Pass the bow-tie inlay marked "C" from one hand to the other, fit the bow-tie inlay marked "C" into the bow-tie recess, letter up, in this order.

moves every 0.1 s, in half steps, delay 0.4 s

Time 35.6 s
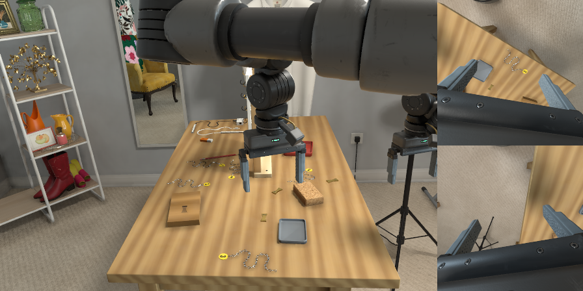C523 R619627468500600500402500481110e662598408 L523603431500600500402500482110e483513392

hold
B505500502
B516500507
B531500513
B545501518
B554501522
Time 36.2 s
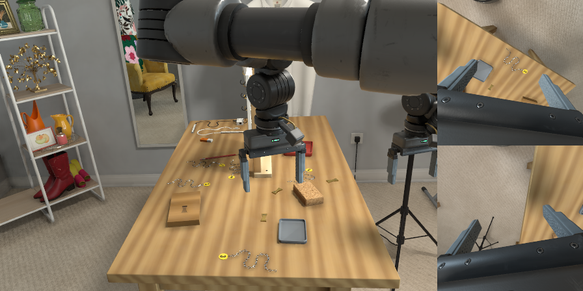C523 R618626469500600501402500481110e662598409 L522603431500600500402500481110e483513392

L496504507 B558501523
B554501521
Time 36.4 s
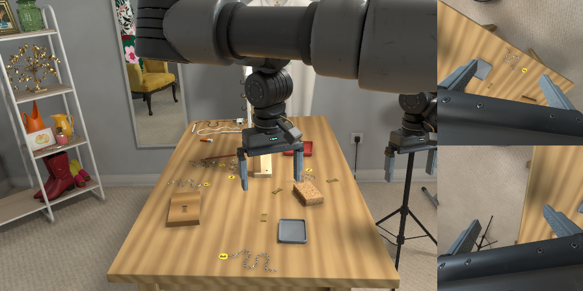C523 R615626473500600501402500480110e659598416 L520602434500600501402500480110e480513395

R500496494 B547501519
L504496493 B536501515
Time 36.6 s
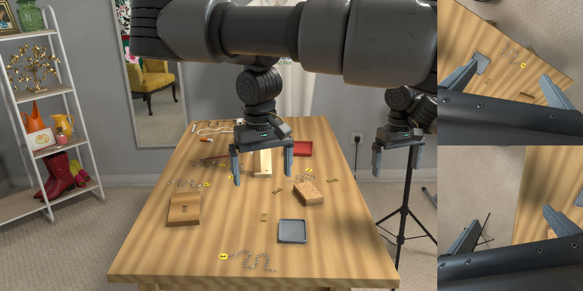C523 R608626485500600500403500476110e654598428 L514603443500600500403500476110e476513402

R503496494 B521500508
hold
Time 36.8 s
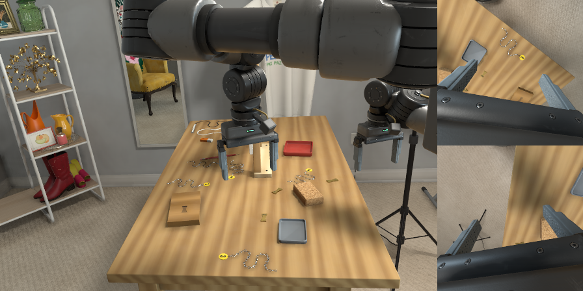C523 R601627497500600500404500473110e649598440 L508604452500600500404500473110e472513408

hold
hold
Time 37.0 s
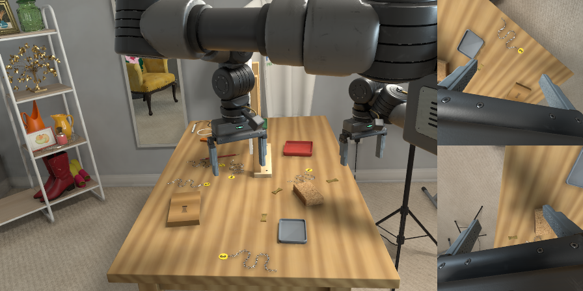C523 R595627504500600500404500471110e644597449 L504604457500600500404500471110e468513412

hold
hold
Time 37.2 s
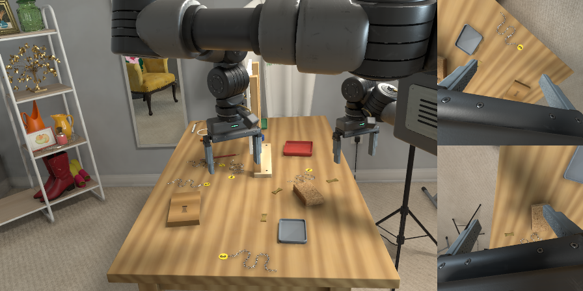C523 R594627506500600500404500470110e644597451 L503604459500600500404500471110e468513414

hold
hold
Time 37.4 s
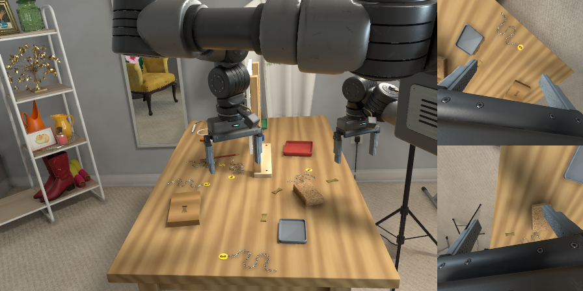C523 R595626505500600500404500471110e644598451 L504603457500600500404500471110e468513414

hold
hold
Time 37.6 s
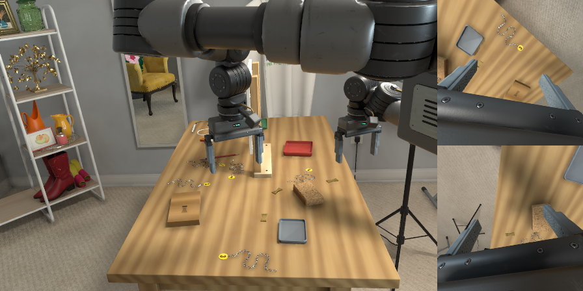C523 R594626505500600500404500471110e644598451 L503603457500600500404500471110e468513414

hold
hold
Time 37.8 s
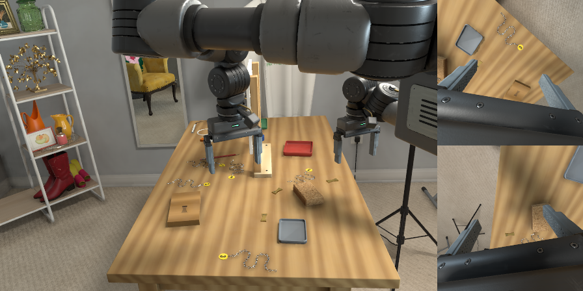C523 R594627505500600500404500471110e644598451 L503604458500600500404500471110e468513414

R499504501 L499504501
R500512500e500512500 L500512500e500512500
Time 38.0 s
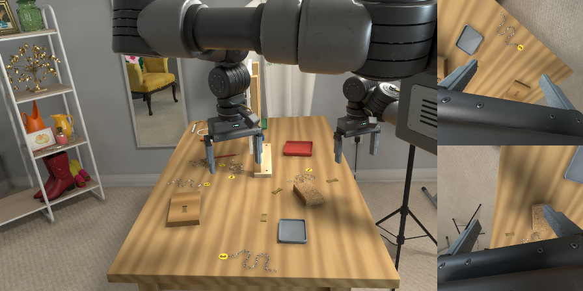C523 R594626505500600500404500471110e644598451 L503603457500600500404500471110e468513414

R501526499e500528500 L501526499e500528500
R501542499e500542500 L501540499e500542500
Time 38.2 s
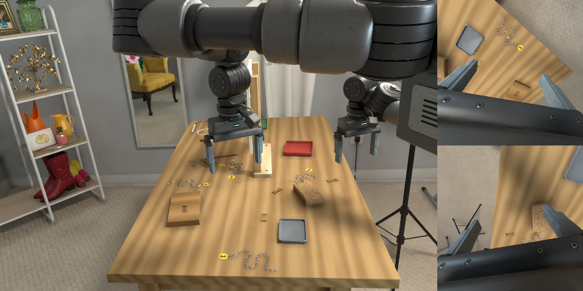C523 R594627505500600500404500471110e644598451 L503603458500600500404500471110e468513414

R500554500e501548499 L500552500e500550500
R500556500e501548499 L499558501e501552501
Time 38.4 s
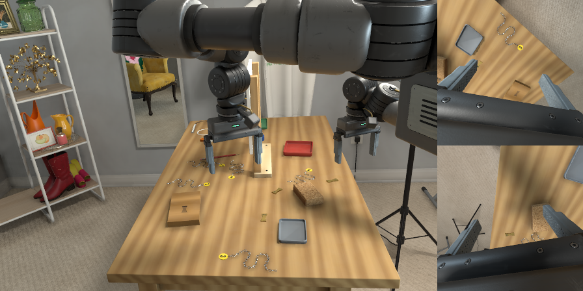C523 R594627505500600500404500471110e644598451 L503604458500600500404500471110e468514414

R500550500e501546499 L500552500e501550501
R500544500e500544500 L501544499e500546500
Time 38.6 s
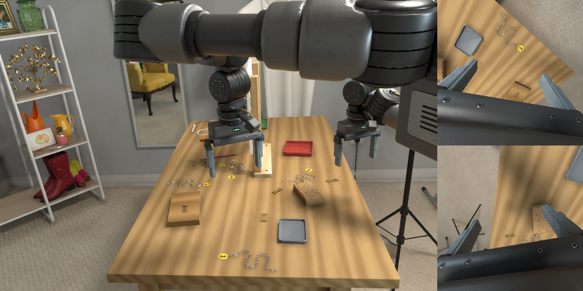C523 R594631505500600500404500471110e644602451 L503608457500600500404500471110e468518414

R501542499e500544500 L501542499e500544500
R500542500e500544500 L500542500e500544500
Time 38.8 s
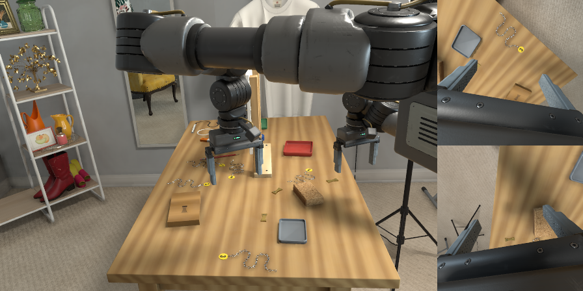C523 R594637505500600500404500471110e644607450 L503614458500600500404500471110e468523414

R500544500e500544500 L501544501e500544500
R500544500e500544500 L501544501e500544500
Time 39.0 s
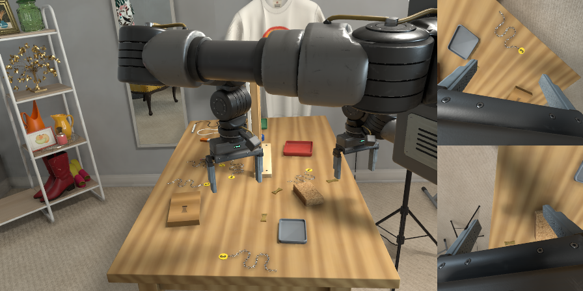C523 R594642505500600500404500471110e644611450 L503619458500600500404500471110e468528414

R500544500e500544500 L500544500e500542500
R500542500e500544500 L500540500e500542500
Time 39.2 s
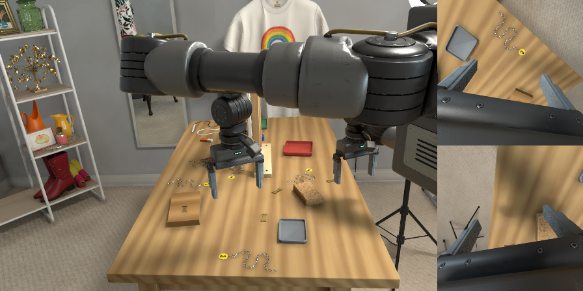C523 R594646505500600500404500471110e644616450 L503623457500600500404500471110e468532414

R500534500e499542501 L500532500e499538499
R500520500e497532503 L500520500e500526497
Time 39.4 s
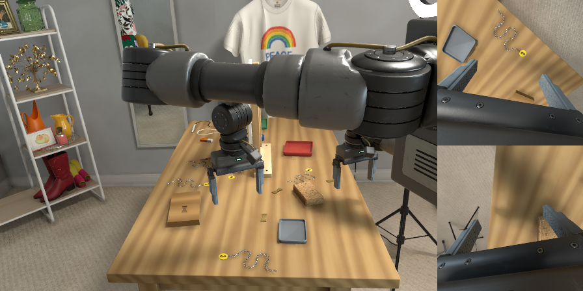C523 R594650505500600500404500471110e644620450 L503627458500600500404500471110e468536414

L500508500
hold
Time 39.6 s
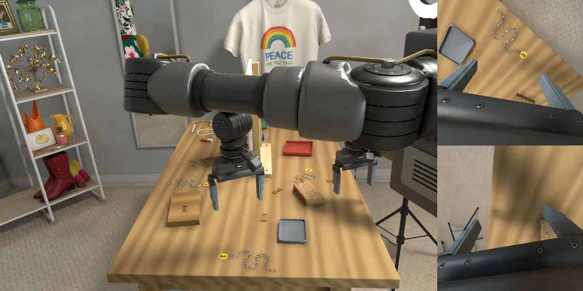C523 R594655505500600500404500471110e644624450 L503631458500600500404500471110e468540414

hold
hold
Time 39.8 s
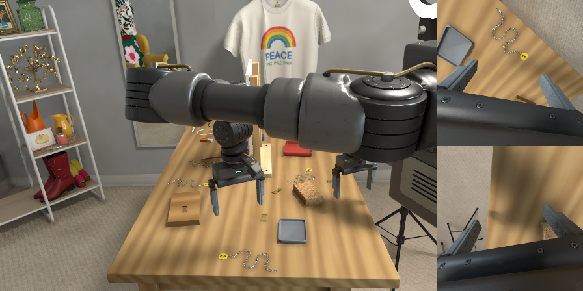C523 R594657505500600500404500471110e644628451 L503634458500600500404500471110e468544414

hold
R501500510506510503497 L513504510499524499497e511482520
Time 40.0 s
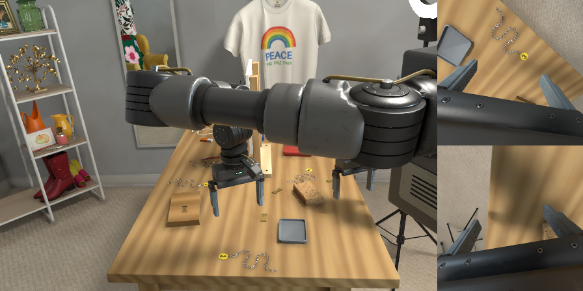C523 R594657505500600500404500471110e644628451 L503634458500600500404500471110e468544414

R503496520513522507491 L527506522497550500491e525482543
R504494533517534509500 L542508535496576501500e533486560
R505494540517542512487 L550510540496590501489e544496569
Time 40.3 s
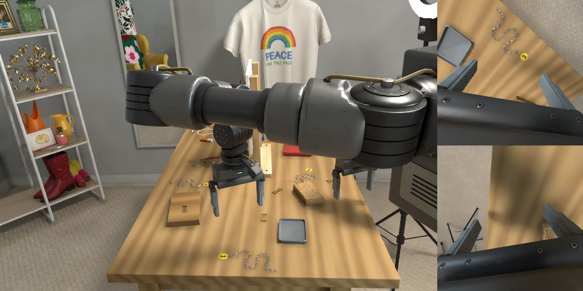C523 R594657505500600500404500471110e644628451 L503634458500600500404500471110e468544414

R502490542511548511500 L552512545496598501500e551494573
R502492540501550513494 L552512545494602503495
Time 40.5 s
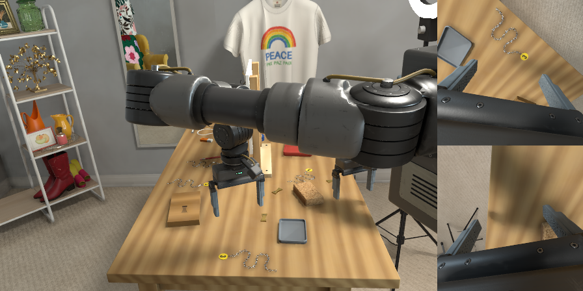C523 R594657506499600503403500475110e645629451 L504635459501600500402500480110e470541418

R504490538494550511500 L552510545494602503500
R504492535490548513494 L552514545496602504494
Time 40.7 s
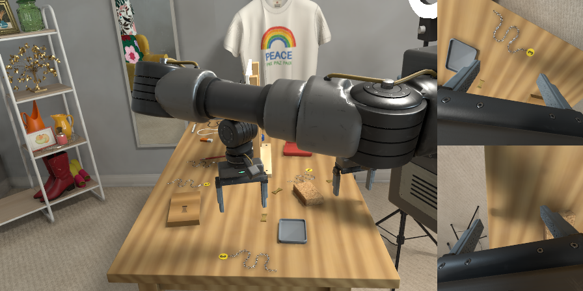C523 R595656511496599510401496490095e647629452 L510636463499600498401500516096e474541424

R504490538488548514500 L553512546497602503500e563494562
R502492537486550514494 L554512548499604504495e566492559
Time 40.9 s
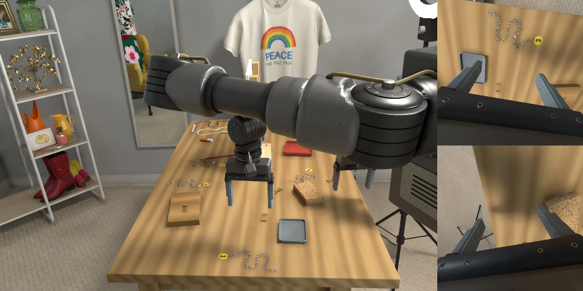C523 R595655515493599512401492508089e648628454 L515637468497600496413500548091e479540432

R502492537483548514500 L553510549500602506500e567494555
R502492534480548514494 L554512550500602508494e570492552
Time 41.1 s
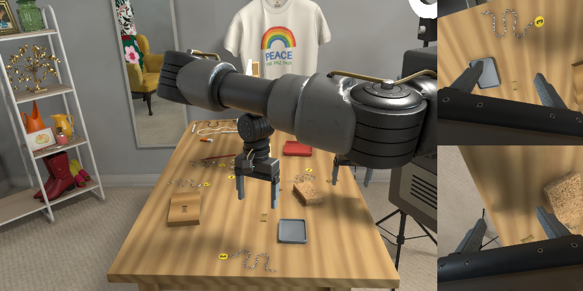C523 R595655517492599511403490521083e646627456 L519638471496600495428500569085e485541438

R504492535477546514500 L553512552500602508500
R502492534476544512494 L556512555503602509493
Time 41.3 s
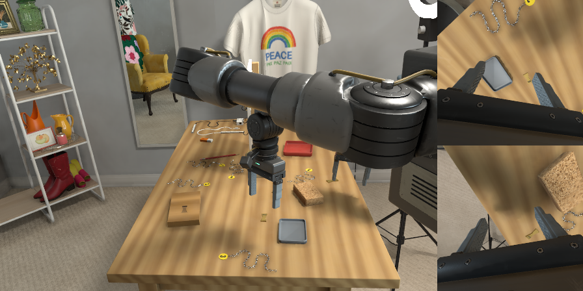C523 R595654521488599508408486537077e644624458 L524639476493600496456500590080e491540444

R504494535474542514500 L557510553506602509500
R502494537474542517494 L560510553508602509494
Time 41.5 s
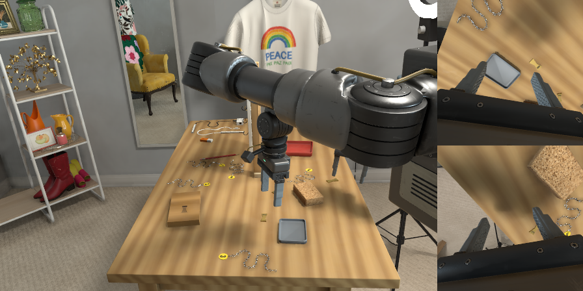C523 R595653525485599504416485553071e641621461 L529640481490600499490500599074e498539450

R504494538476540518500 L561510558508602509500
R505492540477540519493 L564510560511602509493e538510519
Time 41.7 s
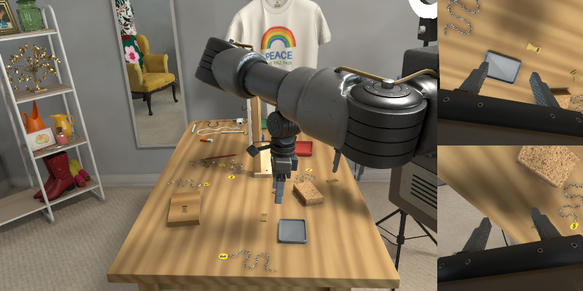C523 R596652529479598497429487569065e639618464 L536642488487599504533500594067e505539454

R504494541478538524500 L568510562515600507500e527514513
R504496544480538528492 L573508563518602505492e521512510
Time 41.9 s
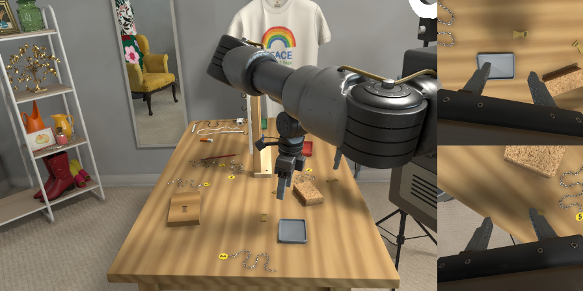C523 R596652532475597493437490577059e636614467 L540643492487599509557500582061e510539457

R502500545483538528500 L575508563521602502500e507520504
R502504548487538529495 L578508566523602498492e500530503
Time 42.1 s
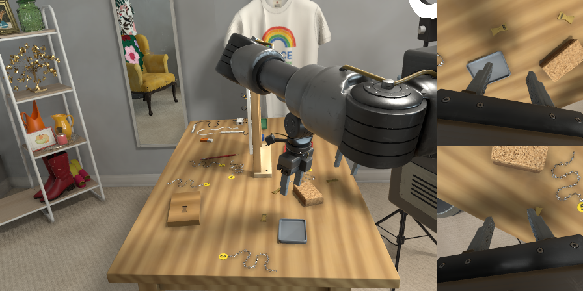C523 R596651536468594488449493586053e635610471 L546644497488598516581500558055e515539459

R499516545493538527500 L580510565521598493500e499532501
R495528541495536524500 L581508564521598490495e499536501
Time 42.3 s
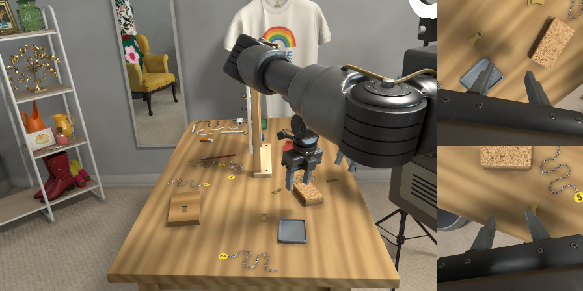C523 R597651540458590486462496592046e634605474 L553645504493597524596500528047e517541461

R491540528498528516500 L574512554519592488500e508540506
R491544517500520508500e499496501 L566514545514584489500e521538507
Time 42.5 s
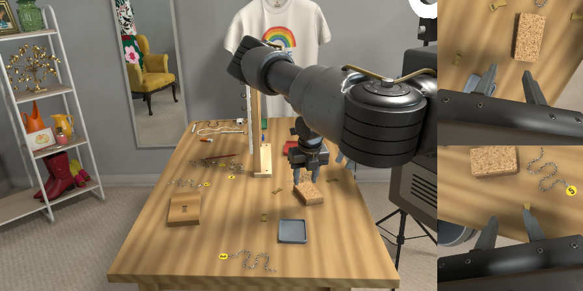C523 R597651546445583488477500597039e633601477 L563646512505594533599500485038e518543461

R491538508501512504500e503502500 L549516530509568492500
R494528506501508501500 L534516518506550494500
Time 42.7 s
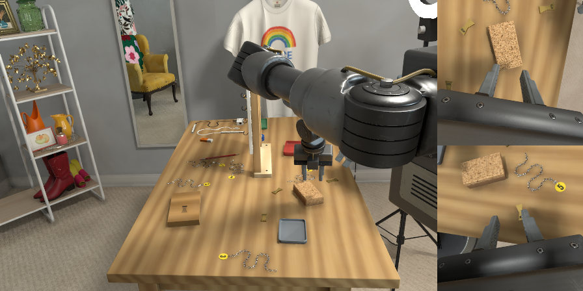C523 R596654550437577493490500599039e633599479 L571647518519592535588500453033e518546461

R497516503 L518512507501528496500e514524503
R500506500
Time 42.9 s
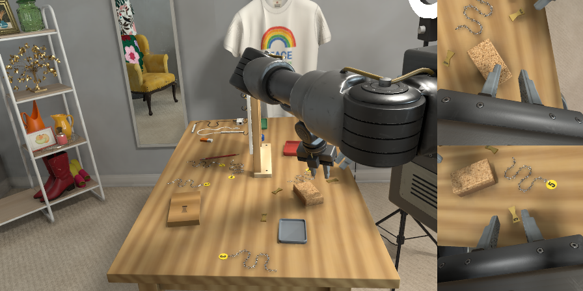C523 R595658552434575498497500600039e633599479 L577648523532589532570500429033e521550462

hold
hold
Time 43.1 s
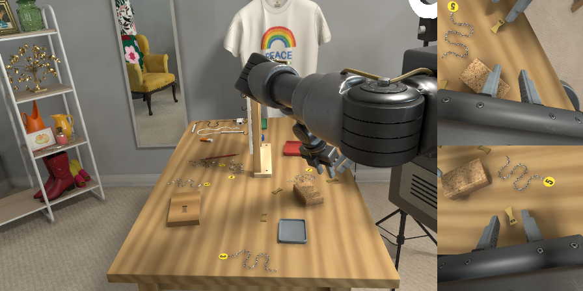C523 R594661552433574499499500600039e634599479 L580650525538588528559500419033e524553463

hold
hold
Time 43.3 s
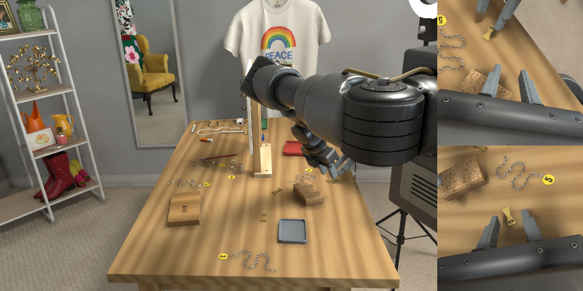C523 R594662552433574500501500600039e634599479 L582651525541588525552500415033e525555463

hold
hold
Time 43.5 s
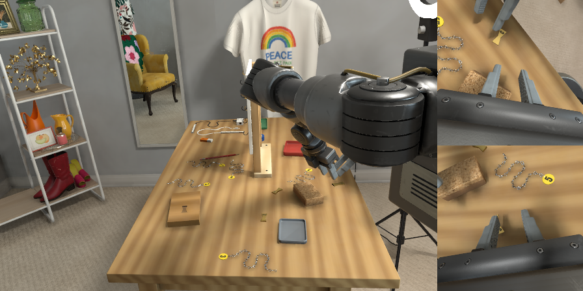C523 R594662552433574500501500600039e634599479 L582651525541588525552500415033e524555463

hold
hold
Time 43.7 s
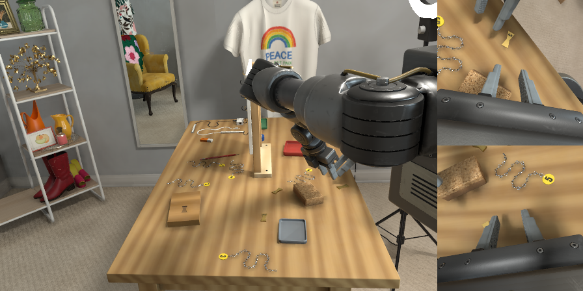C523 R594662552433574500501500600039e634599479 L582651525541588525552500415033e524555463

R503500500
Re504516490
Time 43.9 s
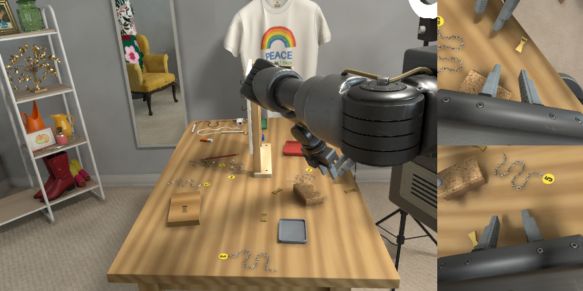C523 R594662552433574500501500600039e634599479 L582651525541588525552500415033e524555463

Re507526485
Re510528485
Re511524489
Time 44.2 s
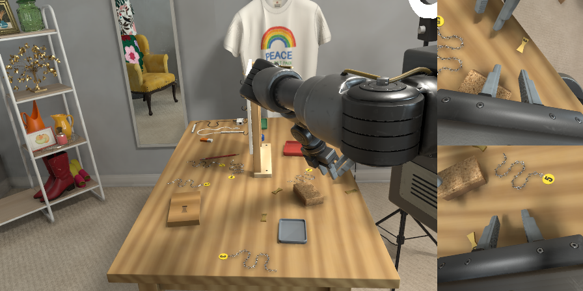C523 R594662552433574500501500600039e634599479 L582651525541588525552500415033e524555463

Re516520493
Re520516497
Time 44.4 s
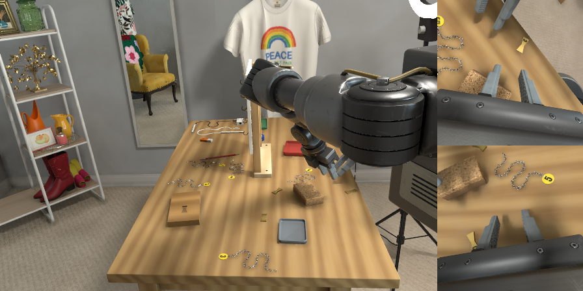C523 R595662553433575500501500600039e634601478 L582651525541588525552500415033e524555463

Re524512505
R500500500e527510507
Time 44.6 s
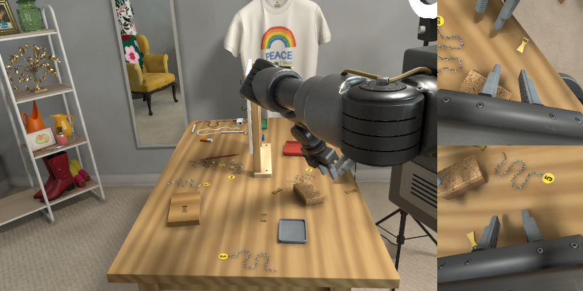C523 R595662552434575500501500600039e636604477 L582651525541588525552500415033e524555463

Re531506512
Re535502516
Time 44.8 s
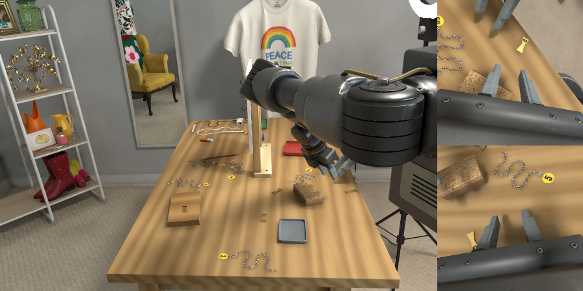C523 R595662552434575500501500600039e637605476 L582651525541588525552500415033e524555463

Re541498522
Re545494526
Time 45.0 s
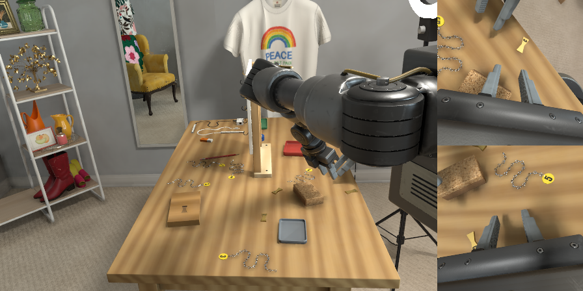C523 R595662552434575500501500600039e640606477 L582651525541588525552500415033e524555463

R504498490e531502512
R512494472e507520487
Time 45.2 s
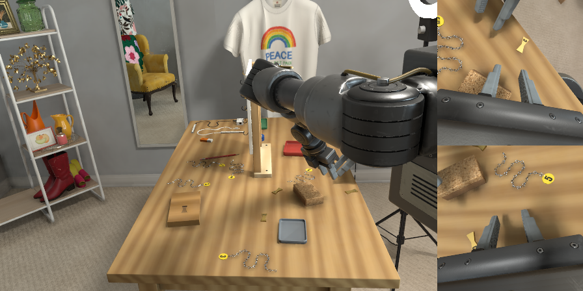C523 R595662553434575501501500600039e643607478 L582651525541588525552500415033e524555463

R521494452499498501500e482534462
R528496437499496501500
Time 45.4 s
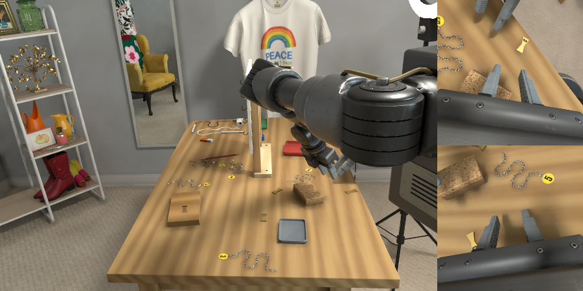C523 R595662552434575501501500600039e647606481 L582651525541588525552500415033e524555463

R534506428499494501500
R535522427
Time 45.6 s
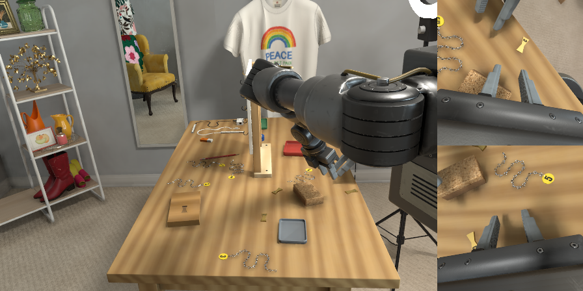C523 R595662551434575501501500600039e649608480 L582651526541588525552500415033e524555463

R531530437500496500500
R523526452
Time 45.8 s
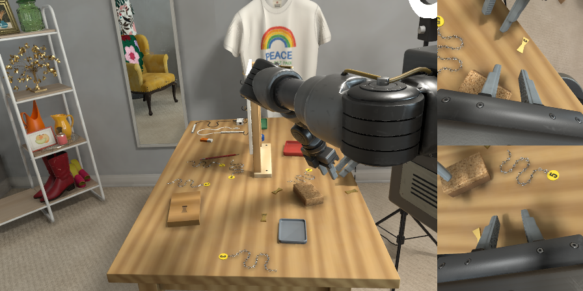C523 R598661546433574500500500600039e645612475 L582651525541588525552500415033e524555463

R513516471
hold
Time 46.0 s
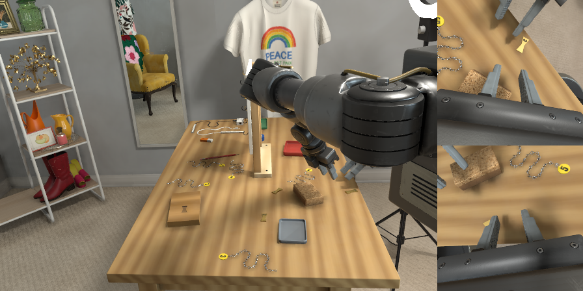C523 R601662539433574499499500600039e641614470 L582651525541588525552500415033e524555463

hold
R500500500
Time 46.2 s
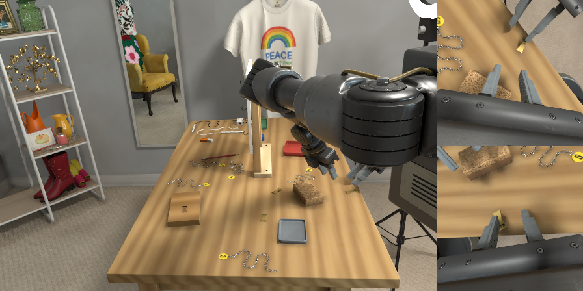C523 R605665533433574499498499600039e639616467 L582651525541588525552500415033e524555463

hold
hold
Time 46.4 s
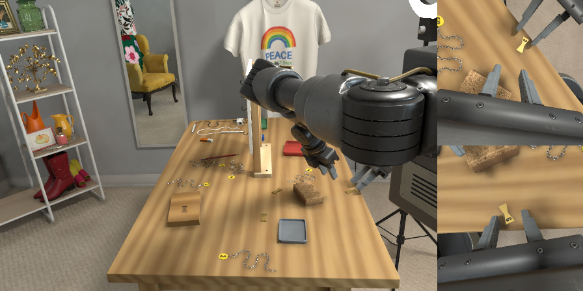C523 R605666531433574499497500600039e638616466 L582651525541588525552500415033e524555463

hold
hold
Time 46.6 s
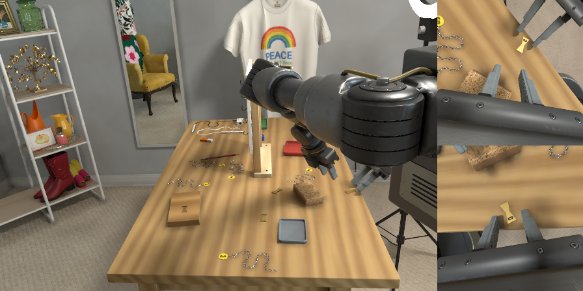C523 R605666531433574498497500600039e638616466 L582651525541588525552500415033e524555463

R500498500
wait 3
R493504501500498500493
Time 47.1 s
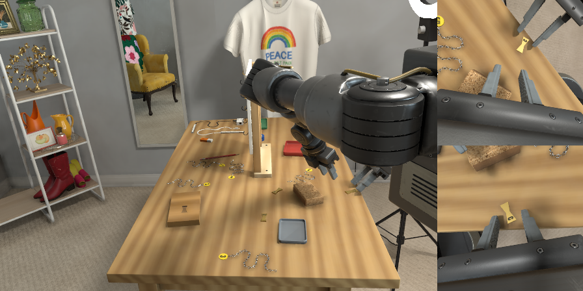C523 R605666531433574498497500600039e638616466 L582651525541588525552500415033e524555463

R489510500
R492514500
R497514500
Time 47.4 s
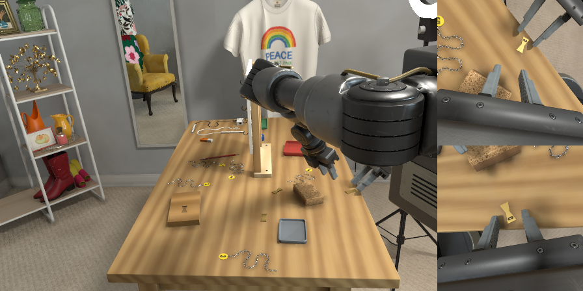C523 R605666531433574498497500600039e638616466 L582651525541588525552500415033e524555463

R500512500
R500508497
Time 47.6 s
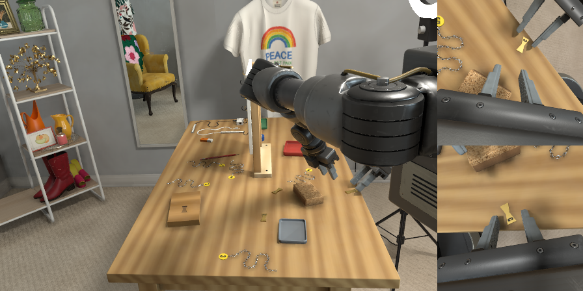C523 R604667531433574497496500600032e639617466 L582651525541588525552500415033e524555463

R500504500
R500506500499500499497
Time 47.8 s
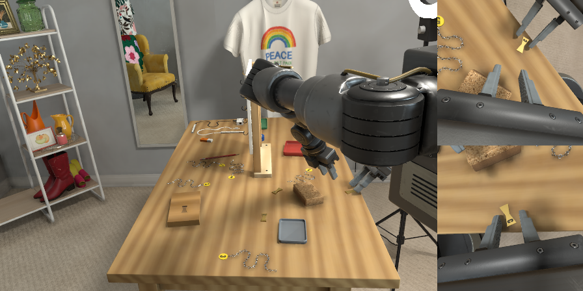C523 R604668531433574497496500600032e640617465 L582651525541588525552500415033e524555463

hold
R499506499500500500493
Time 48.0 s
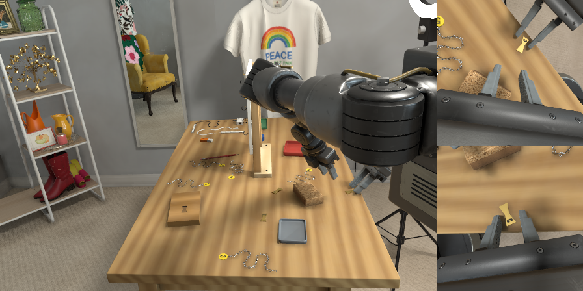C523 R604669531433574498496500600032e641618465 L582651525541588525552500415033e524555463

R500504497500500500493
R500504497500500500493
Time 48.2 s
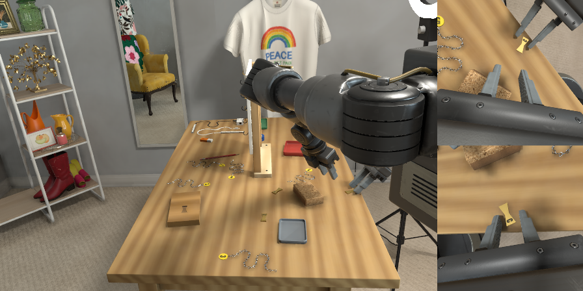C523 R604669531433574497496500600032e641618465 L582651525541588525552500415033e524555463

R500506500499500499493
R500504500499500499493
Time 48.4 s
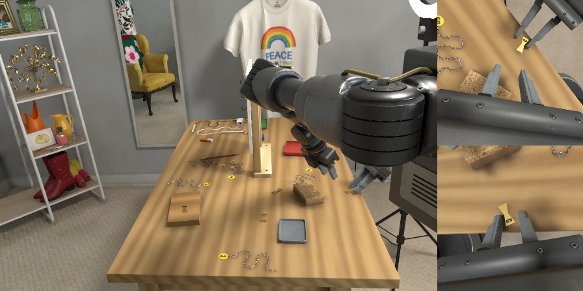C523 R604669531433574498496500600022e641618465 L582651525541588525552500415033e524555463

hold
hold
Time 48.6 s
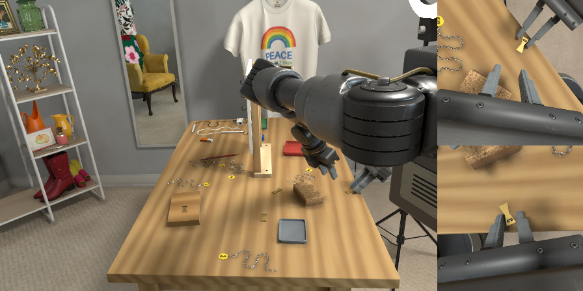C523 R604669531433574498496500600018e641618465 L582651525541588525552500415033e524555463

R500504500500500500494
hold
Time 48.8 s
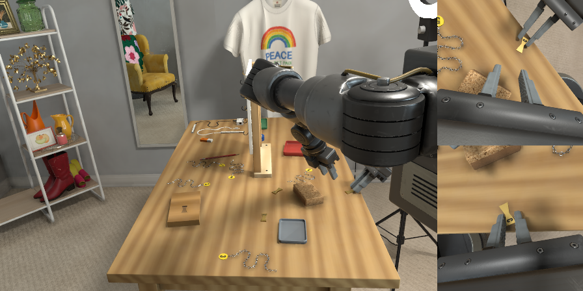C523 R604669531433574497496500600016e641618465 L582651525541588525552500415033e524555463

hold
R497480500500498500500 L504504504
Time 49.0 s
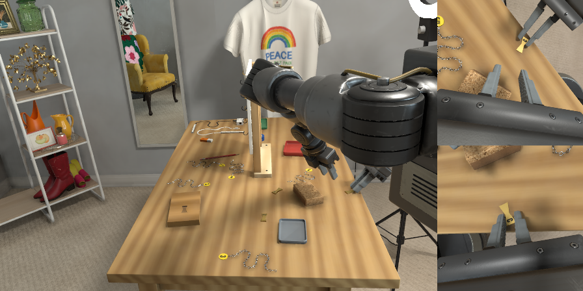C523 R604669531433574497496500600016e641618465 L582651525541588525552500415033e524555463

R496454501500494500500e473466524 L510508507
R489426508500482500500e463440542 L517510509
R484418515499468499500 L518512510
R473438521500452500500 L521512510
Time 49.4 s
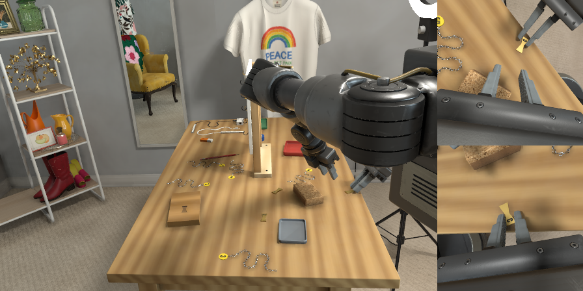C523 R604669531433574497496500600016e640617465 L582651525541588525552500415033e525555463

R471472525500440500500e578454583 L518514510
R476500521500444500500e589454581 L517510509
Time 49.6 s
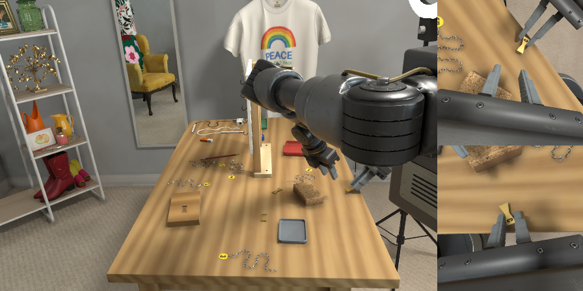C523 R603662532433574495492500600016e636612469 L583652527541588525552499415033e526556464

R486510517500458500500e570446569 L513508507
R493508510501476501500 L507504504
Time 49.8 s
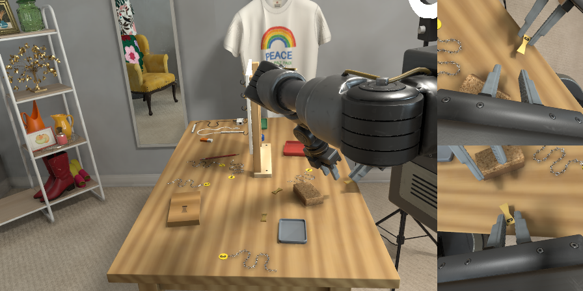C523 R601655533434574488482500598016e637606476 L585653527541588525552499415033e529557465

hold
R499500501
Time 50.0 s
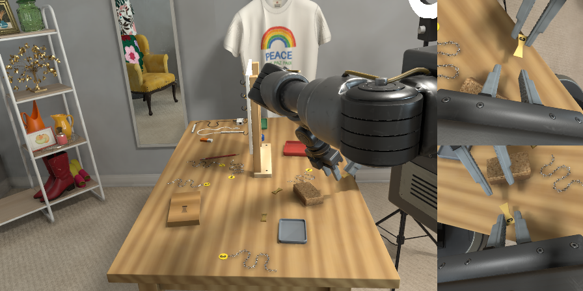C523 R597654536440574471457501590016e646601484 L587654529541588525552499415033e531559465

R499500501501500499500
hold
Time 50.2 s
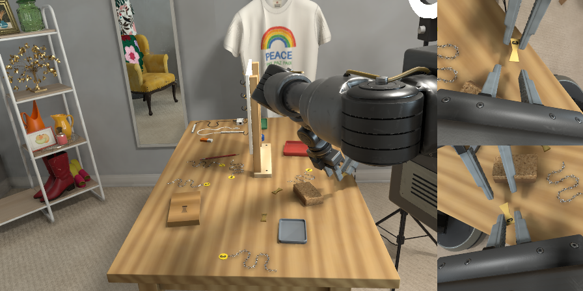C523 R597655537442574465450501586016e651597489 L588655529541588525552499415033e532559465

hold
L510500504501502499497
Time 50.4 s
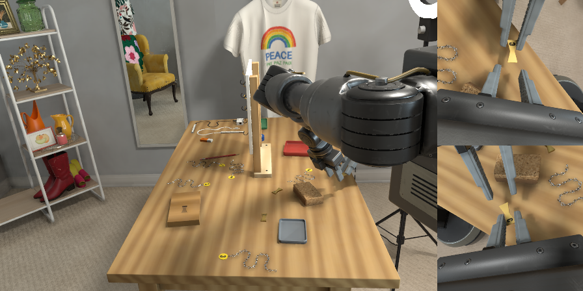C523 R596655537443574465448500585016e651596490 L588655529541588525552499415033e532559465

L521502510501502499496
L528504515500502500500
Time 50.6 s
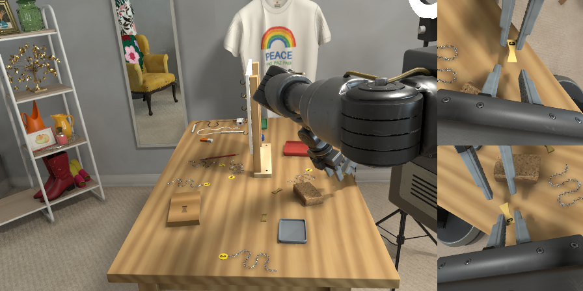C523 R596655537443574465448500585016e651596490 L588655529541588525552500415033e532559465

L527504516501502501500
L521502510
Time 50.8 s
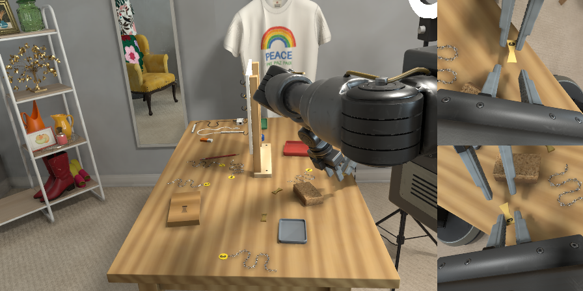C523 R596655537443574465448500585016e651596490 L588655529542587525552500415033e533560465

L514502506
L504500501500500500500
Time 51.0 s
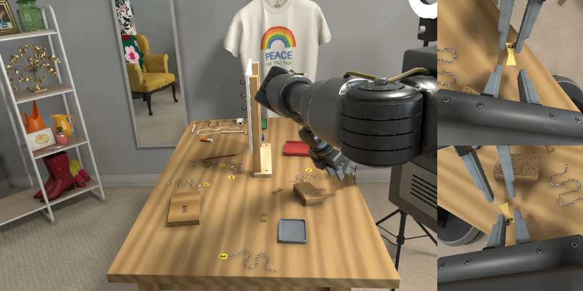C523 R596655537443574465448500585016e651596490 L590655530542587525552500414029e536561466

hold
L500500500
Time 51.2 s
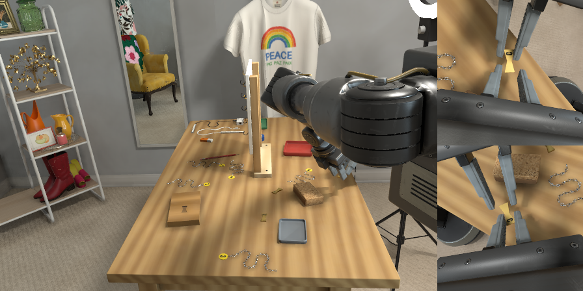C523 R596655537443574465448500585016e651596490 L593656532542587525551500414029e539562466

L500500500500500500493
hold
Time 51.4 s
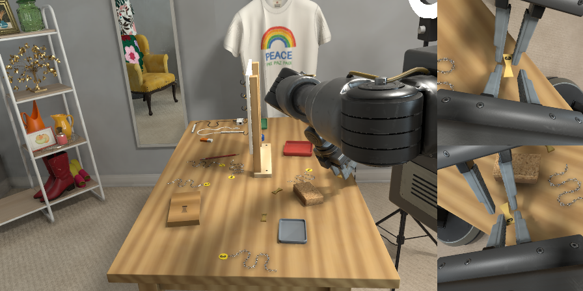C523 R596655537443574465448500585016e651596490 L594656533542587525551500414029e540562466

hold
L500498500500500500493
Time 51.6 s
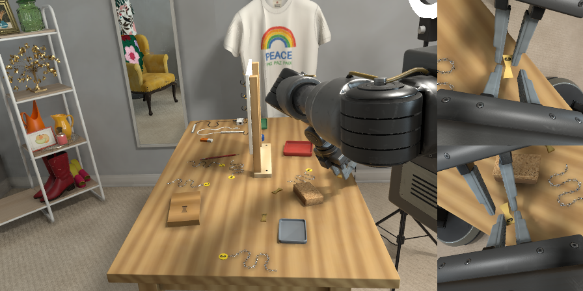C523 R596655537443574465448500585016e651596490 L594656533542587525551500414029e540562466

hold
L500500500500500500493
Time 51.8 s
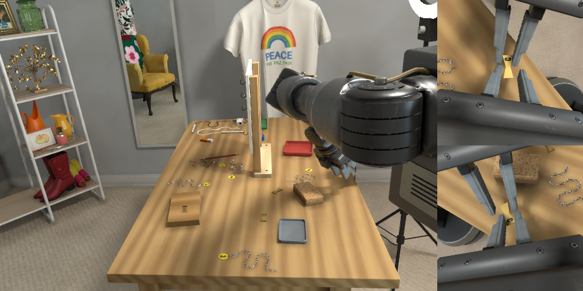C523 R596655537443574465448500585016e651596490 L594656533542587525551500414022e540562466

hold
hold
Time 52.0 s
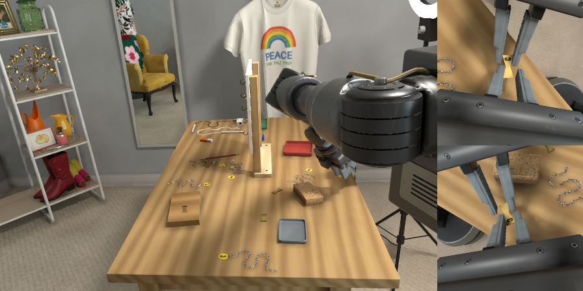C523 R596655537443574465448500585016e651596490 L594656533542587525551500414017e540562466

hold
hold
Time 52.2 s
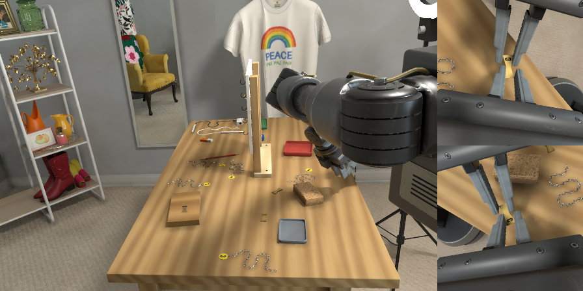C523 R596655537443574465448500585016e651596490 L594656533542587525551500414016e540562466

R500500500500500500516
hold
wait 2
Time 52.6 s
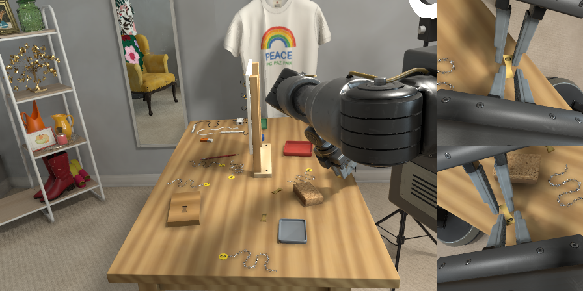C523 R596655537443574465448500585016e651596490 L594656533542587525551500414016e540562466

R510496504 L487494496
R525492515 L465486487500496500500
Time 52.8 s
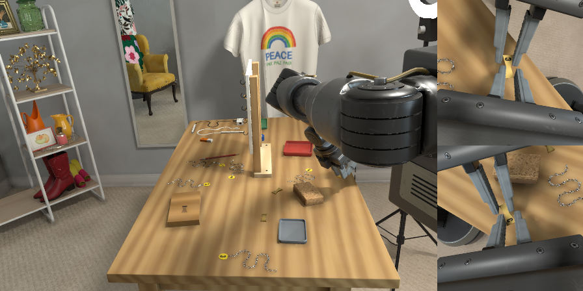C523 R596655537443574465448500585032e651596490 L594656533542587525551500414016e540562466

R543486525 L434478478500492500500
R557480533 L407474470499486501500
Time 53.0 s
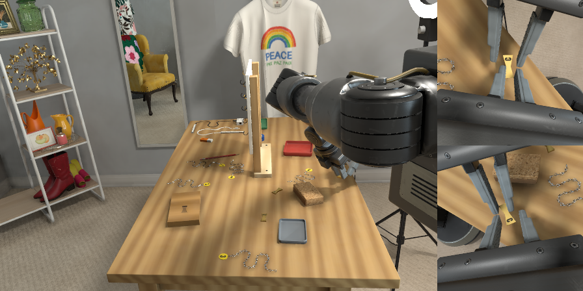C523 R596655537443574465448500585032e651596490 L594656533542587525551500414016e540562466

R565474535500500500512 L392474469499484501500
R566464534 L386478468500482503500
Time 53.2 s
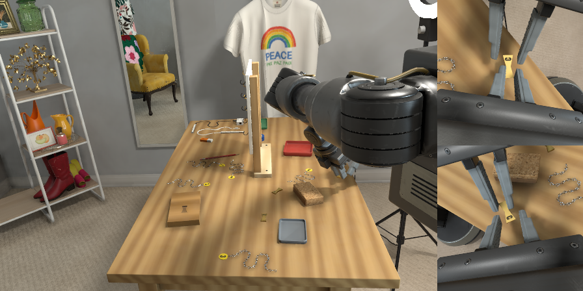C523 R598655538443574465448500585032e652595490 L591655532541587525551500414016e536561466

R558464525500500500518 L384484470500482503500
R541468516 L384488473497480503500
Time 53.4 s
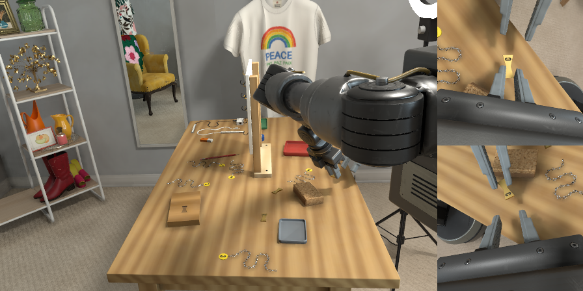C523 R604653541443574465448500585032e656593493 L583652529540588527555500417016e527557464

R524480507 L384492473497478503500e417492455
L383494474499478501500
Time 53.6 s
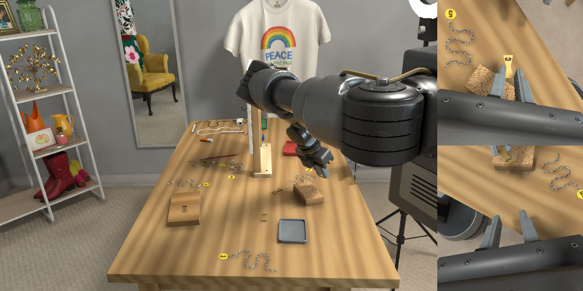C523 R610650545443574465448500585044e660590495 L571650526537588529560501420016e517554461

L382496473500478503500
L382498473499478504500
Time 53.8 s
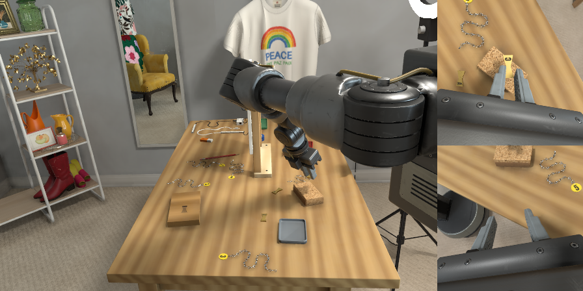C523 R615646547443574465448500585050e663589497 L557649522534589532567501426016e508552457

L382500473499478504500
L382502473497478503500
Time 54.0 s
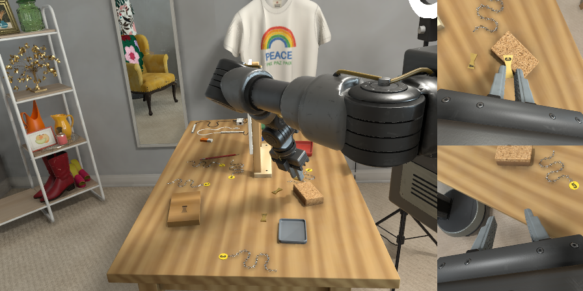C523 R616645548443574465448500585050e664588497 L549648520531589534571501430016e500551452

L383504471499478501500
L382504473500478503500e446510444
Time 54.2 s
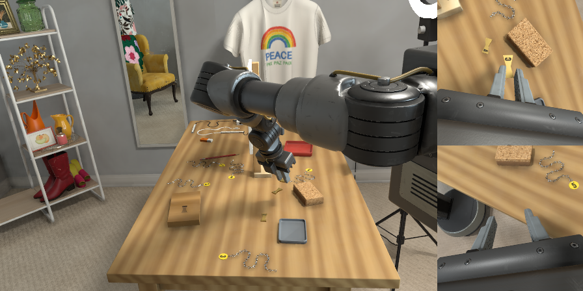C523 R616645547443574465448500585050e664588497 L534648517527589536578502437016e493550446

L383506471499478504500e451514441
R500498500 L383508471497478503500e460508450
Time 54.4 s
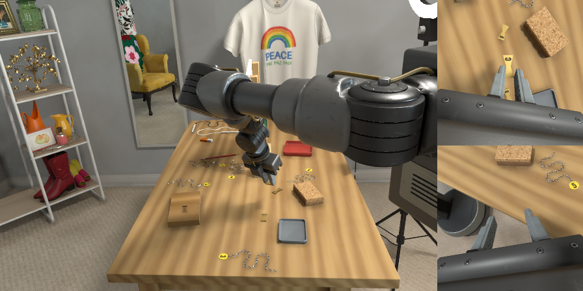C523 R616645547443574465448500585050e664588497 L522648514523590537582502443016e487550441

L384508473499478501500
L383512471497478503500
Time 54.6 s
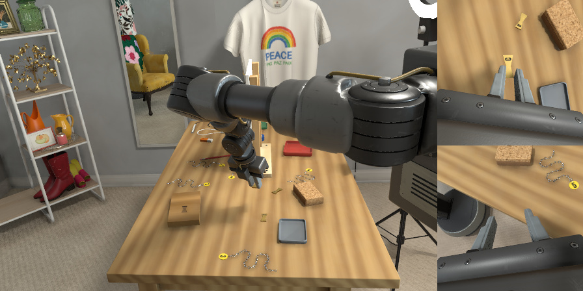C523 R616645547443574465448500585050e664588497 L514648512521590538585503447016e482551436

L383516471499478504500
L382520470499478504500
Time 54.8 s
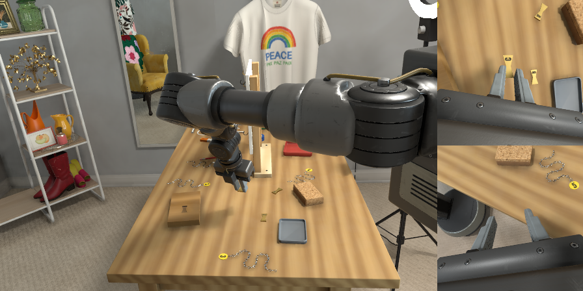C523 R616645547443574465448500585050e664588497 L499650508516591539590503456016e478552430

R500500500 L390528470499478501500
L403532474499482501500
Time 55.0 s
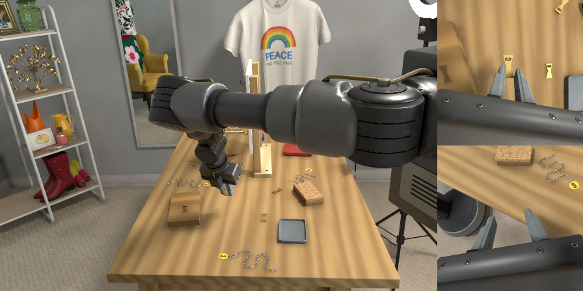C523 R616645547443574465448500585050e664588497 L491650506514591540592503461016e475552426

L421534479499486501500
L441528485500490503500
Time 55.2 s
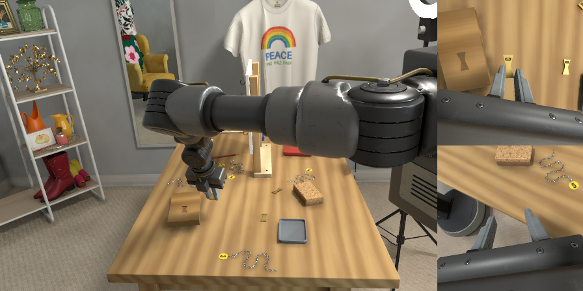C523 R616645547443574465448500585050e664588497 L476653502509591540595504470016e473554423

L462520489500492503500
hold
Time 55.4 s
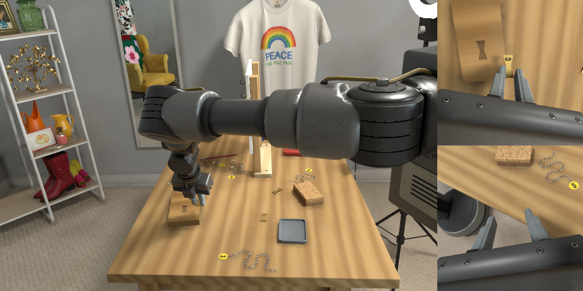C523 R616645547443574465448500585050e664588497 L467656499506592540597504475016e472556420

L496502499
hold
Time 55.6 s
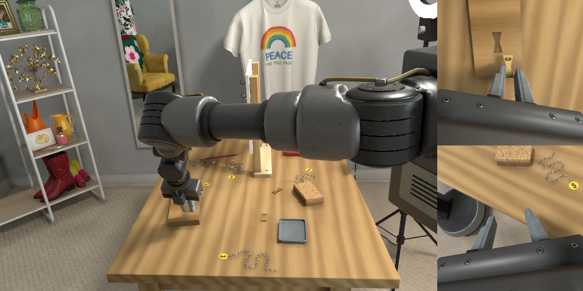C523 R616645547443574465448500585050e664588497 L462659498505592540597505478016e471559420

hold
L500500511
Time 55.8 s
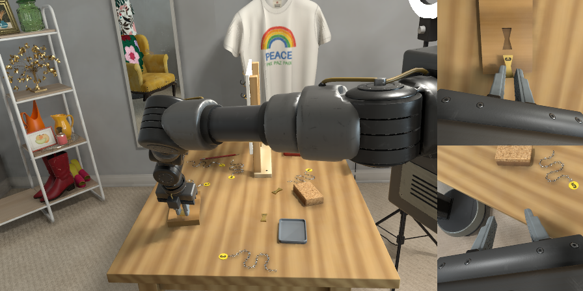C523 R616645547443574465448500585050e664588497 L460660498503592540598505480016e471560420

L501500524499502499500
L502502537
L501502544
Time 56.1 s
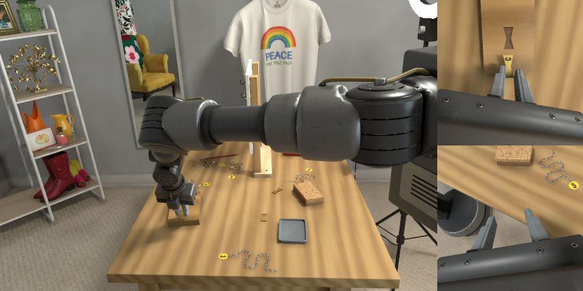C523 R616645547443574465448500585050e664588497 L460660498503592540598505480016e471560420

L499506548499500501500
L499508545497500500500
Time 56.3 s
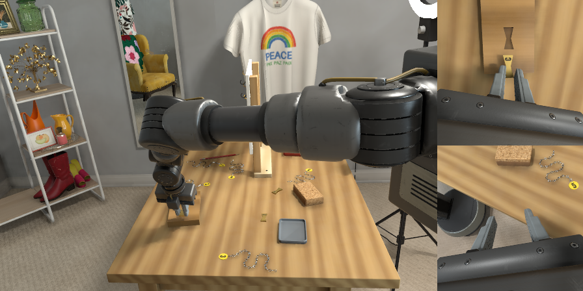C523 R616645547443574465448500585050e664588497 L460660500504592540598505479016e473560422

L500512531
L500512517
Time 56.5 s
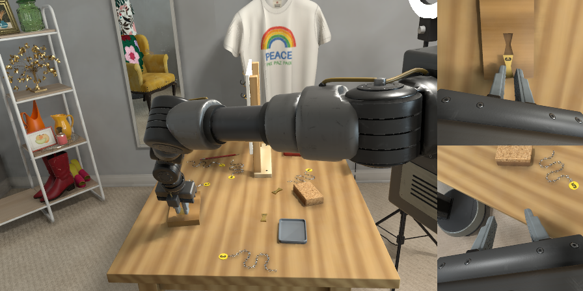C523 R616645547443574465448500585050e664588497 L460660503504592539598504479016e476562426

L500514506
L499510501
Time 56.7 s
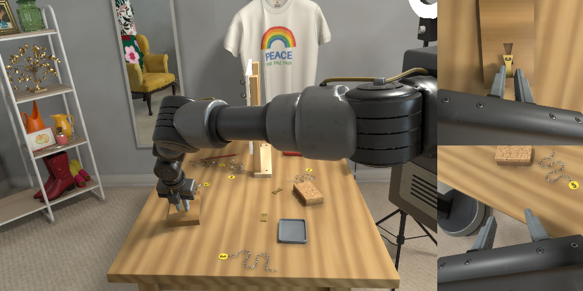C523 R616645547443574465448500585050e664588497 L460661508504592538598504478016e480564432

L500506500
L504502501
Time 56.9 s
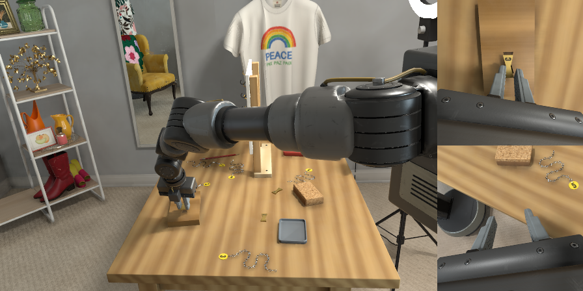C523 R616645548443574465448500585050e664588497 L460662510505593538598504478016e483567434

L506502503501500496500
L503502503502500493500
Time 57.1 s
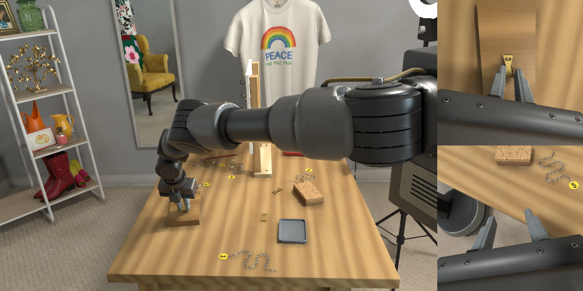C523 R616645547443574465448500585050e664588497 L460664511505592538598504479016e484568435

L500502500503500492500
L499502501503500492500
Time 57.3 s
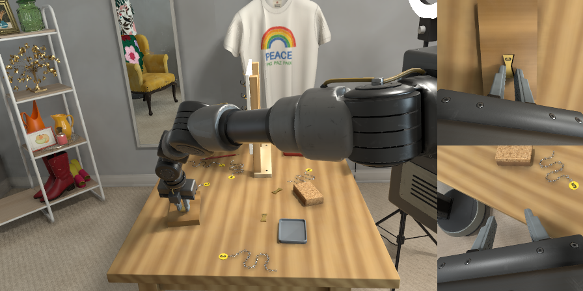C523 R616645547443574465448500585050e664588497 L460664511505592538598504479016e484568435

L499502501503500494500
L500502500
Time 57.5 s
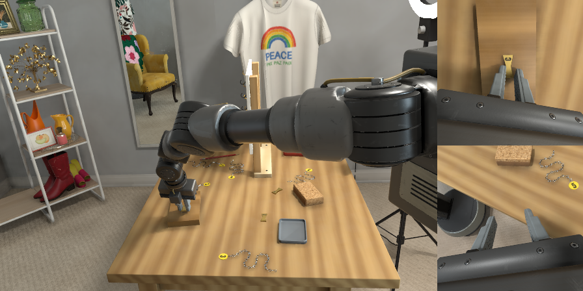C523 R616645547443574465448500585050e664588497 L460664511506592538598502479016e484569435

L500502500501500499500
hold
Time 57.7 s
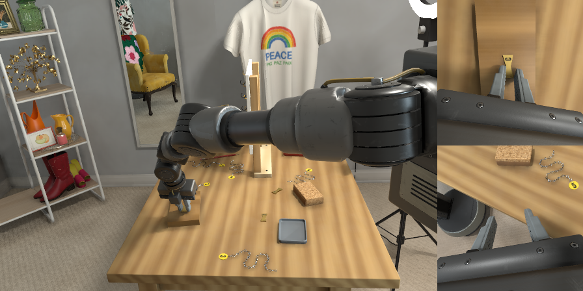C523 R616645547443574465448500585050e664588497 L460664511509591539598499479016e484570435

hold
L500502500500500500510
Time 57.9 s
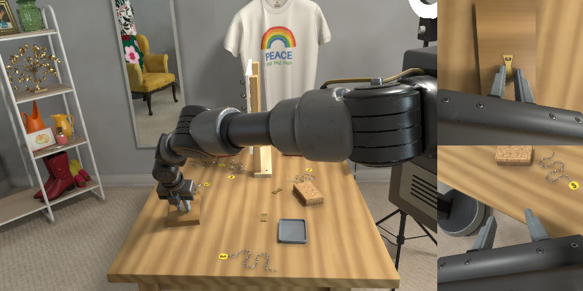C523 R616645547443574465448500585050e664588497 L460665511510591540598498479016e485571435

L500502500500500500509
hold
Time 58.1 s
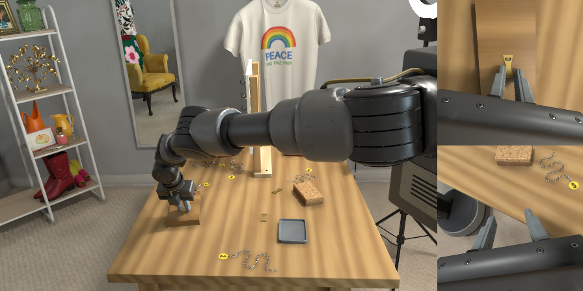C523 R616645547443574465448500585050e664588497 L460665511511591540598498479016e485571435

hold
L500500500
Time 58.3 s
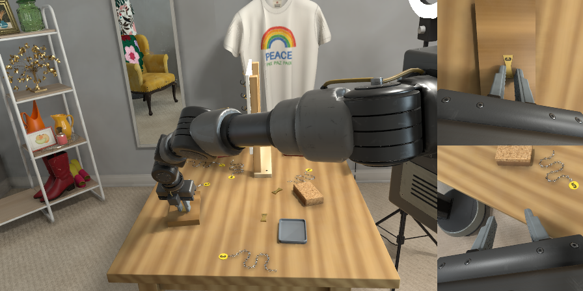C523 R616645547443574465448500585050e664588497 L460665511511591540598498478016e485571435

L500492500
L500484500500500500493
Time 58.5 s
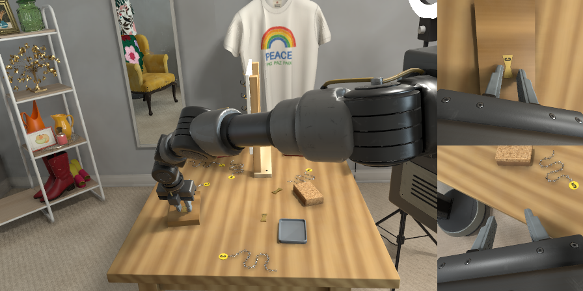C523 R616645547443574465448500585050e664588497 L460665511511591540598498479025e485571435

L498482507506500500500
L500488514511498500493
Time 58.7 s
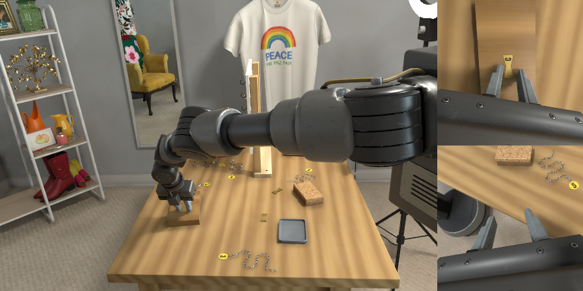C523 R616645547443574465448500585050e664588497 L460665511511591540598498478025e485571435

L498498518516498499500
L500506520516498499496
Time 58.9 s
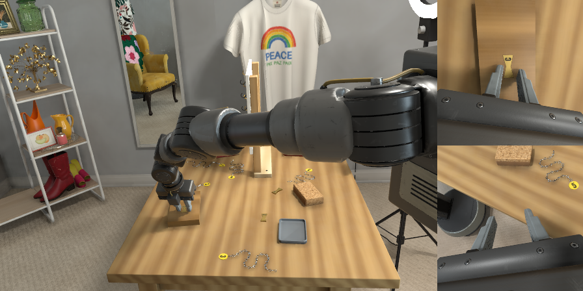C523 R616645548443574465448500585050e664588497 L460663512511591541598498478018e484570434

L498512513
L500512506504500501497
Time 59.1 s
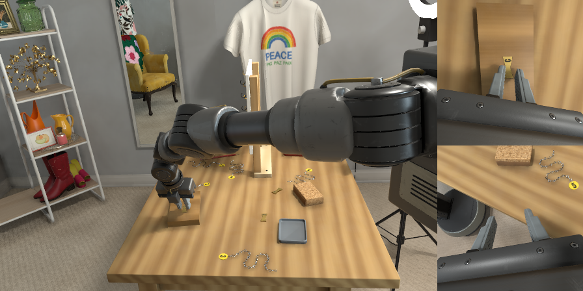C523 R616645547443574465448500585050e664588497 L460662513510589543598499479012e483569433

L501512501
L501510499500500500500
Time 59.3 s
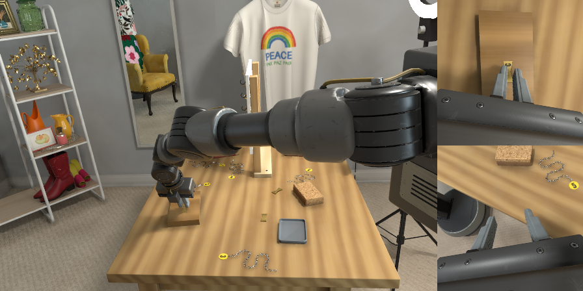C523 R616645547443574465448500585050e664588497 L460663515511587548598499479005e482571432

L501508499
hold
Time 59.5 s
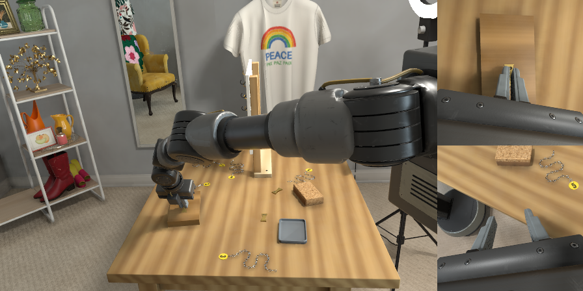C523 R616645548443574465448500585050e664588497 L460664515510586550598500479000e483572432

hold
L500488497
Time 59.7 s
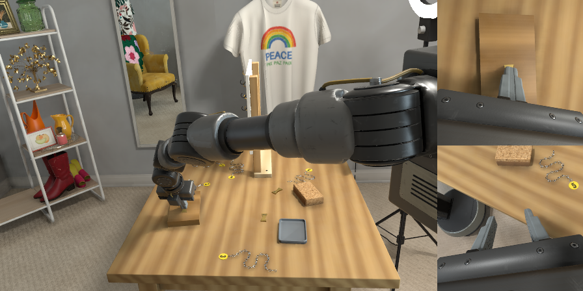C523 R616645547443574465448500585050e664588497 L460664515510586550598501480000e483573432

L499466493500500500512
L496442482500500500500
L492430466500500500532
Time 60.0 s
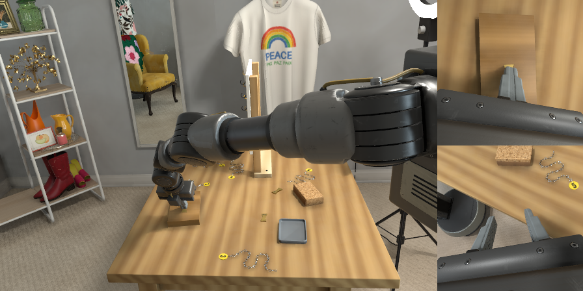C523 R616645547443574465448500585050e664588497 L460664515510586550598500480000e483573432

L491428453
L489434449500500500514
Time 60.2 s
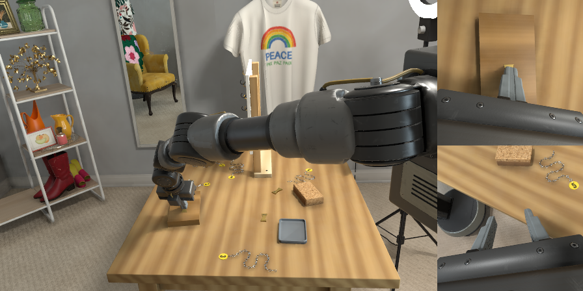C523 R616645548443574465448500585050e664588497 L460662515510586550598500480000e481570431

L491450456
L493466470
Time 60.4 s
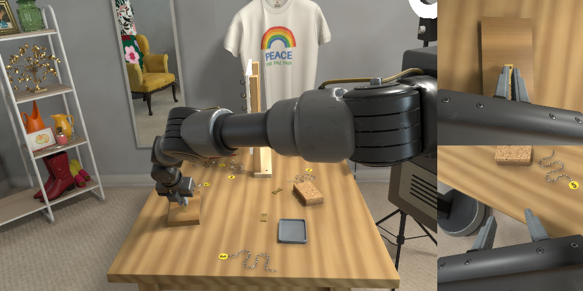C523 R616645548443574465448500585050e664588497 L459657513510586550598500480019e476564426

L497484486
hold
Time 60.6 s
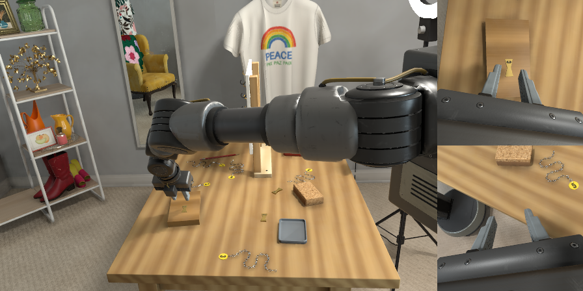C523 R616645547443574465448500585050e664588497 L458650508510586550598501480039e471558420

L501500499
hold
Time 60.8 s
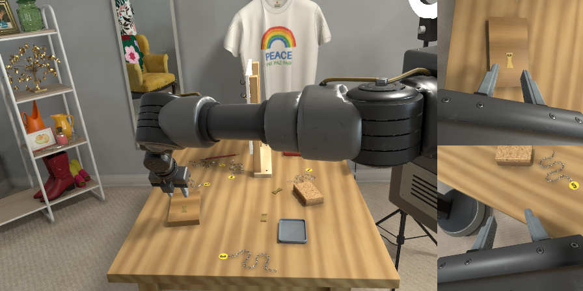C523 R616645547443574465448500585050e664588497 L457645504510586550598501480040e469555415

hold
hold
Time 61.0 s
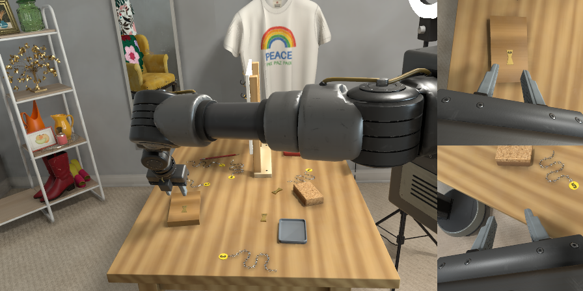C523 R616645547443574465448500585050e664588497 L457644503510586550598501480040e468555415

hold
hold
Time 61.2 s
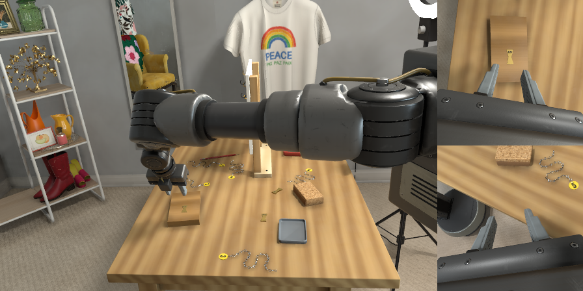C523 R616645548443574465448500585050e664588497 L457644503510586550598501480040e468554415

hold
hold
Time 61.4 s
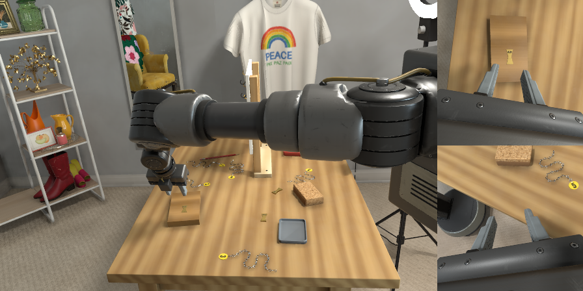C523 R616645547443574465448500585050e664588497 L457644503510586550598500480040e468554415

hold
hold
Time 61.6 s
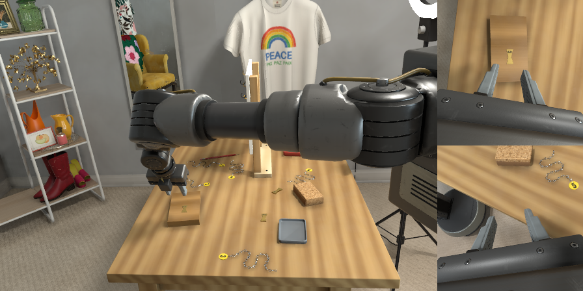C523 R616645547443574465448500585050e664588497 L457644503510586550598500480040e468554415

hold
hold
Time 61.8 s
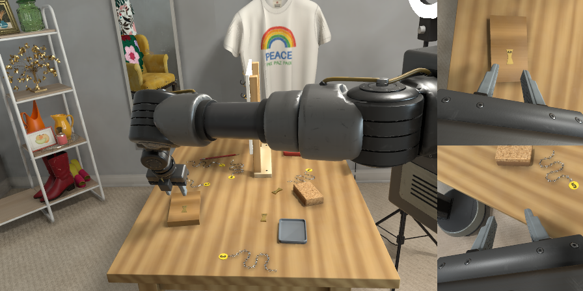C523 R616645547443574465448500585050e664588497 L457644503510586550598500480040e468555415

done
